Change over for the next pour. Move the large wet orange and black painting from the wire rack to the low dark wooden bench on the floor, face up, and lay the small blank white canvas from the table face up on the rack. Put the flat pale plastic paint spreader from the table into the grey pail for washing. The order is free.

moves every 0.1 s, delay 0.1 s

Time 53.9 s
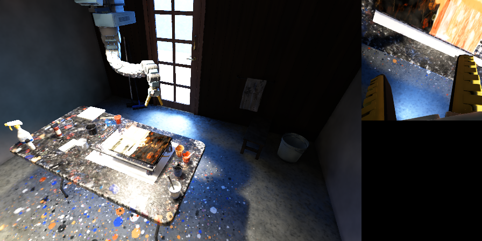C535 R446677551494599488404490472092e421624605

hold
B500503499
B500509495
B500518489
B500528484
B500537479
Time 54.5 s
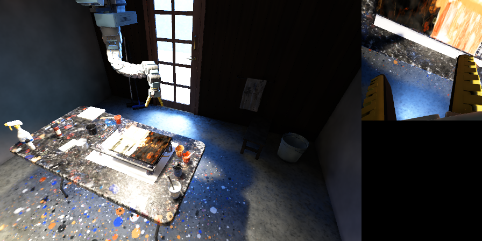C535 R448677547493599488404491475092e423624603

B499544475
B497550471
B496556468
B495561465
B493564463
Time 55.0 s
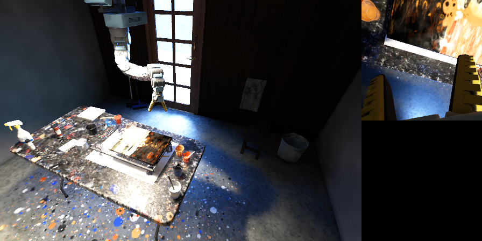C535 R456677530492599489402491484092e437624587

B491566462
B489567462
B486566462
B485563463
B485560465
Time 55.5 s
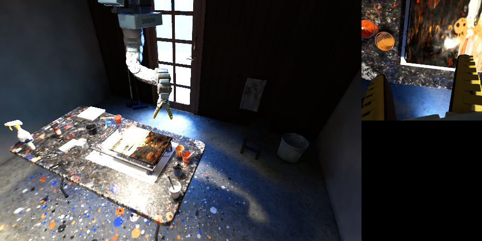C535 R469676505491599490400491500092e457624566

B484555468
B483549471
B485542474
B487535478
B489527483
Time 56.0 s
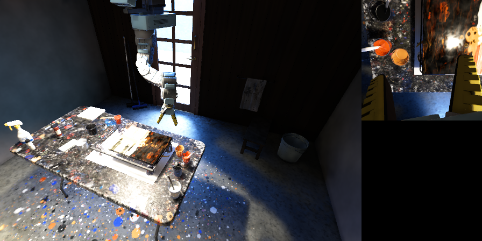C535 R477676489490599491401491511092e473624550

B492519488
B495511493
hold
hold
hold
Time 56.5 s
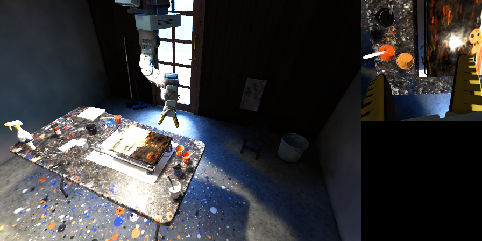C535 R479676485489599492401491514092e478624545

hold
hold
R490503497499501500500
R478507493498502500500
R465512490497503499500e485513496
R458514487497504499500e480517494
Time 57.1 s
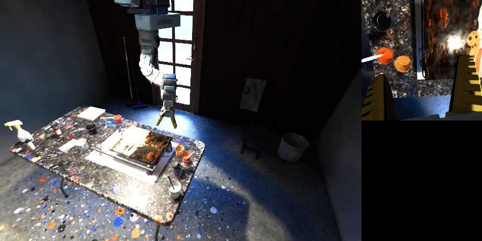C535 R474678484489599491402491516092e476625545

R455516487496505500500
R455515486495505500500
R454515486496505499500
R453514485496505499500
R454515485495504499500
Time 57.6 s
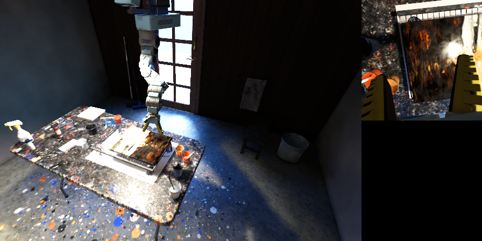C535 R450686476490598485403494525092e462634541

R455518486495504500500
R457521487496504500500
R462523488496503499500
R466525490497503499500
R469527490497503500500
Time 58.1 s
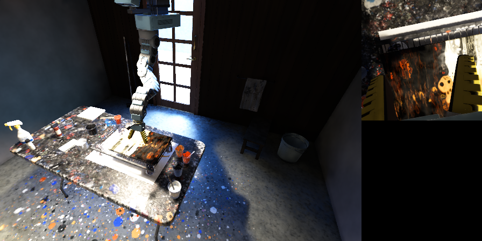C535 R426697468490597480406497533092e443640537

R473529491497502500500
R475530492497502499500
R477533493497501499500e474515498
R479531493497501499500e476513499
R484527496498501500500e481509498
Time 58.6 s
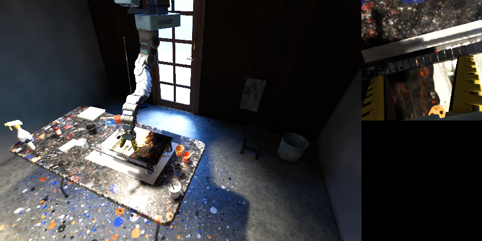C535 R411712464489597477407499537092e426646535

R487519496498501500500e485505498
R496511497e492503498
hold
hold
hold
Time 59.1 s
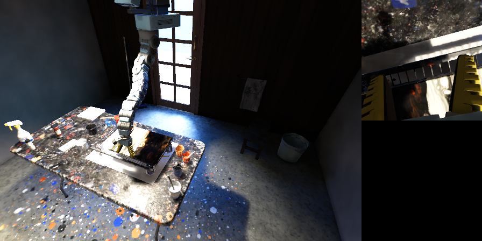C535 R404722461489596475408500539092e419649533

hold
R500500500
R499505500
R499515501
R499522501
R500523500
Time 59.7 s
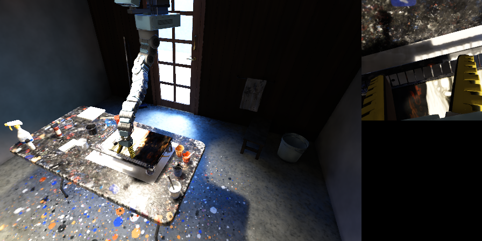C535 R404726462489596475408500539092e418649533

R500518503
R502511507499501500500e501507507
R503507510e502506509
R503501505e502502506
R502501505e500501503
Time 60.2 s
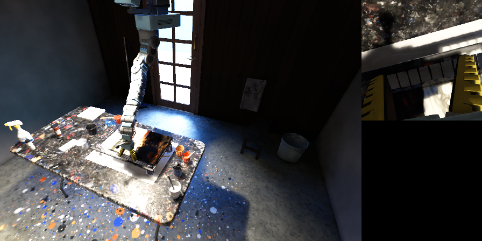C535 R405734464489596475408500539092e417651534

R502501505e502503504
R502501505e503504504
R503501505e504505503
R502501505e505505505
R502502505e505506504
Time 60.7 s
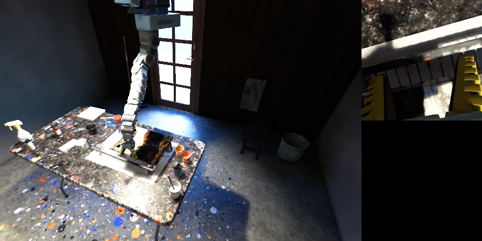C535 R406734466489596474408500539092e418652536

R502501504e505504505
R502501504e504504502
R502501504e505504503
R502501504e505504504
R503501504e506504505
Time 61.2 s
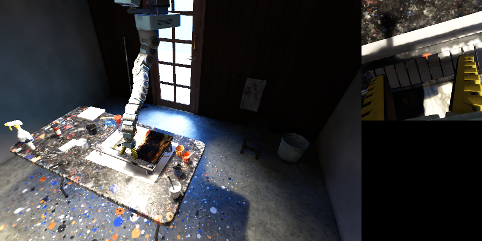C535 R406734468489596474408500539092e420654539

R503501504
R502501504
R501501504
R501501505
R502501505
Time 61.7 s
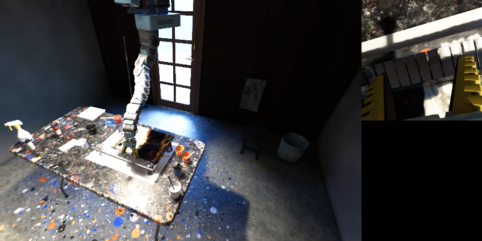C535 R407734469489596474408500539092e423656541

R502501505
R502501505
R502501505
R502501504
R501501504
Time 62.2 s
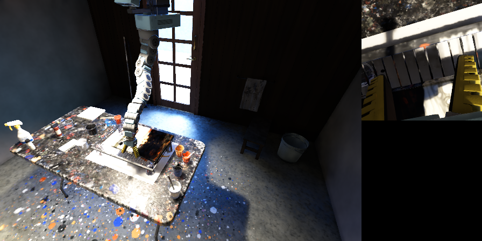C535 R408734471489596474408500539092e426658543

R501501504
R502501504
R502501504
R502501503
hold
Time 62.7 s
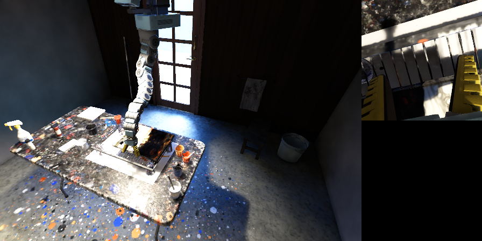C535 R409734473489596474408500539092e428659545

hold
R500490499
R501479498
R503476502496502500500
R505481511494505500500
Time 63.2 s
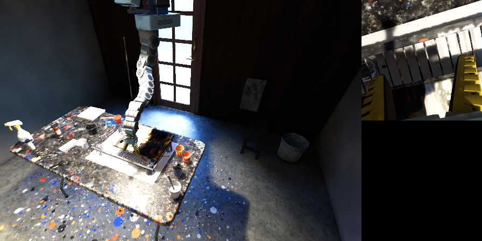C535 R409731473489596474408500539092e430657545

R509484518492507499500
R509485519489509500500
R510488524488510500500e543507534
R511488527488511500500e542505536
R511487528487512500500e540506540
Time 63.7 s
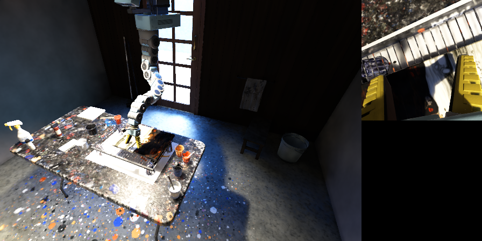C535 R413720481487591461413509549092e450659559

R513487529486512500500e538506543
R512487529486512501460e534507545
R512487529486511500500e527511548
R513489529486511498500e521514551
R513491529485510497500e519510551
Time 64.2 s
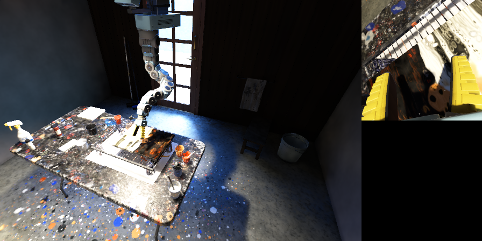C535 R420712499478578441427527563073e468662583

R514493529485509496500e516508552
R514494529485509495500e513506552
R513496529484508495500e510506554
R513496529484508495500e505509555
R513497530484508494500e502509555
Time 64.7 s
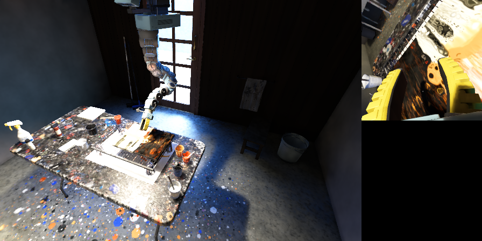C535 R427709516474562426442551563053e476667611

R514496529484508494500e502504552
R514496530484508494500e503500548
R514497529484507493500e504496544
R514497529483507493500e507494538
R513498527483507494500
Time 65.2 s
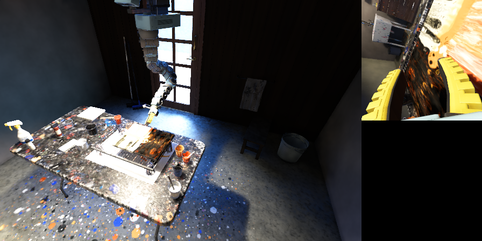C535 R434707533468543415458574553053e477668639

R514502526483506493500
R513507523483505493500
R510512523483504493500e507517521
R509515519484503492500e507520515
R509518516485501492500
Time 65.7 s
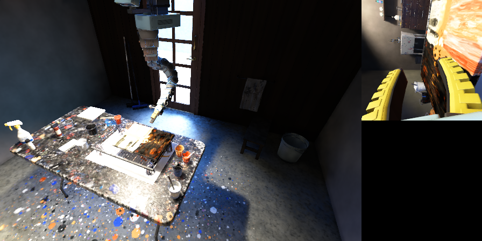C535 R440709547463520410474591531053e481670653

R507521514485501493500
R507524515485501493500
R505526511485501493500e498528497
R502528506487500494500e497528488
R501527501488500495500e493527483
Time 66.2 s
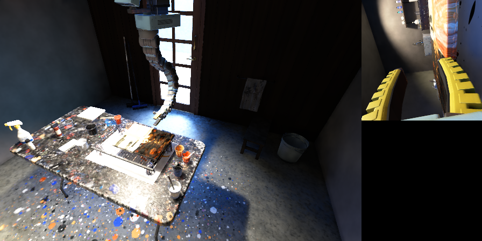C535 R444721555461499408489599504053e481685657

R499524498490499496500e491523480
R499518497494499497500e492516484
R499508497e496507492
hold
hold
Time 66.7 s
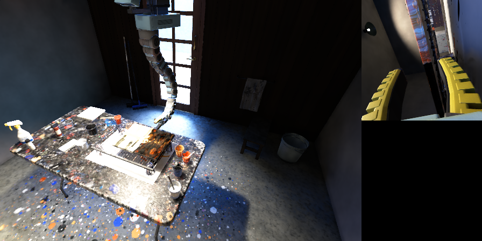C535 R443732555461488409495599489053e478695649

hold
R498501492499500500489
R495502484498500501500e497506480
R493503479497500501500e498507474
R494505480498500501500e496507474
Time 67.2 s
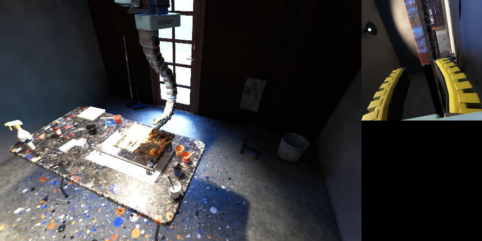C535 R442733552461486409494599487043e477696645

R493503480498500501500e494506476
R493502483498500501500e494505480
R497502491
hold
hold
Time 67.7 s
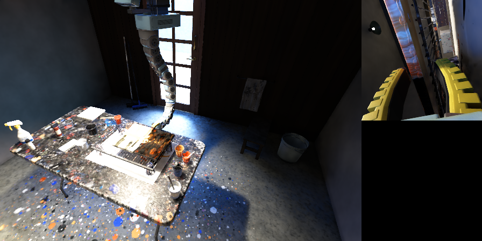C535 R439735543461482410493598484043e475699633

R500500500500500500460
R500500500500500500460
R500500500500500500460
hold
hold
R500500500500500500460
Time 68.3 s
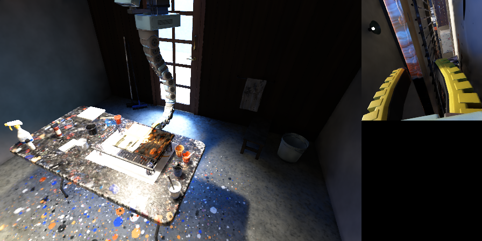C535 R440735543461482410493598484036e475699633

hold
hold
hold
hold
R499491499498500501500
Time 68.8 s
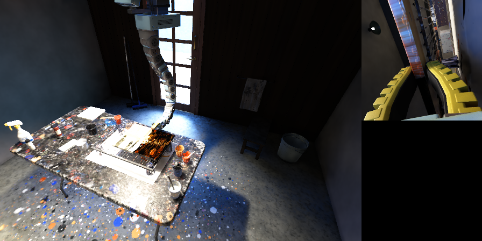C535 R440734543461482410493598484013e475699634

R499482499496500502500e508495497
R500475499493500503500
R501472500492501504500
R499469499491501504500
R500466499490501504500
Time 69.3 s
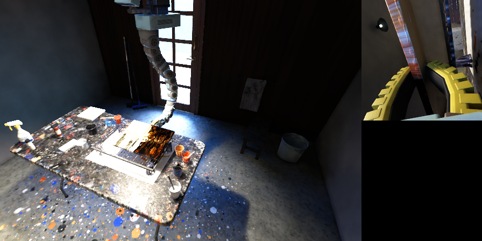C535 R439725543462476411490597478016e479696634

R500463499491500503500
R500462499493500503500
R501468500
R501475500
R500487500
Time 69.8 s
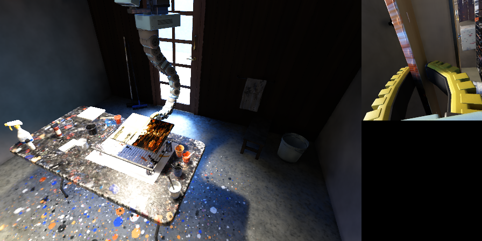C535 R439705543463466414486594469018e485690636

R500496500
hold
hold
B500500501
B500500504
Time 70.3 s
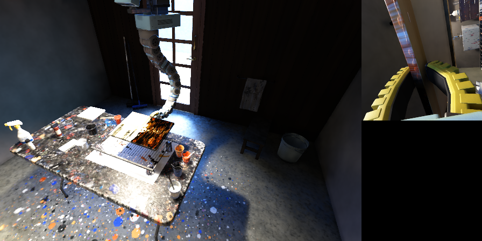C535 R439703543463466414486594469018e486688636

B500501508
B499502513
B498503517
B499504521
B499505525
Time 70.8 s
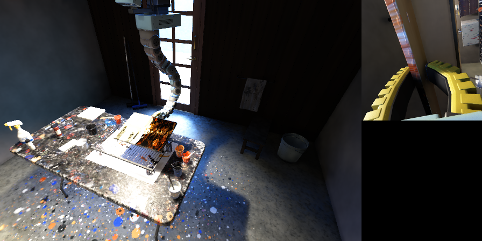C535 R445703542467466412488594468018e487688637

B497506530
R501499500497500501500 B497508534
B497509537
R499498498 B497510541
B497512545
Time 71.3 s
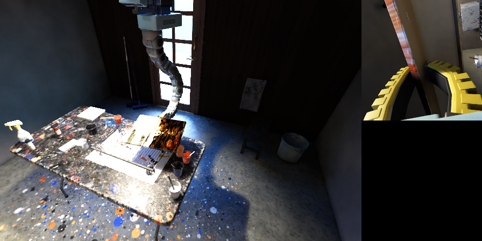C535 R461703539477465409491594466018e492688639

R500498498497500501500 B496515549
B497517552
B497519555
B497522559
B499525562
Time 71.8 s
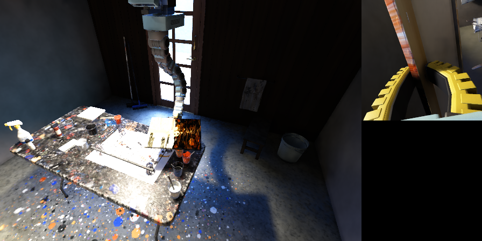C535 R489703538495465407498594465018e501689641

B500527565
B500530567
B502533570
B505535573
B507537575
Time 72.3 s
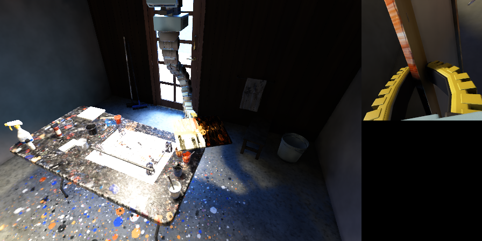C535 R535703541521465409508594465018e515689643

R500499500 B510540577
B513542578
B516543580
B520543581
B523544583
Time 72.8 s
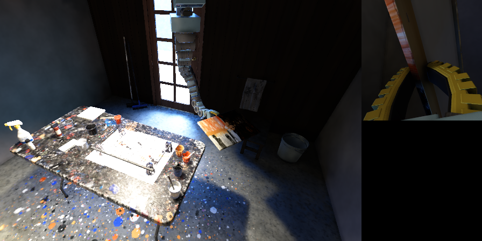C535 R583703551548465419518594469018e533689643

B526544584
B530542585
B534541585
B537539585
B539537585
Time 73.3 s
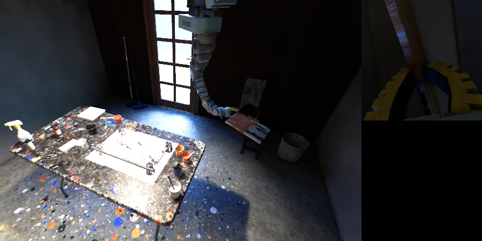C535 R630703568571465439527594477018e553689640

B540534585
B543531585
B544528585
B545524584
B545520583
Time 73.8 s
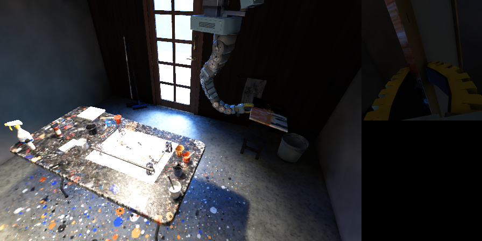C535 R668703591587465466533594487018e572689635

B544517581
B543513580
B541509579
R500499500499500498500 B539507577
B537505575
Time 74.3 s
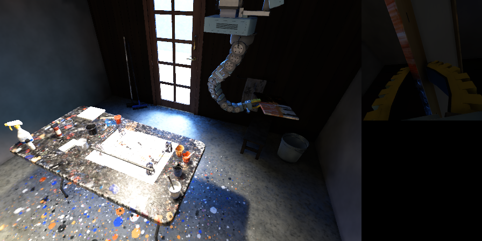C535 R689703612593465491535594496018e586689627

B535502573
B532499570
B529498568
B526497565
B523496562
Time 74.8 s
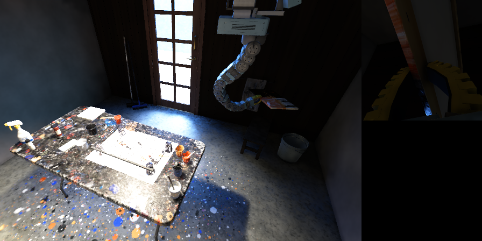C535 R697703635591465520535594507018e594689620

B520496559
B518495556
B515495553
B513495549
B511495545
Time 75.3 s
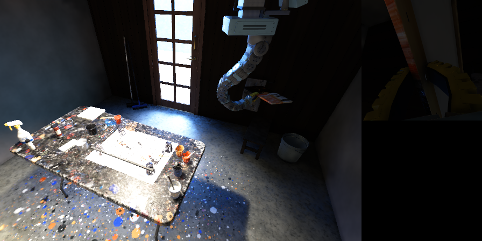C535 R694703651585465539532594514018e598689613

B510496542
B508496538
B506496534
B505497530
B504498526
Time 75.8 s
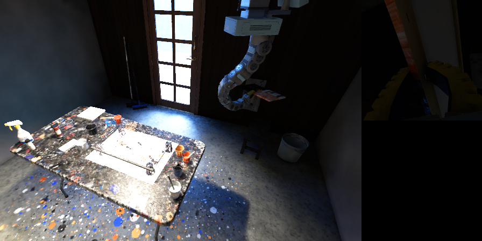C535 R688703661578465552530594519018e598689609

B503498522
R501498501502500498500 B502498517
B502499513
B501499509
R500499500 B500499505
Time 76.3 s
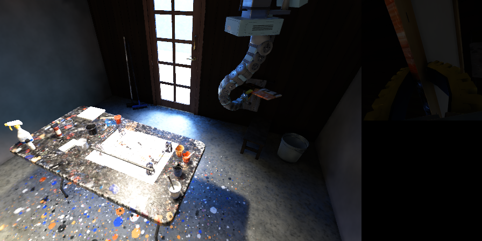C535 R684703665574464557529593521018e598689607

hold
hold
hold
hold
hold
R500502500
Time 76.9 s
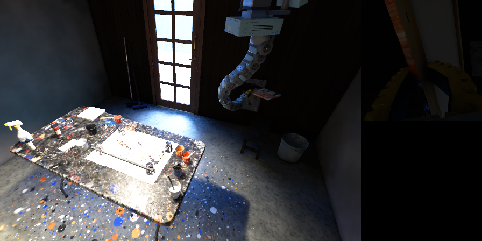C535 R684703665574464557529593521018e598689606

R500506500e500507500
R501510501e499512500
R500515501e500516500
R501519500e501520500
R501523500e502523500
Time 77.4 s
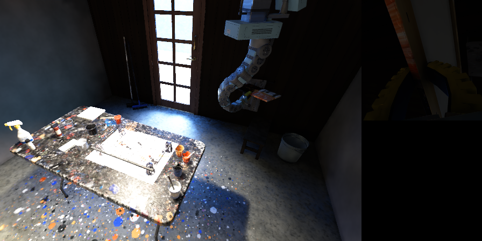C535 R683708665574464557528593521018e598694606

R501526501e503525500
R500525501e502524500
R500523500e501523500
R500521500e500522499
R501520500e500521499
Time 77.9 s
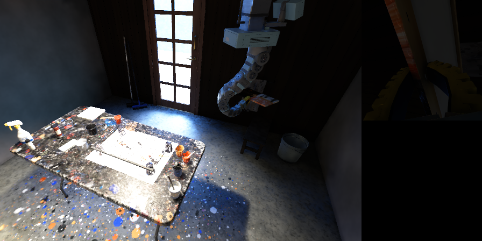C535 R683724665574465557528593521018e599707606

R501520501e500521500
R501520501e501522500
R500522501e501523500
R500522500e501522500
R501521500e501522500
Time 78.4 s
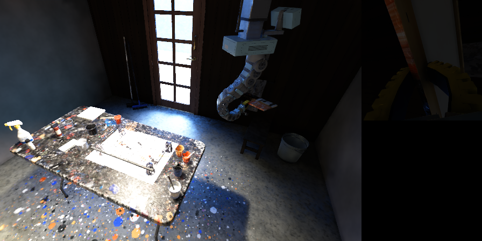C535 R683736665574464557528593521018e599720606

R501520501e501521500
R500521501e501522500
R500521501e501522499
R501520500e501522499
R501520500e501522500
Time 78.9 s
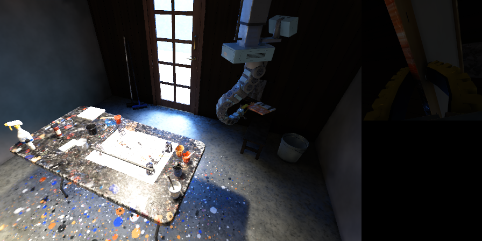C535 R683748665574465557528593521018e599732606

R500521501e501522500
R500521501e501522500
R501519501e500520500
R501515500e498518500
R500509500e499513499
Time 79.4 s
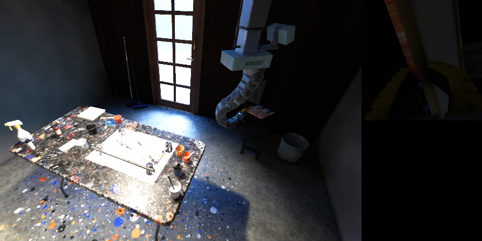C535 R684760665574465557528594521018e598744606

R500504501
hold
R501500501
hold
hold
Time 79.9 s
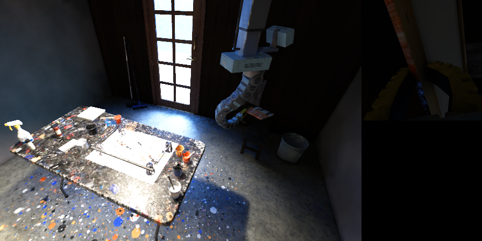C535 R684762665574464557529593522019e598748606

hold
R500500500
R500504500e500504500
R501508501e500509500
R501513501e500514500
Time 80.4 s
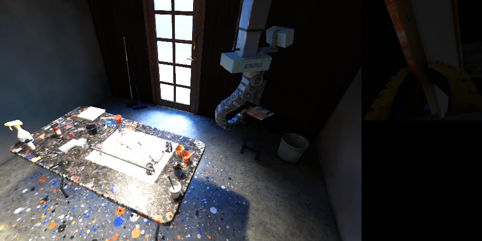C535 R683764665574465557528594521018e598748606

R500517500e500519500
R500522500e501522500
R500525501e503524500
R501527501e504525500
R501523501e502523500
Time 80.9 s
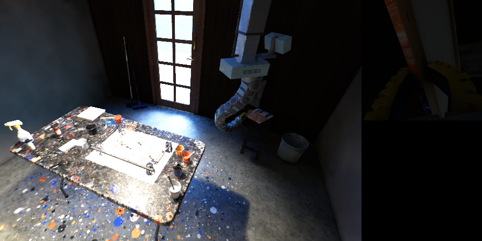C535 R683776665574464557528593522018e598759606

R501521500e501522500
R501521501e501522500
R501520501e501522500
R501521501e501522500
R500522500e501523499
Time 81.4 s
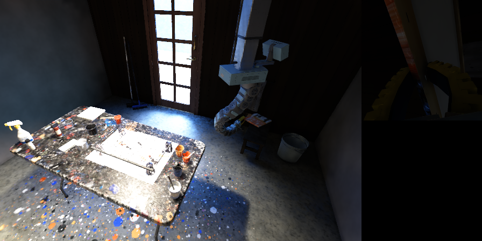C535 R684788665574465557528594521018e598772606

R500522500e501522499
R500521501e501522500
R501520501e501521500
R501521501e501522500
R501521500e501522500
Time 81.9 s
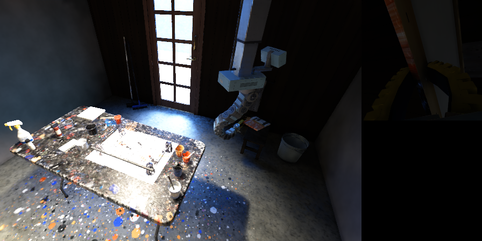C535 R684801665574465557528593521018e599785606

R501520500e500521500
R500521501e501522500
R500521501e501522500
R501521501e501522499
R501520501e500521499
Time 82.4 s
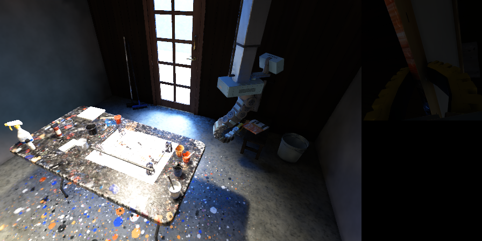C535 R683813665574465557528593521018e598797606

R500517501e499520500
R500512501e498515500
R500507500e500509500
Re501504499
hold
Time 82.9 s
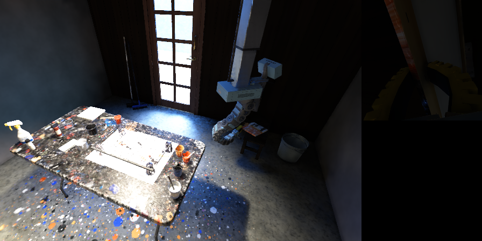C535 R683821665574464557528593521019e598806606

hold
hold
R511505498
R523511496501501499500
R535515495500502499500
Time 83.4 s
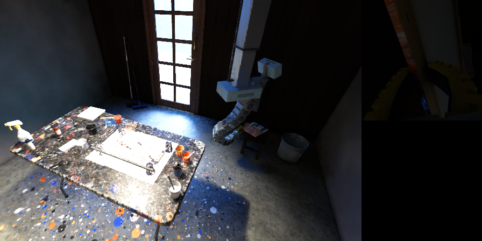C535 R686823664574464557528593522018e599807606

R540519494500502500500
R537525493500502501500
R532527493499502502500
R522526496498501502500
R513520498499500501500
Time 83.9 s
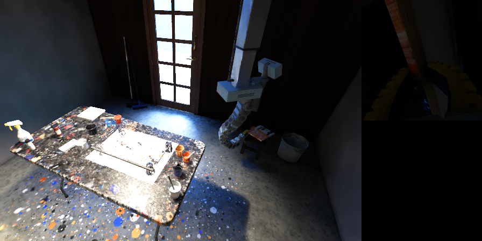C535 R705836661577468555526595519017e617816606

R506511499
hold
R500499501501500499500
R499499501501500499500
R501500502
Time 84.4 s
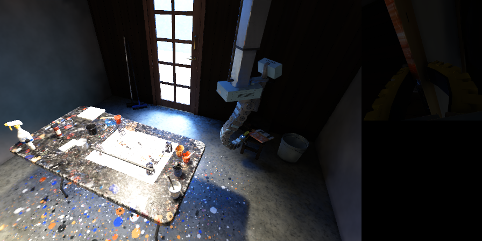C535 R707840660578471556524596517019e621818605

R505509505501499499500
R510518508500499500500
R514520508499499500500
R513519507499499500500
R507512504500499500500
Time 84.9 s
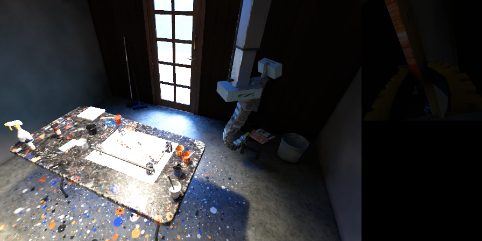C535 R711848663577473557522596516017e629821606

R502502502
hold
hold
hold
hold
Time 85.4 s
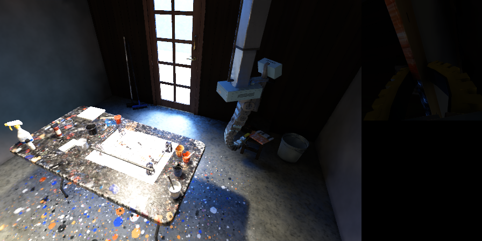C535 R712850664577474558520597515018e632822607

R502498501
R502498502
hold
hold
hold
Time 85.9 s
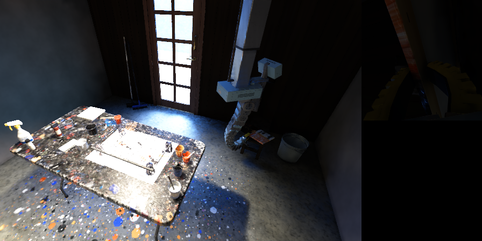C535 R713850664577474558521597515017e633822607

R499507499499500501500
R497515497498500503500
R496519495497500504500
R497519496497500504500
R498517498498500503500
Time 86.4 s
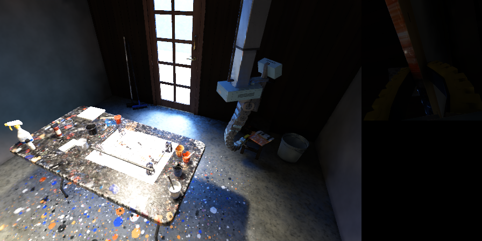C535 R711857663579482559515598510016e632822606

R499515499498500502500
R499515499499500502500
R499515499498500503537
R500515499497500503500
R499513500
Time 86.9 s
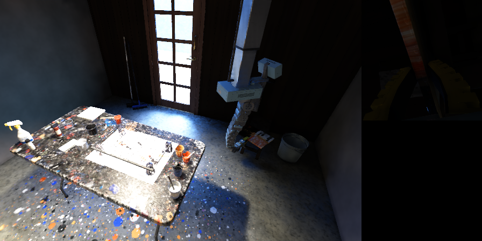C535 R710866662580490560508599506027e635823605

R501507500
hold
hold
hold
R491500494499500502500
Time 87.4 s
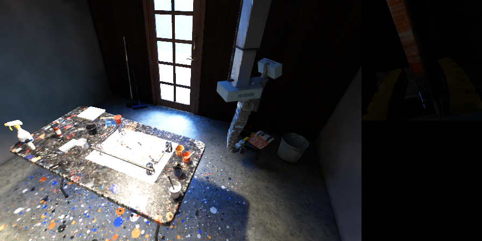C535 R710868662580491560508600505049e638824604

R482498487498500503500
R476494485497499503500
R479488486497499502500
R486481490497499501500
R492473495497499499500
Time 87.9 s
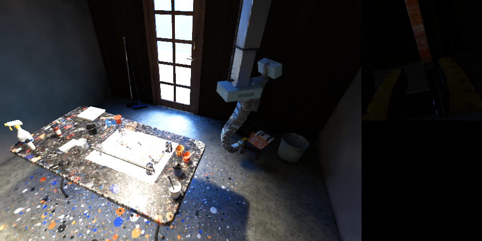C535 R701864655579497562503600500049e622821601

R495469497496498498500
R497465499496497497500
R496458502495496493500
R495455506494495488500
R495462511494493485500
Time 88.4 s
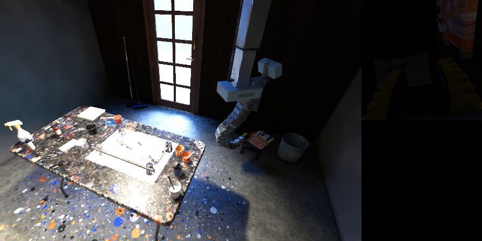C535 R699844655574498567511599491049e609813595

R496470514494493484500
R498473515495493483500
R497474515496493483500
R496474514495492483500
R496474514495492483500e512501491
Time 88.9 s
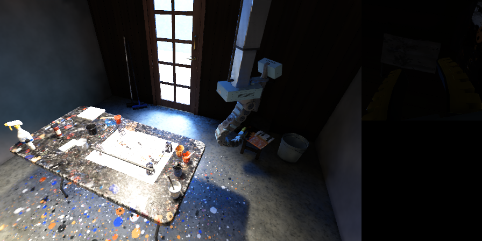C535 R697829661563486576538591485049e610810593

R496474514495492484500
R496474514495493484500
R496474514495493483500
R496475514495492484500
R497475514495492484500
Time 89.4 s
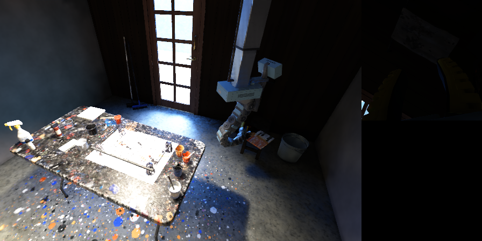C535 R694813670544477587569570484049e617810589

R496474513495493484500
R495474514495493484500
R495475514495492484500
R497474513495493484500e529498491
R497474513495493483500
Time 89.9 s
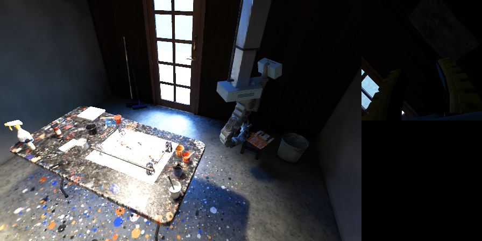C535 R692799678523476594589544489049e628810585

R496475514496492483500
R496475514497493484500
R496476514498493484500
R495477513498492483503
R496478513499492483500
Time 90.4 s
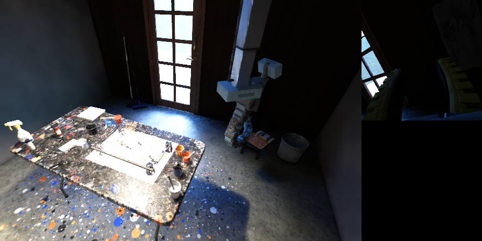C535 R690785685503479598599513500049e645807583

R497478513500493483500
R496479513501493483500e530495511
R496479513503492483500e530496514
R497480513504492484500
R496482513504492484500
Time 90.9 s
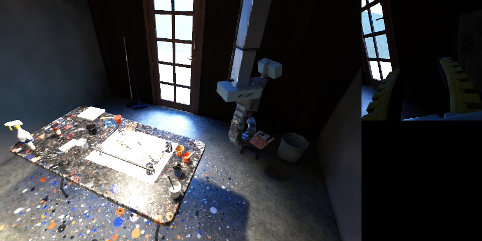C535 R688774692484479597598483513053e662805588

R496483512505492484500
R497484511505491485500
R498484511505492485500
R497485512506492484500
R496484512506492484500
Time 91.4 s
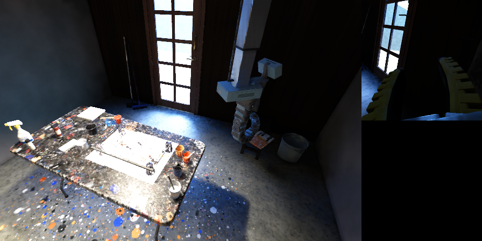C535 R686764700461479590583451525053e675802601

R496483511506491484500
R497485511505492485500
R497485511505492485500
R497485512506492485500e528483522
R497484512506492484500
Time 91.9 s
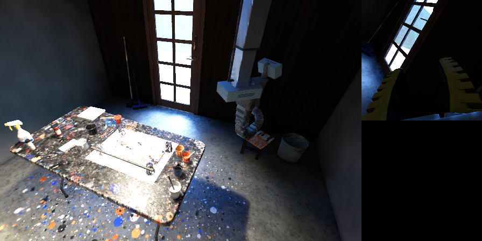C535 R683755706442483580561426528053e689796614

R497485511505492484500
R497485511505492484500
R496486511506492485500
R497484512506492485500
R497484512506492484500
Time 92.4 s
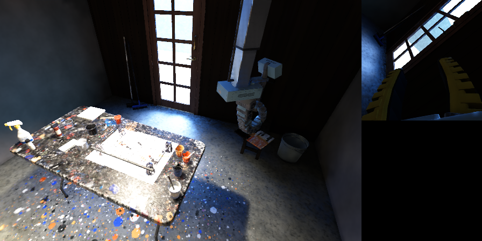C535 R681747712427494568531409526053e702785628

R497484511506492484500
R497485511505492485500
R497485511505492484500
R497485512506492484500
R497486511505493486500
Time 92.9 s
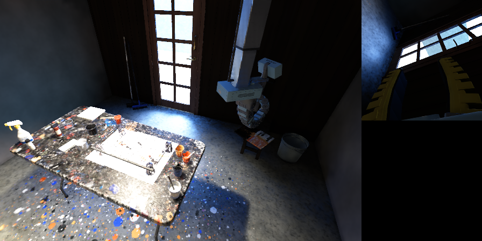C535 R680738719418511556498401517053e713770642

R498490508504494489500
R499493505503496493500
R500497502501499497500
R499499500500500499500
hold
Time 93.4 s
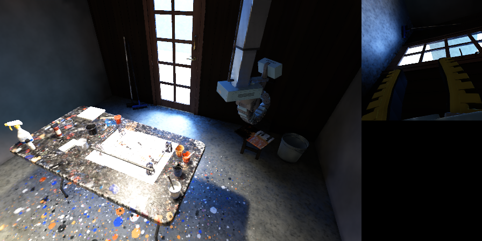C535 R679734722416520550483402511053e717759650

hold
hold
hold
R499501499
hold
R499501500
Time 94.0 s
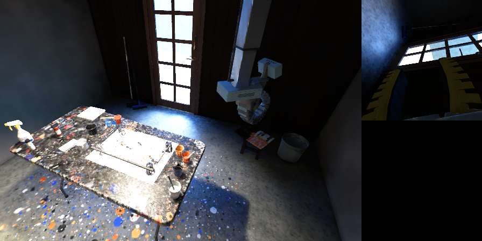C535 R679734722416520550483402511053e717759650

hold
hold
hold
B500501501
B498502506
B494504512
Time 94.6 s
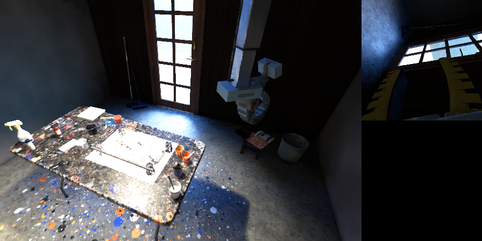C535 R678735722416520550483402511053e717759651

B492506517
B489508522
B487511528
B484514533
B481516538
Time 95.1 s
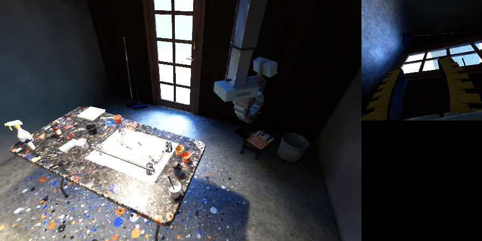C535 R662735728412520544482402510053e705759660

B479519544
B477523549
B475527552
B473531556
B471535561
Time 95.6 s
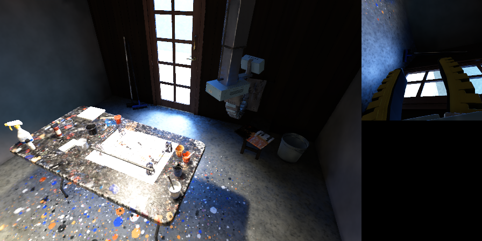C535 R615734743406520526480402506053e675759682

B470539565
B470545568
B471550571
B472554573
B473558576
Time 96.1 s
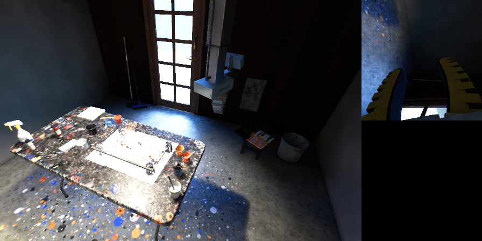C535 R555734754402520503480402501053e623759710

B476563578
B479566579
B482569580
B487571581
B492572582
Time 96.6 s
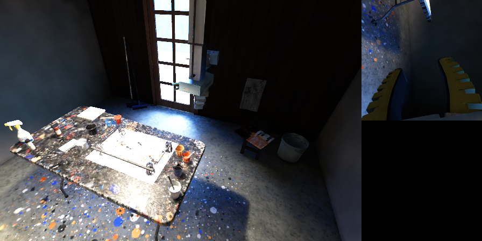C535 R467735757406520471481402494053e553759736

B496573582
B500573582
B505571581
B509568580
B513565578
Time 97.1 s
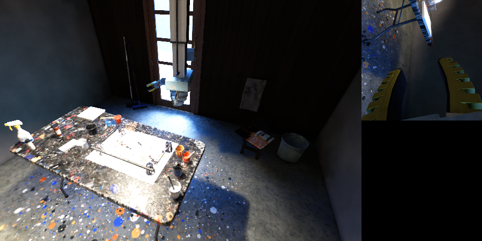C535 R389734746420520443483402488053e478759752

B516561576
B518557574
B521552571
B523547569
B522543565
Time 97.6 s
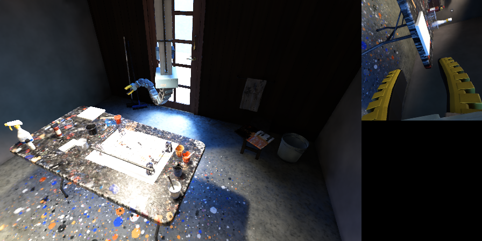C535 R330734725440520423487402484053e412759754

B522538561
B523533558
B521528554
B519524549
B518521544
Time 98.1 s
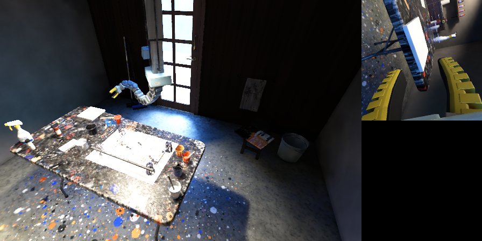C535 R295734702459520411491402482053e366759748

B517517540
B515514535
B512511529
B509509524
B507507518
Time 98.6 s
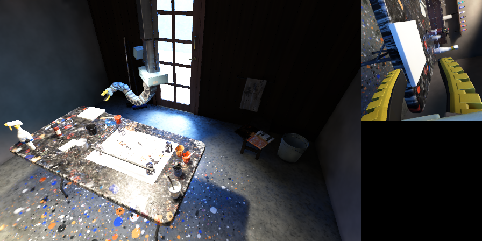C535 R280734686471520406494402481053e342759741

B506504513
B503502507
hold
hold
hold
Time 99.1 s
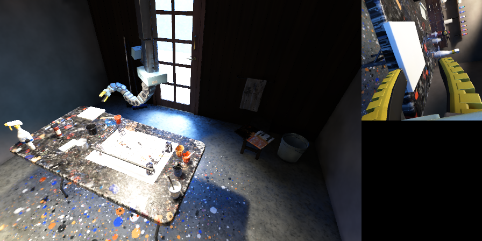C535 R277734682474520406494402481053e335759738

hold
hold
hold
hold
R502507495498502501495
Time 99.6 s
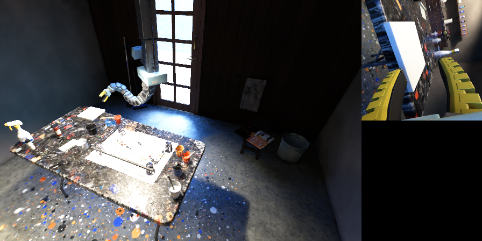C535 R277734682474520406494402480053e335759738

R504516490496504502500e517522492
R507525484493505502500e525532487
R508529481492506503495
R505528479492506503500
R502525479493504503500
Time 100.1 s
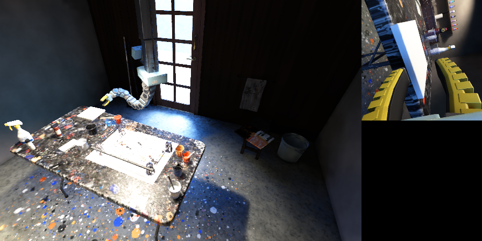C535 R280746675466509407497400491045e345772731

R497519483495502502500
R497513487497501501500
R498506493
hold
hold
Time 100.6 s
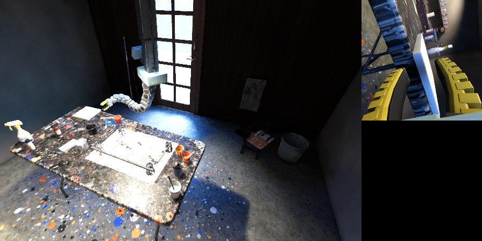C535 R279753667463502407499400498045e351783721

hold
hold
R494489501498499499500
R486478503496498497540
R478467503495498494540
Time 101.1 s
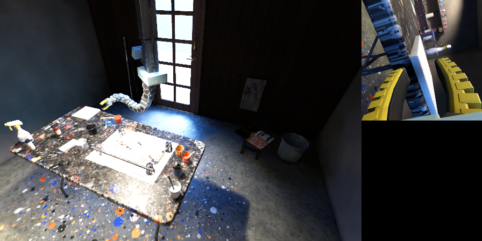C535 R278752667463501407499400499045e349782721

R476461501495498491540
R477464495497499488524
R479473489500500484500
R482479484502501483500
R483484483503502483500
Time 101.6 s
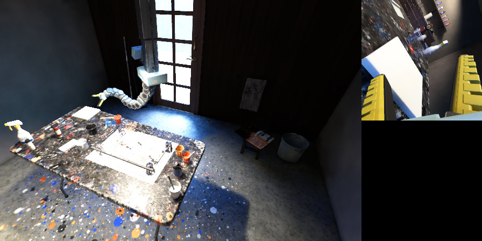C535 R265733665467504406475403504092e333767723

R485487483503503483500e482474496
R486491482503504483500
R487496481503504483500
R487498480503504483500
R488499480504505483500
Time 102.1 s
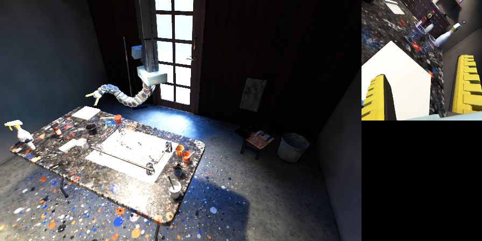C535 R257727655466521408445416501092e322753719

R489501480504506484500e487481487
R489501479503506484500
R489500479503505484500
R488501480504505484500
R488502480504506483500
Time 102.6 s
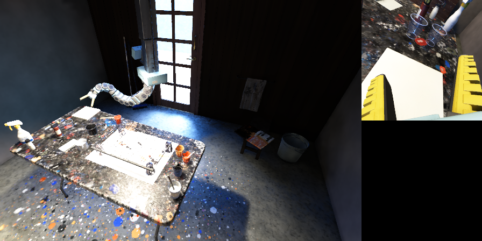C535 R251727644466536413424435503092e314742710

R489502478503506484500
R489503478504507484500
R490507478505508484500
R490508476505508485500
R490509475505509486500
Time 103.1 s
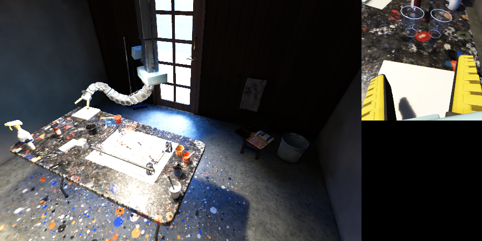C535 R244730632470553420408462509092e306731696

R490511474506509486500
R491513474506509487500
R490513474506510487500
R490513475506510487500
R491512476506509488500
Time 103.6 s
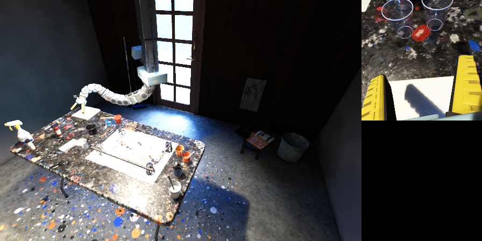C535 R238737617475569432404489524092e302722677

R494509481505508490500
R496506487504506493500
R499505494
hold
hold
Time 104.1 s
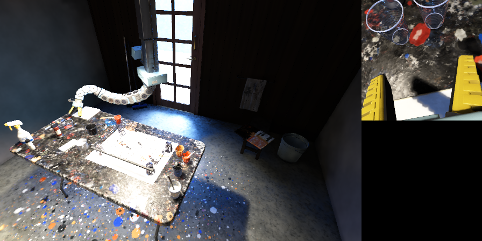C535 R236741609479576439406500533092e300715663

hold
hold
hold
R497509499
R496519499
R496524499500499499500
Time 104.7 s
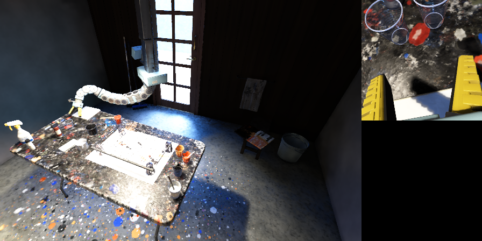C535 R235742609478576439406500533092e300715663

R496524500
R499517504
R503509509
R505505514
R506502516
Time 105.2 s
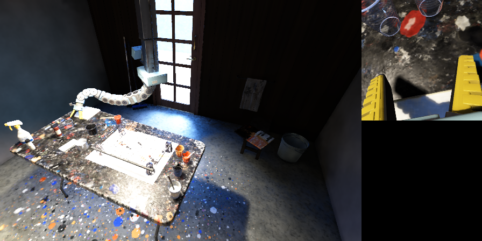C535 R235752610479577439405500533092e300721665

R506499517
R506498518e504502513
R505499518
R505500514
R503501510
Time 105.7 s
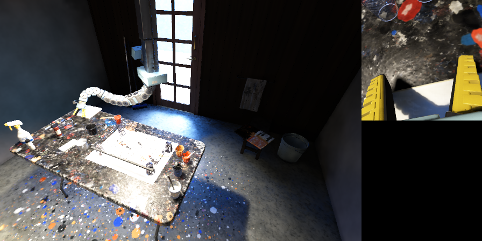C535 R238752620479576439406500533092e302725673

hold
hold
hold
R500489497501499501500
R500478496500499502500
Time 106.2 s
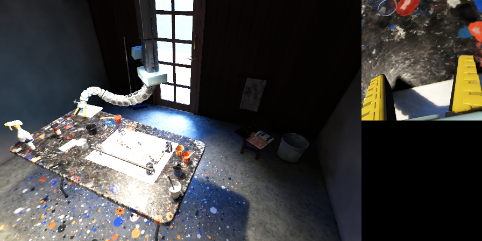C535 R238752622479577439405501533092e302725675

R502474503498497505500
R505476513497494509500
R507479521495491512500
R508483523494490513500
R508484525493489514500
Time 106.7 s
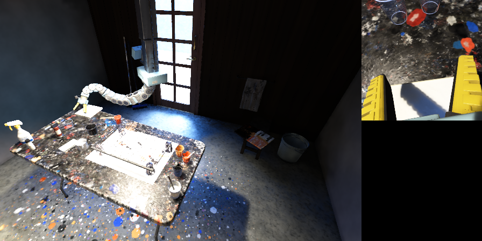C535 R240740626475571434404489525092e303724682

R508483525493489514500
R508484525494490514500
R508486525494490515460
R509489525494491515500
R509492525495492515500
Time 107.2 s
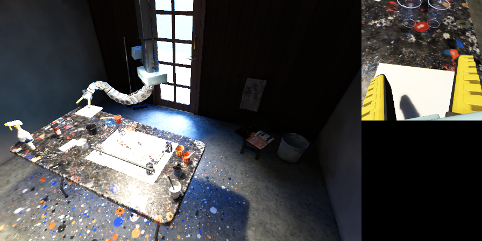C535 R245731640471556422407464509092e307730701

R508493524495493516500
R507495523495493517500
R507496523496494517500
R508497523496494516500
R508496522496494517500
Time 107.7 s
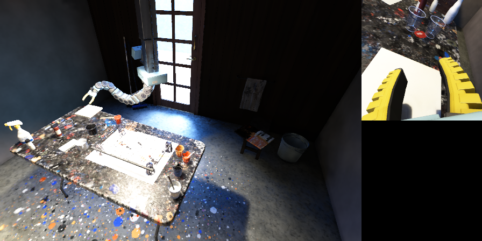C535 R249728652467541415420440502052e314739716

R508496523496494517500
R508498523496494517500
R508499523496495517500
R508503522496495517500
R507508522496496517500
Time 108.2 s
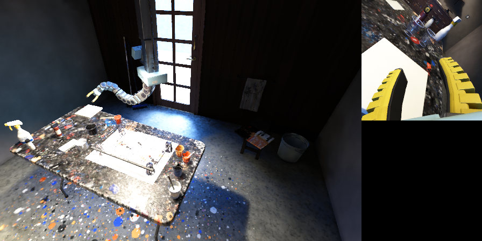C535 R254726666466522408446416500052e320748726

R507514522496497517500
R507519522497498518500
R507524520497499518500
R507527518496499517500
R505531514496499516500
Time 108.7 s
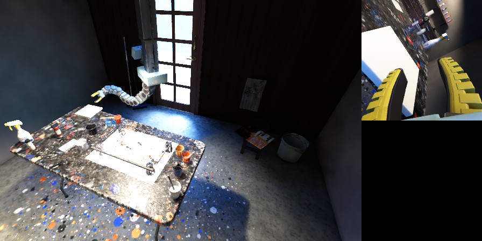C535 R257733677467506406475403503052e328761732

R502533508496500516500
R500531503497500512500
R501525499498500508500
R500514499499500504500
hold
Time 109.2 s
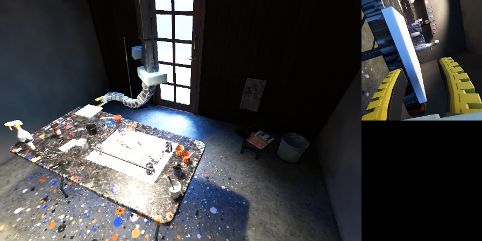C535 R259751682468488406503401511052e333774731

R499500500501501500500
hold
R500500498500500500490
R498501492
R496502484499500501500
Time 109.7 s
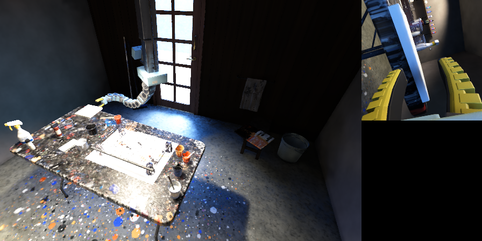C535 R259752682468488406504401511052e334774730

R495503479498500501500
R495503478497500501500
R495503480
R496503483498500500500
R498501490
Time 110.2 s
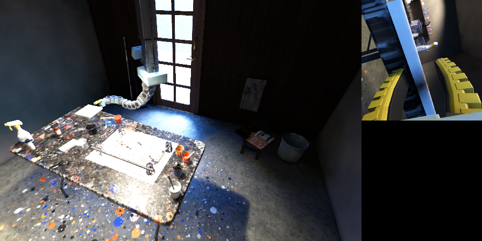C535 R257753672468484406505401515043e332777722

R499500497
hold
R499499499500501501460
R499499499500501501460
R499500499500500500460
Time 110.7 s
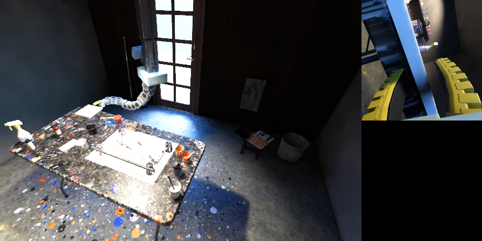C535 R256754669468483407506401516041e332778720

R500500500
hold
hold
hold
hold
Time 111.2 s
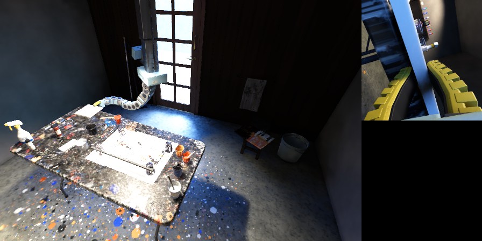C535 R256754669468484407506401515014e332778720

R500490501
R500480502
R499474502
R499470502e494487506
R500463500500500500500e492483507
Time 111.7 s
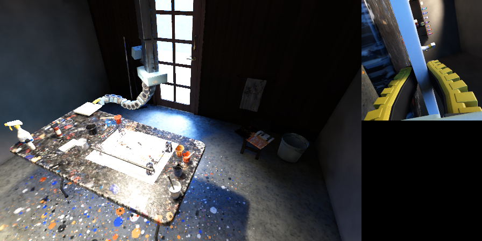C535 R256745670468484407505401515014e330775721

R500456499e490480503
R500455500
R500455500499499500500
R500455499
R500457499
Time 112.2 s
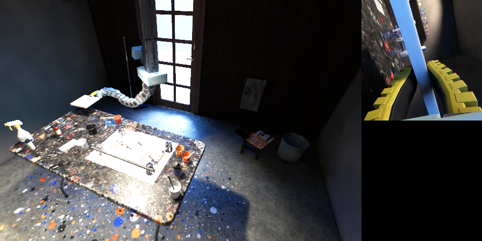C535 R256721669468485406504401514014e325763724

R500467499
R500479500
R500490500
hold
R499499500
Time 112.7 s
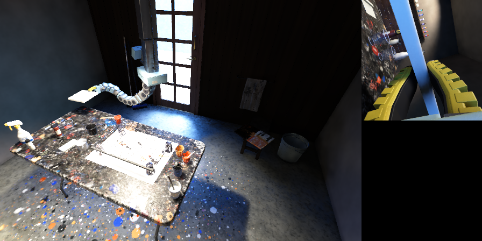C535 R256708669468485406505401514014e321754725

hold
hold
R500500500
B499499500
B495496501
B490492502
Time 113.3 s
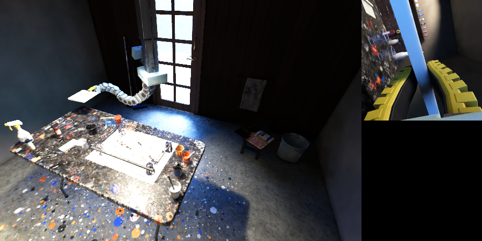C535 R256708669468485406505401514014e321754725

B484488503
B479484505
B474480506
B469476507
B464473507
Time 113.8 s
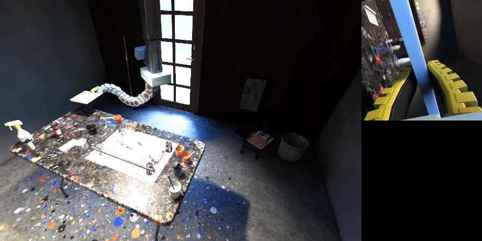C535 R267708662470485406505401514014e331754719

B460471508
B457468509
B453466510
B449464511
B447463511
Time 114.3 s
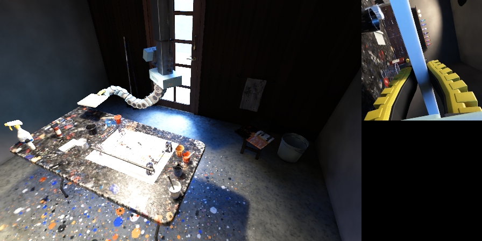C535 R293708645473485405504401514014e355754704

B445462511
B443461512
B441461512
B440462512
B440462512
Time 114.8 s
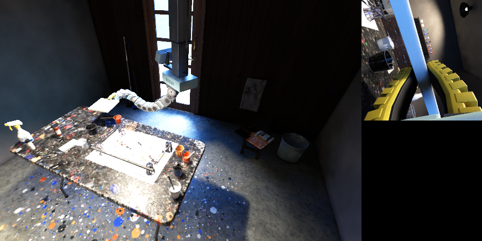C535 R328708623477485404503401515014e387754684

B441463512
B441465512
B443466511
B445467511
B447470510
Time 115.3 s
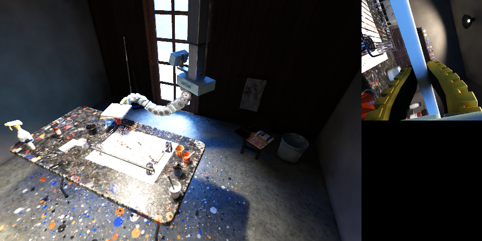C535 R364708599482485403503401515014e421754664

B450473510
B454475509
B459477508
B464480507
B468484506
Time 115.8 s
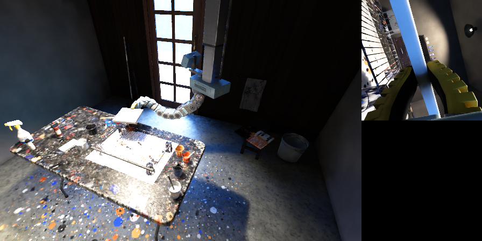C535 R393708581485485402502401515014e447754647

B473486505
B479489504
B484493503
B490495502
hold
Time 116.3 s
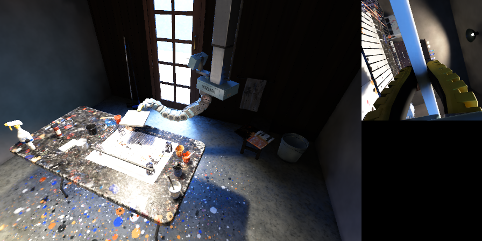C535 R408708572487485402502401515014e461754639

hold
hold
hold
hold
hold
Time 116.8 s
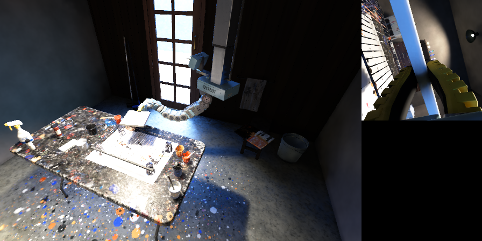C535 R408708571487485402502401515014e461754639

hold
R506501493500502500500
R515504486500505500500
R523506478499508500500
R528508473499509500500
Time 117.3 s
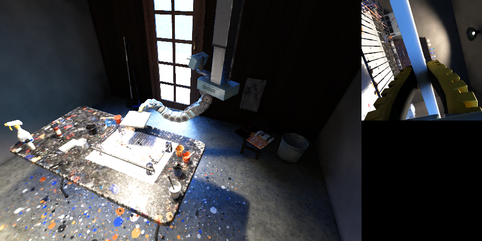C535 R412709568483486402503401514014e465757636

R531508471499509500500
R530510472499509500500e533521485
R527514475499508501500
R523518478499505501500
R517518485499503500500
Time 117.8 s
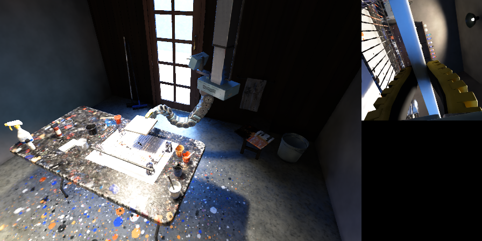C535 R428715554464486408505401513014e483769627

R509515491
R504508496500500501500
hold
hold
hold
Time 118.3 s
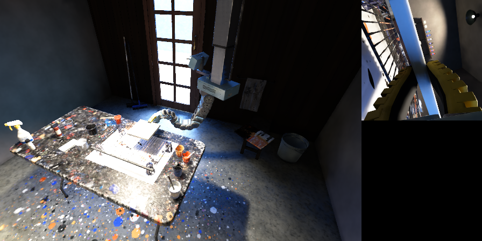C535 R433721549462485409506401514014e491775624

R498507496
R497514491500501500500
R497516490
R497516492499501500500
R497514496e505508498
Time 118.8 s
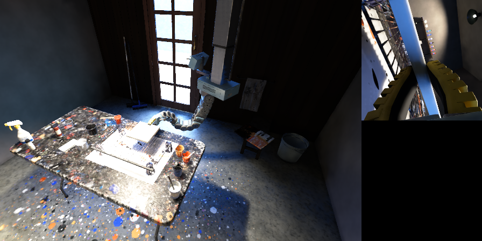C535 R432726546461486409506401513014e492777622

R499512498
R499511499
R500510499500500500529
R500506499
hold
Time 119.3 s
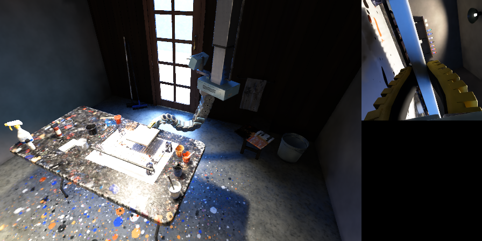C535 R431733544461485409506401514016e495781621

hold
hold
hold
R503499508
R506498516501500499500
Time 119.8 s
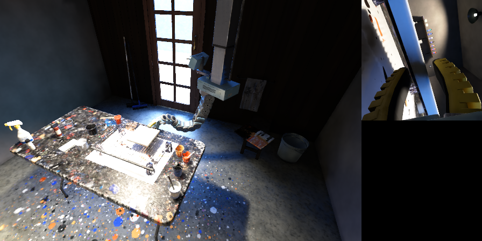C535 R431733544461485409506401514039e496782620

R508499519
R507498516501500500461
R504498508503499499500
R501499501507499497500
R499499499511499495500
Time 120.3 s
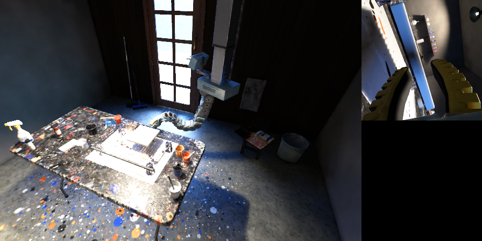C535 R435732552460488409504401511026e497781626

R499499499513500494500e483474515
R499499500511500495500
R499501499509500496500
R497500494
R495500488
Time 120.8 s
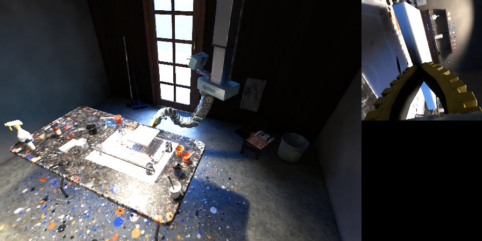C535 R434732552460510409496400491000e490770632

R494500486
R494500486
R494499486
R494499487
R497500492
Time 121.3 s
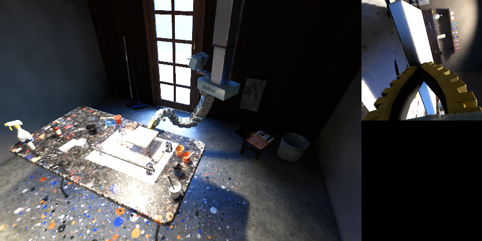C535 R431732545461511409495401490000e487768626

hold
hold
hold
R503490506501500499500e496490508
R505480512503501498540
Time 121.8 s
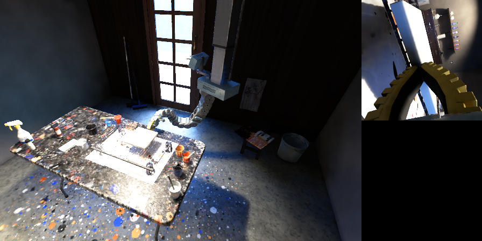C535 R430732543460511409495401490000e486768625

R501473512503502493540
R497471507502504487540
R494468501501505485530
R492471500501506483504
R488474503501507483500e476462496
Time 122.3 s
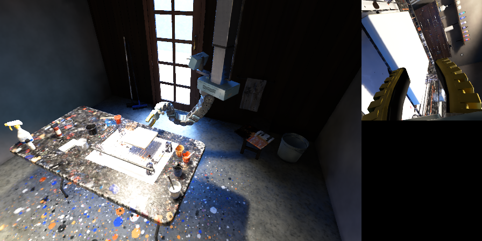C535 R431720547458520411481403487044e477753627

R482478507500508484500
R474485514498510486500
R467489520497512487500
R464493523497513488500
R461495525497514488500e489483509
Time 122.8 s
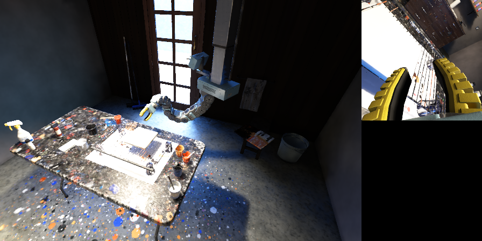C535 R418707552452533419449414495039e467736626

R461494525497514489500e490482510
R460494526497514489500
R460495525496514488500
R461494525496514489500
R461496526497514489500
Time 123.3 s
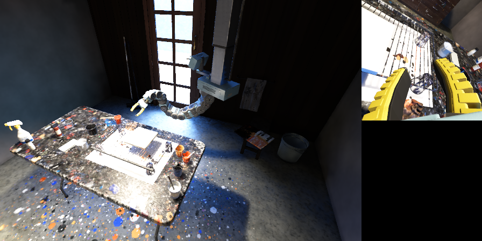C535 R397704566442541430432429515039e460726629

R461494525497514489500
R461494525497514489500
R461495525497515489500
R462495525497515489500
R464495523497513490500
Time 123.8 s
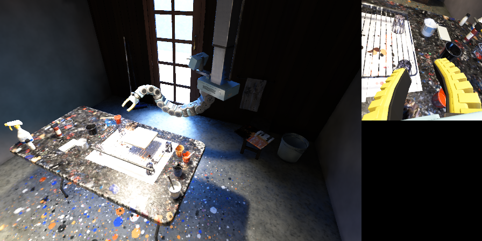C535 R375701580436551442424447538039e452712627

R471496519498511492500
R480498514499508495500
R490500507500505498500
hold
hold
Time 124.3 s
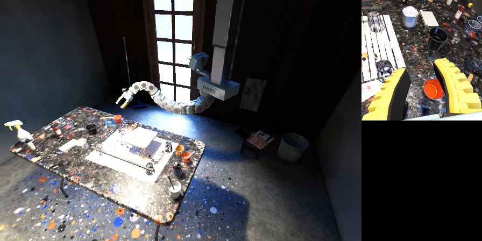C535 R361699588435558450425461553039e447699622

hold
B502501502
B507503506
B515507513
B523512520
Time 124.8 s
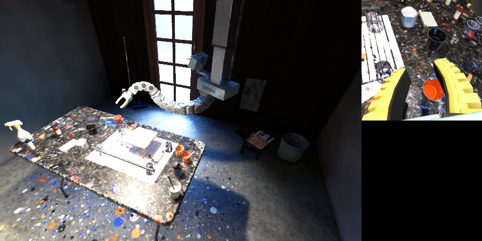C535 R360699587435558451425460552039e446699621

B530515527
B538516533
B544518538
B550520543
B556520547
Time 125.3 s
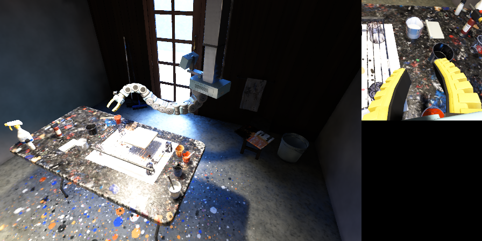C535 R347699573440557445420460545039e426699614

B560520550
B563518551
B566515552
B567513553
B566510553
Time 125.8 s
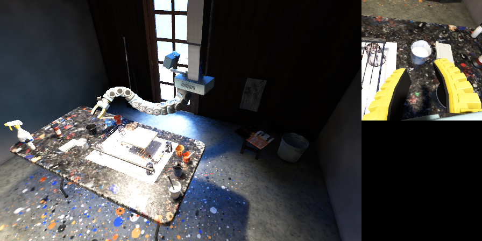C535 R322699544452557433413459528039e394699602

B564507551
R501501500 B560504548
B556502545
B551500541
B544498536
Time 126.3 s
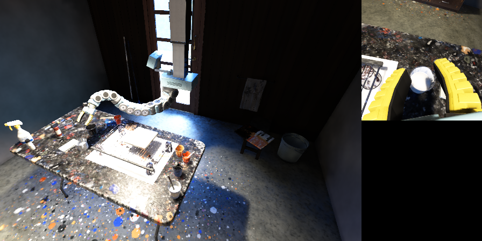C535 R308699519466558426409459510039e367699590

B537497530
B529497523
B521498517
B512498510
hold
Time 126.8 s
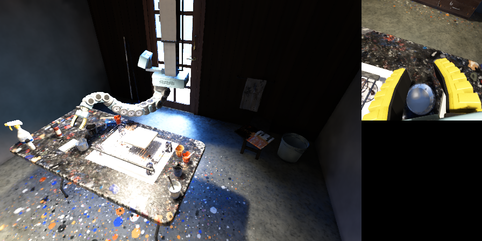C535 R303699507474557422409459501039e355699584

hold
hold
hold
hold
hold
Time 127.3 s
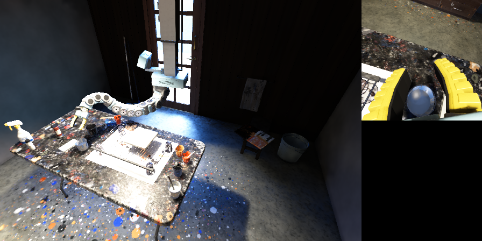C535 R304699506475557422409459500039e355699583

R499500500
R495503504501503498500
R489507508502506495500
R484511512502509492500
R479513515503511490500
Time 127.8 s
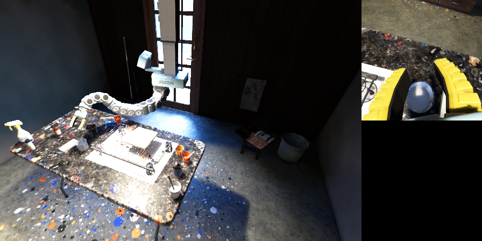C535 R300701509473560425407464505039e354698583

R478516517504512489500
R478515517504512489500
R477515517504512489500
R477517517504513490500
R479524516504513490500
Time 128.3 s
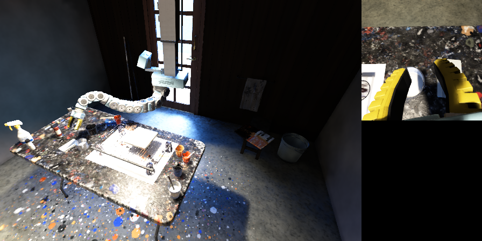C535 R287710518471571435404484525039e352691583

R481529515504512490500e491493502
R483534513503510491500e488505505
R486537512503508493500
R490538509502506495500
R493537505501505496500
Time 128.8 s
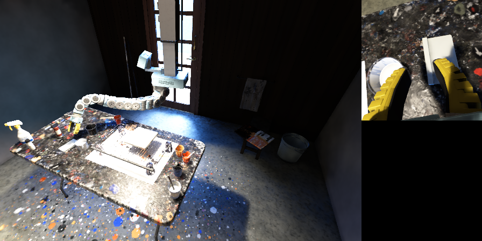C535 R278728525473579445409497541039e347688584

R495531504501504497500
R496523503501503498500
R498512501
hold
hold
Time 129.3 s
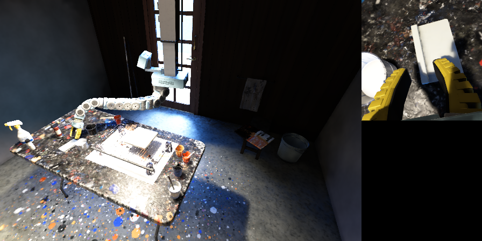C535 R276740527473581448411500546039e345693585

hold
R498508498
R496517496
R495519496500501501500
R495518497
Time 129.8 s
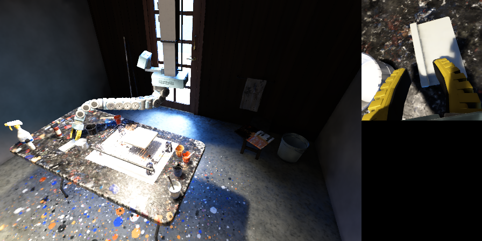C535 R275744526473581448411500546039e344693584

R497516497
R496512499
R498510498
R500510498
R500507499
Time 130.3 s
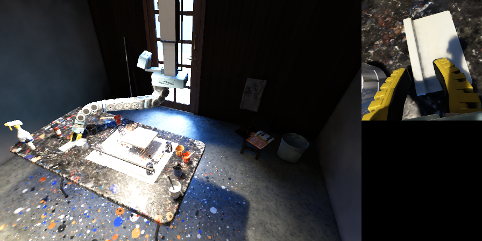C535 R273752524472581448412499547039e342697585

hold
hold
R500500500500501500469
hold
hold
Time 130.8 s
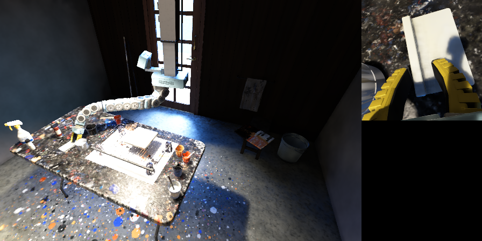C535 R273753524471581448412500548028e342698585

hold
R500500500
hold
R500500500500499500496
hold
hold
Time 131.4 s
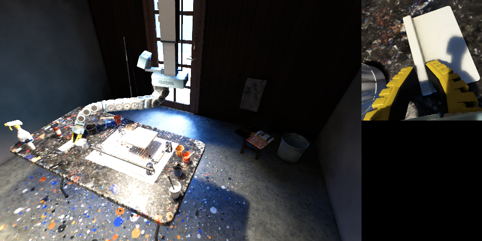C535 R273753524472581448412499547013e342698585

hold
hold
hold
hold
R500490502
R500478504
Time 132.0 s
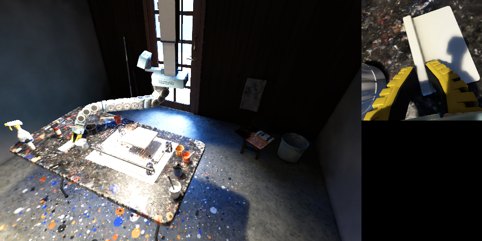C535 R273753524472581448412500547013e342698585

R500469504499500501500e502504503
R502464503498500501500
R503456504497499503500
R503451502496498504500
R504447501494497506500
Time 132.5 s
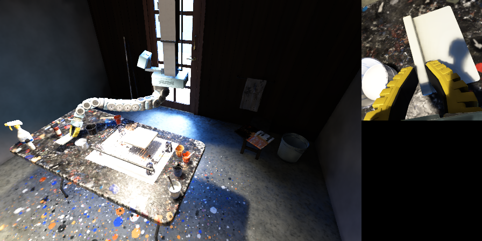C535 R274733526470578445411498546013e344696587

R508448502494497507500
R512451501493495509500
R513454500493494510500
R510464501494495509500
R508473499495496506500
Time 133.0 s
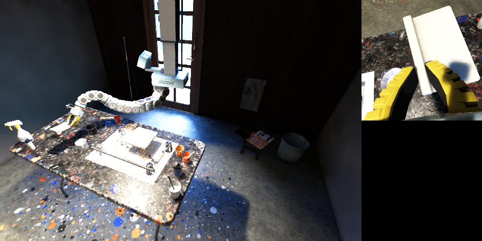C535 R279706528462565434409489541013e346695591

R504486499
R501495500499499501500
hold
hold
B499501499
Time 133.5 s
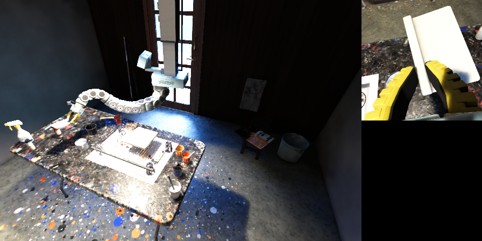C535 R281702528462562431409486538013e346695594

B497501496
B495500492
B493501487
R500500500 B491502483
B487502479
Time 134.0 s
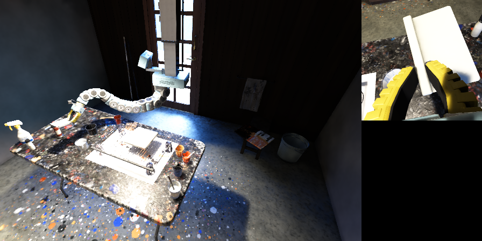C535 R280701532460562432410487541013e347696596

B484502475
B482502471
B479501467
B475501463
B472501459
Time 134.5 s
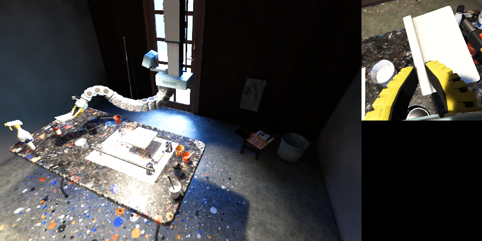C535 R278701551453562437415486551013e352695606

B468500456
B464499452
B461497449
B458495446
B454494443
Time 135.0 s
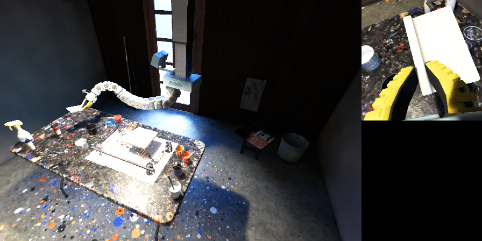C535 R285701583442562447425487565013e366695623

B451491441
B448487439
B445484436
B443480433
B441476432
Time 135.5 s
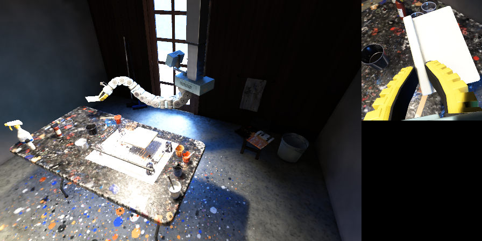C535 R308701626431562462443487581013e394695645

B440472431
B439468429
B439464428
B441459428
B442456427
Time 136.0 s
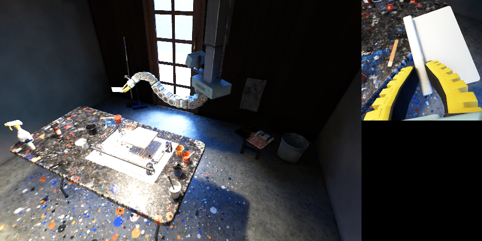C535 R354701672423562482467487593013e441695666

B444453426
B447448426
B450446427
B454444427
B459442428
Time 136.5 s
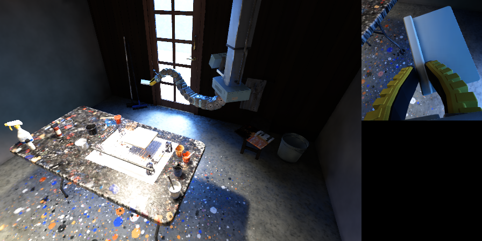C535 R421702714421562504495487599013e502695682

B462442428
B466442430
B471442431
B476443433
B480445435
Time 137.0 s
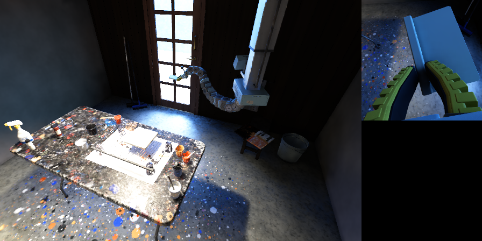C535 R489702742425562523519487597013e567695691

B483447437
B487450439
B490453442
B493457445
B496460448
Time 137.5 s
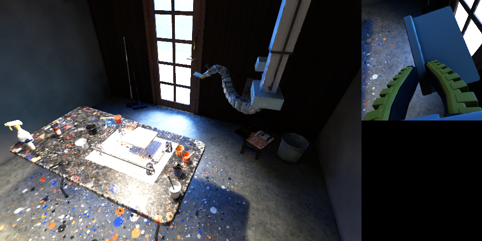C535 R569701763434562542544487589013e626695693

B498463451
B499466454
B500470457
B501474461
B501477465
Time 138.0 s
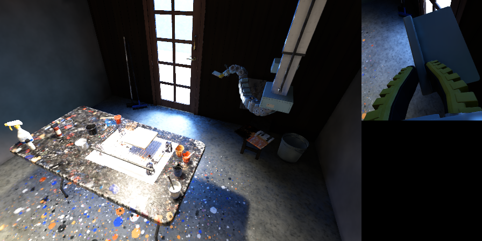C535 R620702769441562553558487580013e670695691

B502480469
B503484472
B502487476
B501489481
B502491486
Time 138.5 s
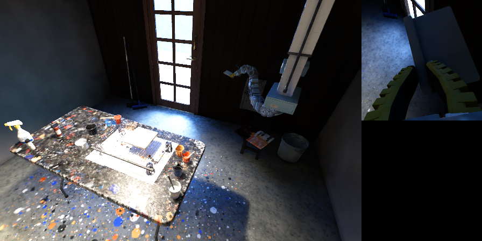C535 R656701772448562559567487573013e696695688

B502494490
B501496493
hold
hold
hold
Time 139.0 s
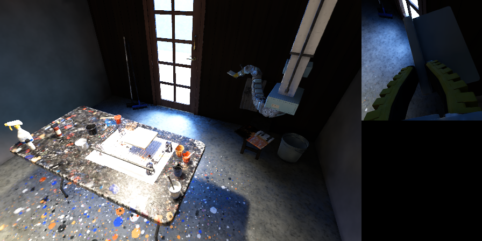C535 R667702771450562561570487570013e704695686

hold
hold
R510507496501499497500
R521515492502499493500
R533524489502498490500
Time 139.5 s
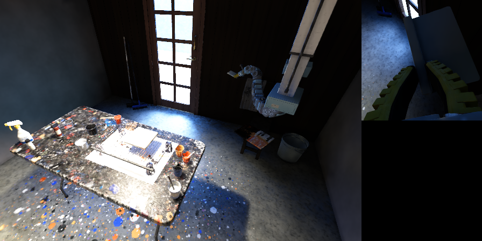C535 R669703770452562561569483571013e705697686

R541528487502497489500
R545529485503497488500
R545532484503497487500
R543532484503497486500
R544531485502497486500
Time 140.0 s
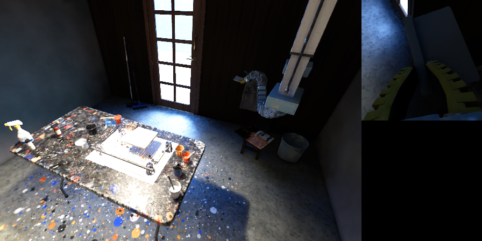C535 R689717763462568563561466572013e719712681

R546531485502497487500
R545531484503497487500
R545531484502497487500
R544531484502496487500
R544530485503497487500
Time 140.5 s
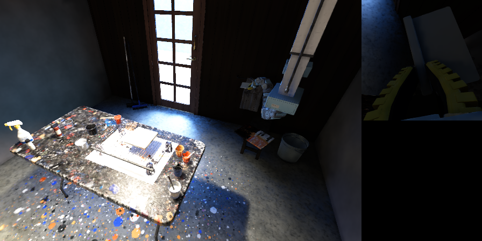C535 R715735754478572566544447572013e736727672

R544531484503497487500
R542529484503497487500e528521473
R544530485502497487500e528519472
R543529485503497487500
R543530484503497487500
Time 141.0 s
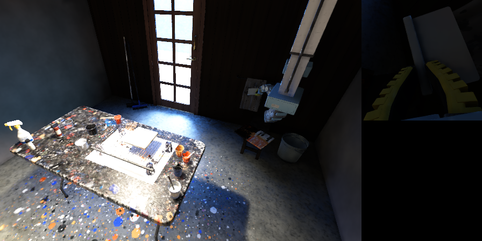C535 R740752745492571570524434571013e752739658

R542528482502496487500
R543528481501496488500
R543527480501496488500
R542527479500496488500
R542527477498495488500e522510469
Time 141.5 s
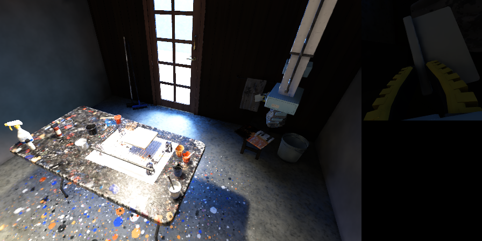C535 R764767735504570572502428570013e765751641

R541524476498495489500e522507469
R542524474497494489500
R540525472496494489500
R540522472495494489500
R540521471494494490500
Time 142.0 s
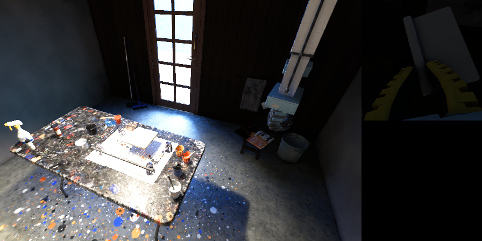C535 R784780722511572569481433572013e776756625

R539521469493493490500e514508478
R538521467492493490500
R537519466491493491500
R537518466490493491500
R538517464489493491500e511502486
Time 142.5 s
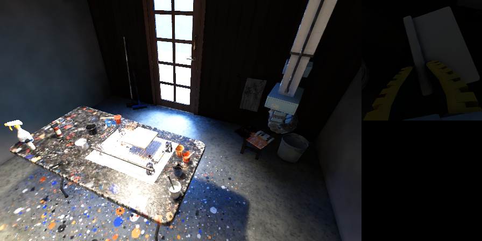C535 R808792703517579559458451576013e783759612

R537517463488493491500e510502488
R536517463487493491500
R535516463487493491500e508502490
R536515463488492491500e508504489
R537517463488492491500
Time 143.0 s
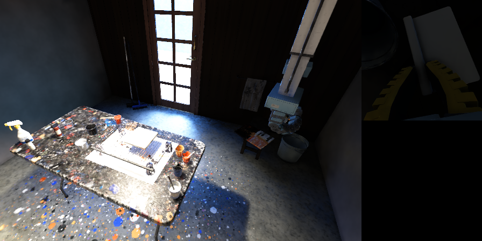C535 R829802682524587544440477577013e789760605

R536519463488493492500
R534520464488493492500
R532522467488493493500e504508497
R528526471489493496500e503510501
R524528476491492498500
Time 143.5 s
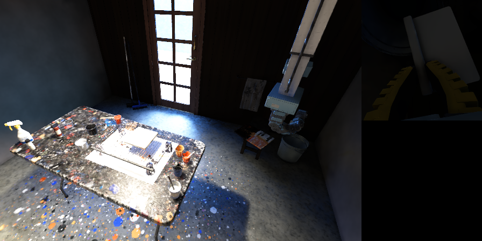C535 R848813663530591529428502569013e792763600

R522530478491493499500
R517526483493495499500
R512520489494496499500
R505511494
hold
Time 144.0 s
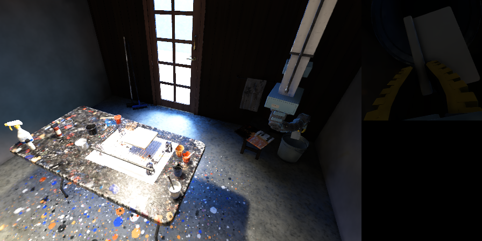C535 R857827653528594519420511559013e794766604

hold
R500499502500500500500
hold
hold
R502507502500497497500
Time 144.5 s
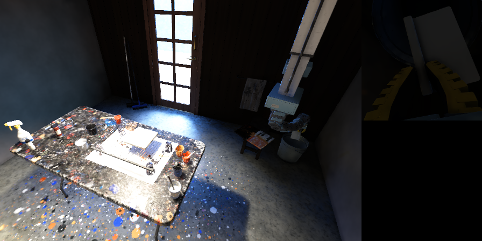C535 R857827653528594519420512559013e794766605

R504515504500494494500
R506522507501492492500
R507526508501490490500
R509529508500489488500
R509530508500488488500
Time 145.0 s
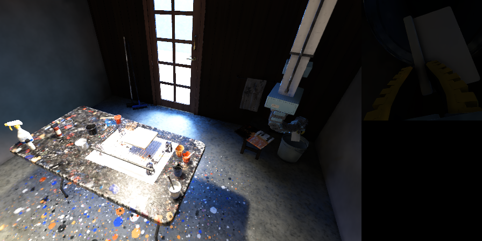C535 R860836656536590524416521549013e791773606

R507530508501489489500
R507531505501492491500
R505530503501494493500
R503529502501497496500
R501527501500499497500
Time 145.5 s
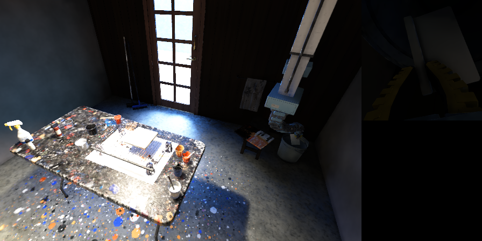C535 R864855660546583532413535534013e788782610

R500528501
R500529499
R500526500500500500500
R500519499e513494510
R500510500e511492507
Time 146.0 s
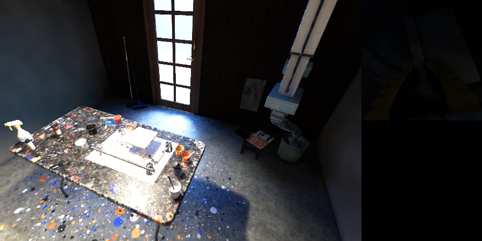C535 R864869660547582533413537533013e791784618

R499509499e509495503
R497510498499500501500e507501497
R499507499e505506491
R501502500501500500500e503505491
R502499501501500499500e501503494
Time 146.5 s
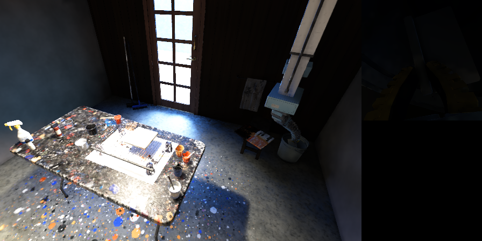C535 R864874660547582532413537533013e795783619

Re500502497
hold
hold
hold
R501499500500500500526
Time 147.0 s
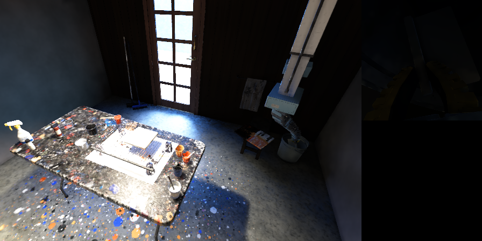C535 R864874660547582532413537533013e796784617

hold
hold
hold
hold
R500496499500500501500
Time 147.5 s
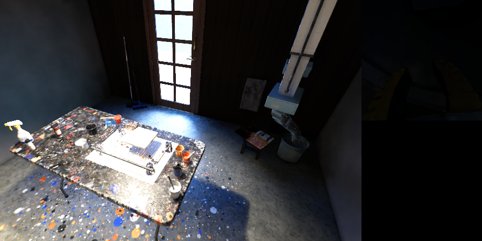C535 R864874660547582532413537533037e796784617

R500488499499500503500e486509497
R497485498498500504500e489504498
R497475501497500504500e491498497
R498468500496500505540e495493496
R497466499495500507540e501487497
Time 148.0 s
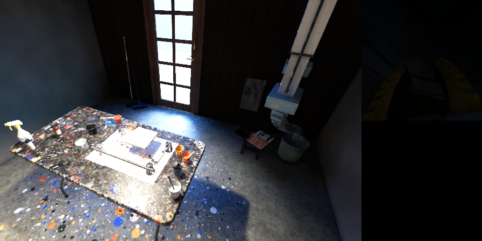C535 R864864660543585530411534532037e791786615

R497464499495500508540
R499460499494500510539
R499456498492500513500
R499452499491501514500
R499455499490501514500
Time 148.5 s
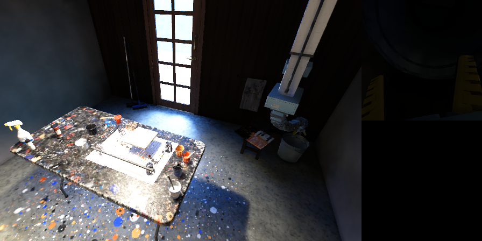C535 R862842659527594519407521529092e795776615

R497464499492500513500
R498473499494500510500
R499485498496500506500
hold
hold
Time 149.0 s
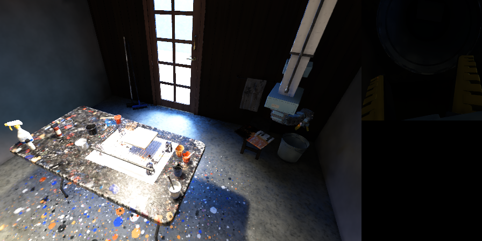C535 R862827658512599509404509527092e804758624

hold
hold
hold
hold
hold
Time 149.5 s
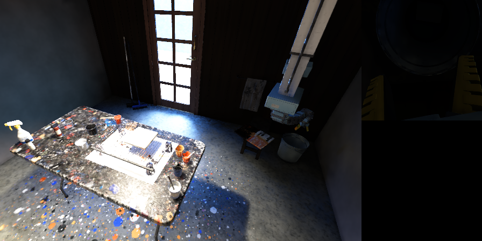C535 R861827658511599509404509527092e804757625

hold
hold
hold
hold
hold
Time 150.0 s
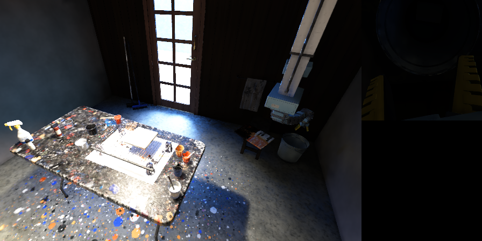C535 R861827658511599509404509527092e804757625

done
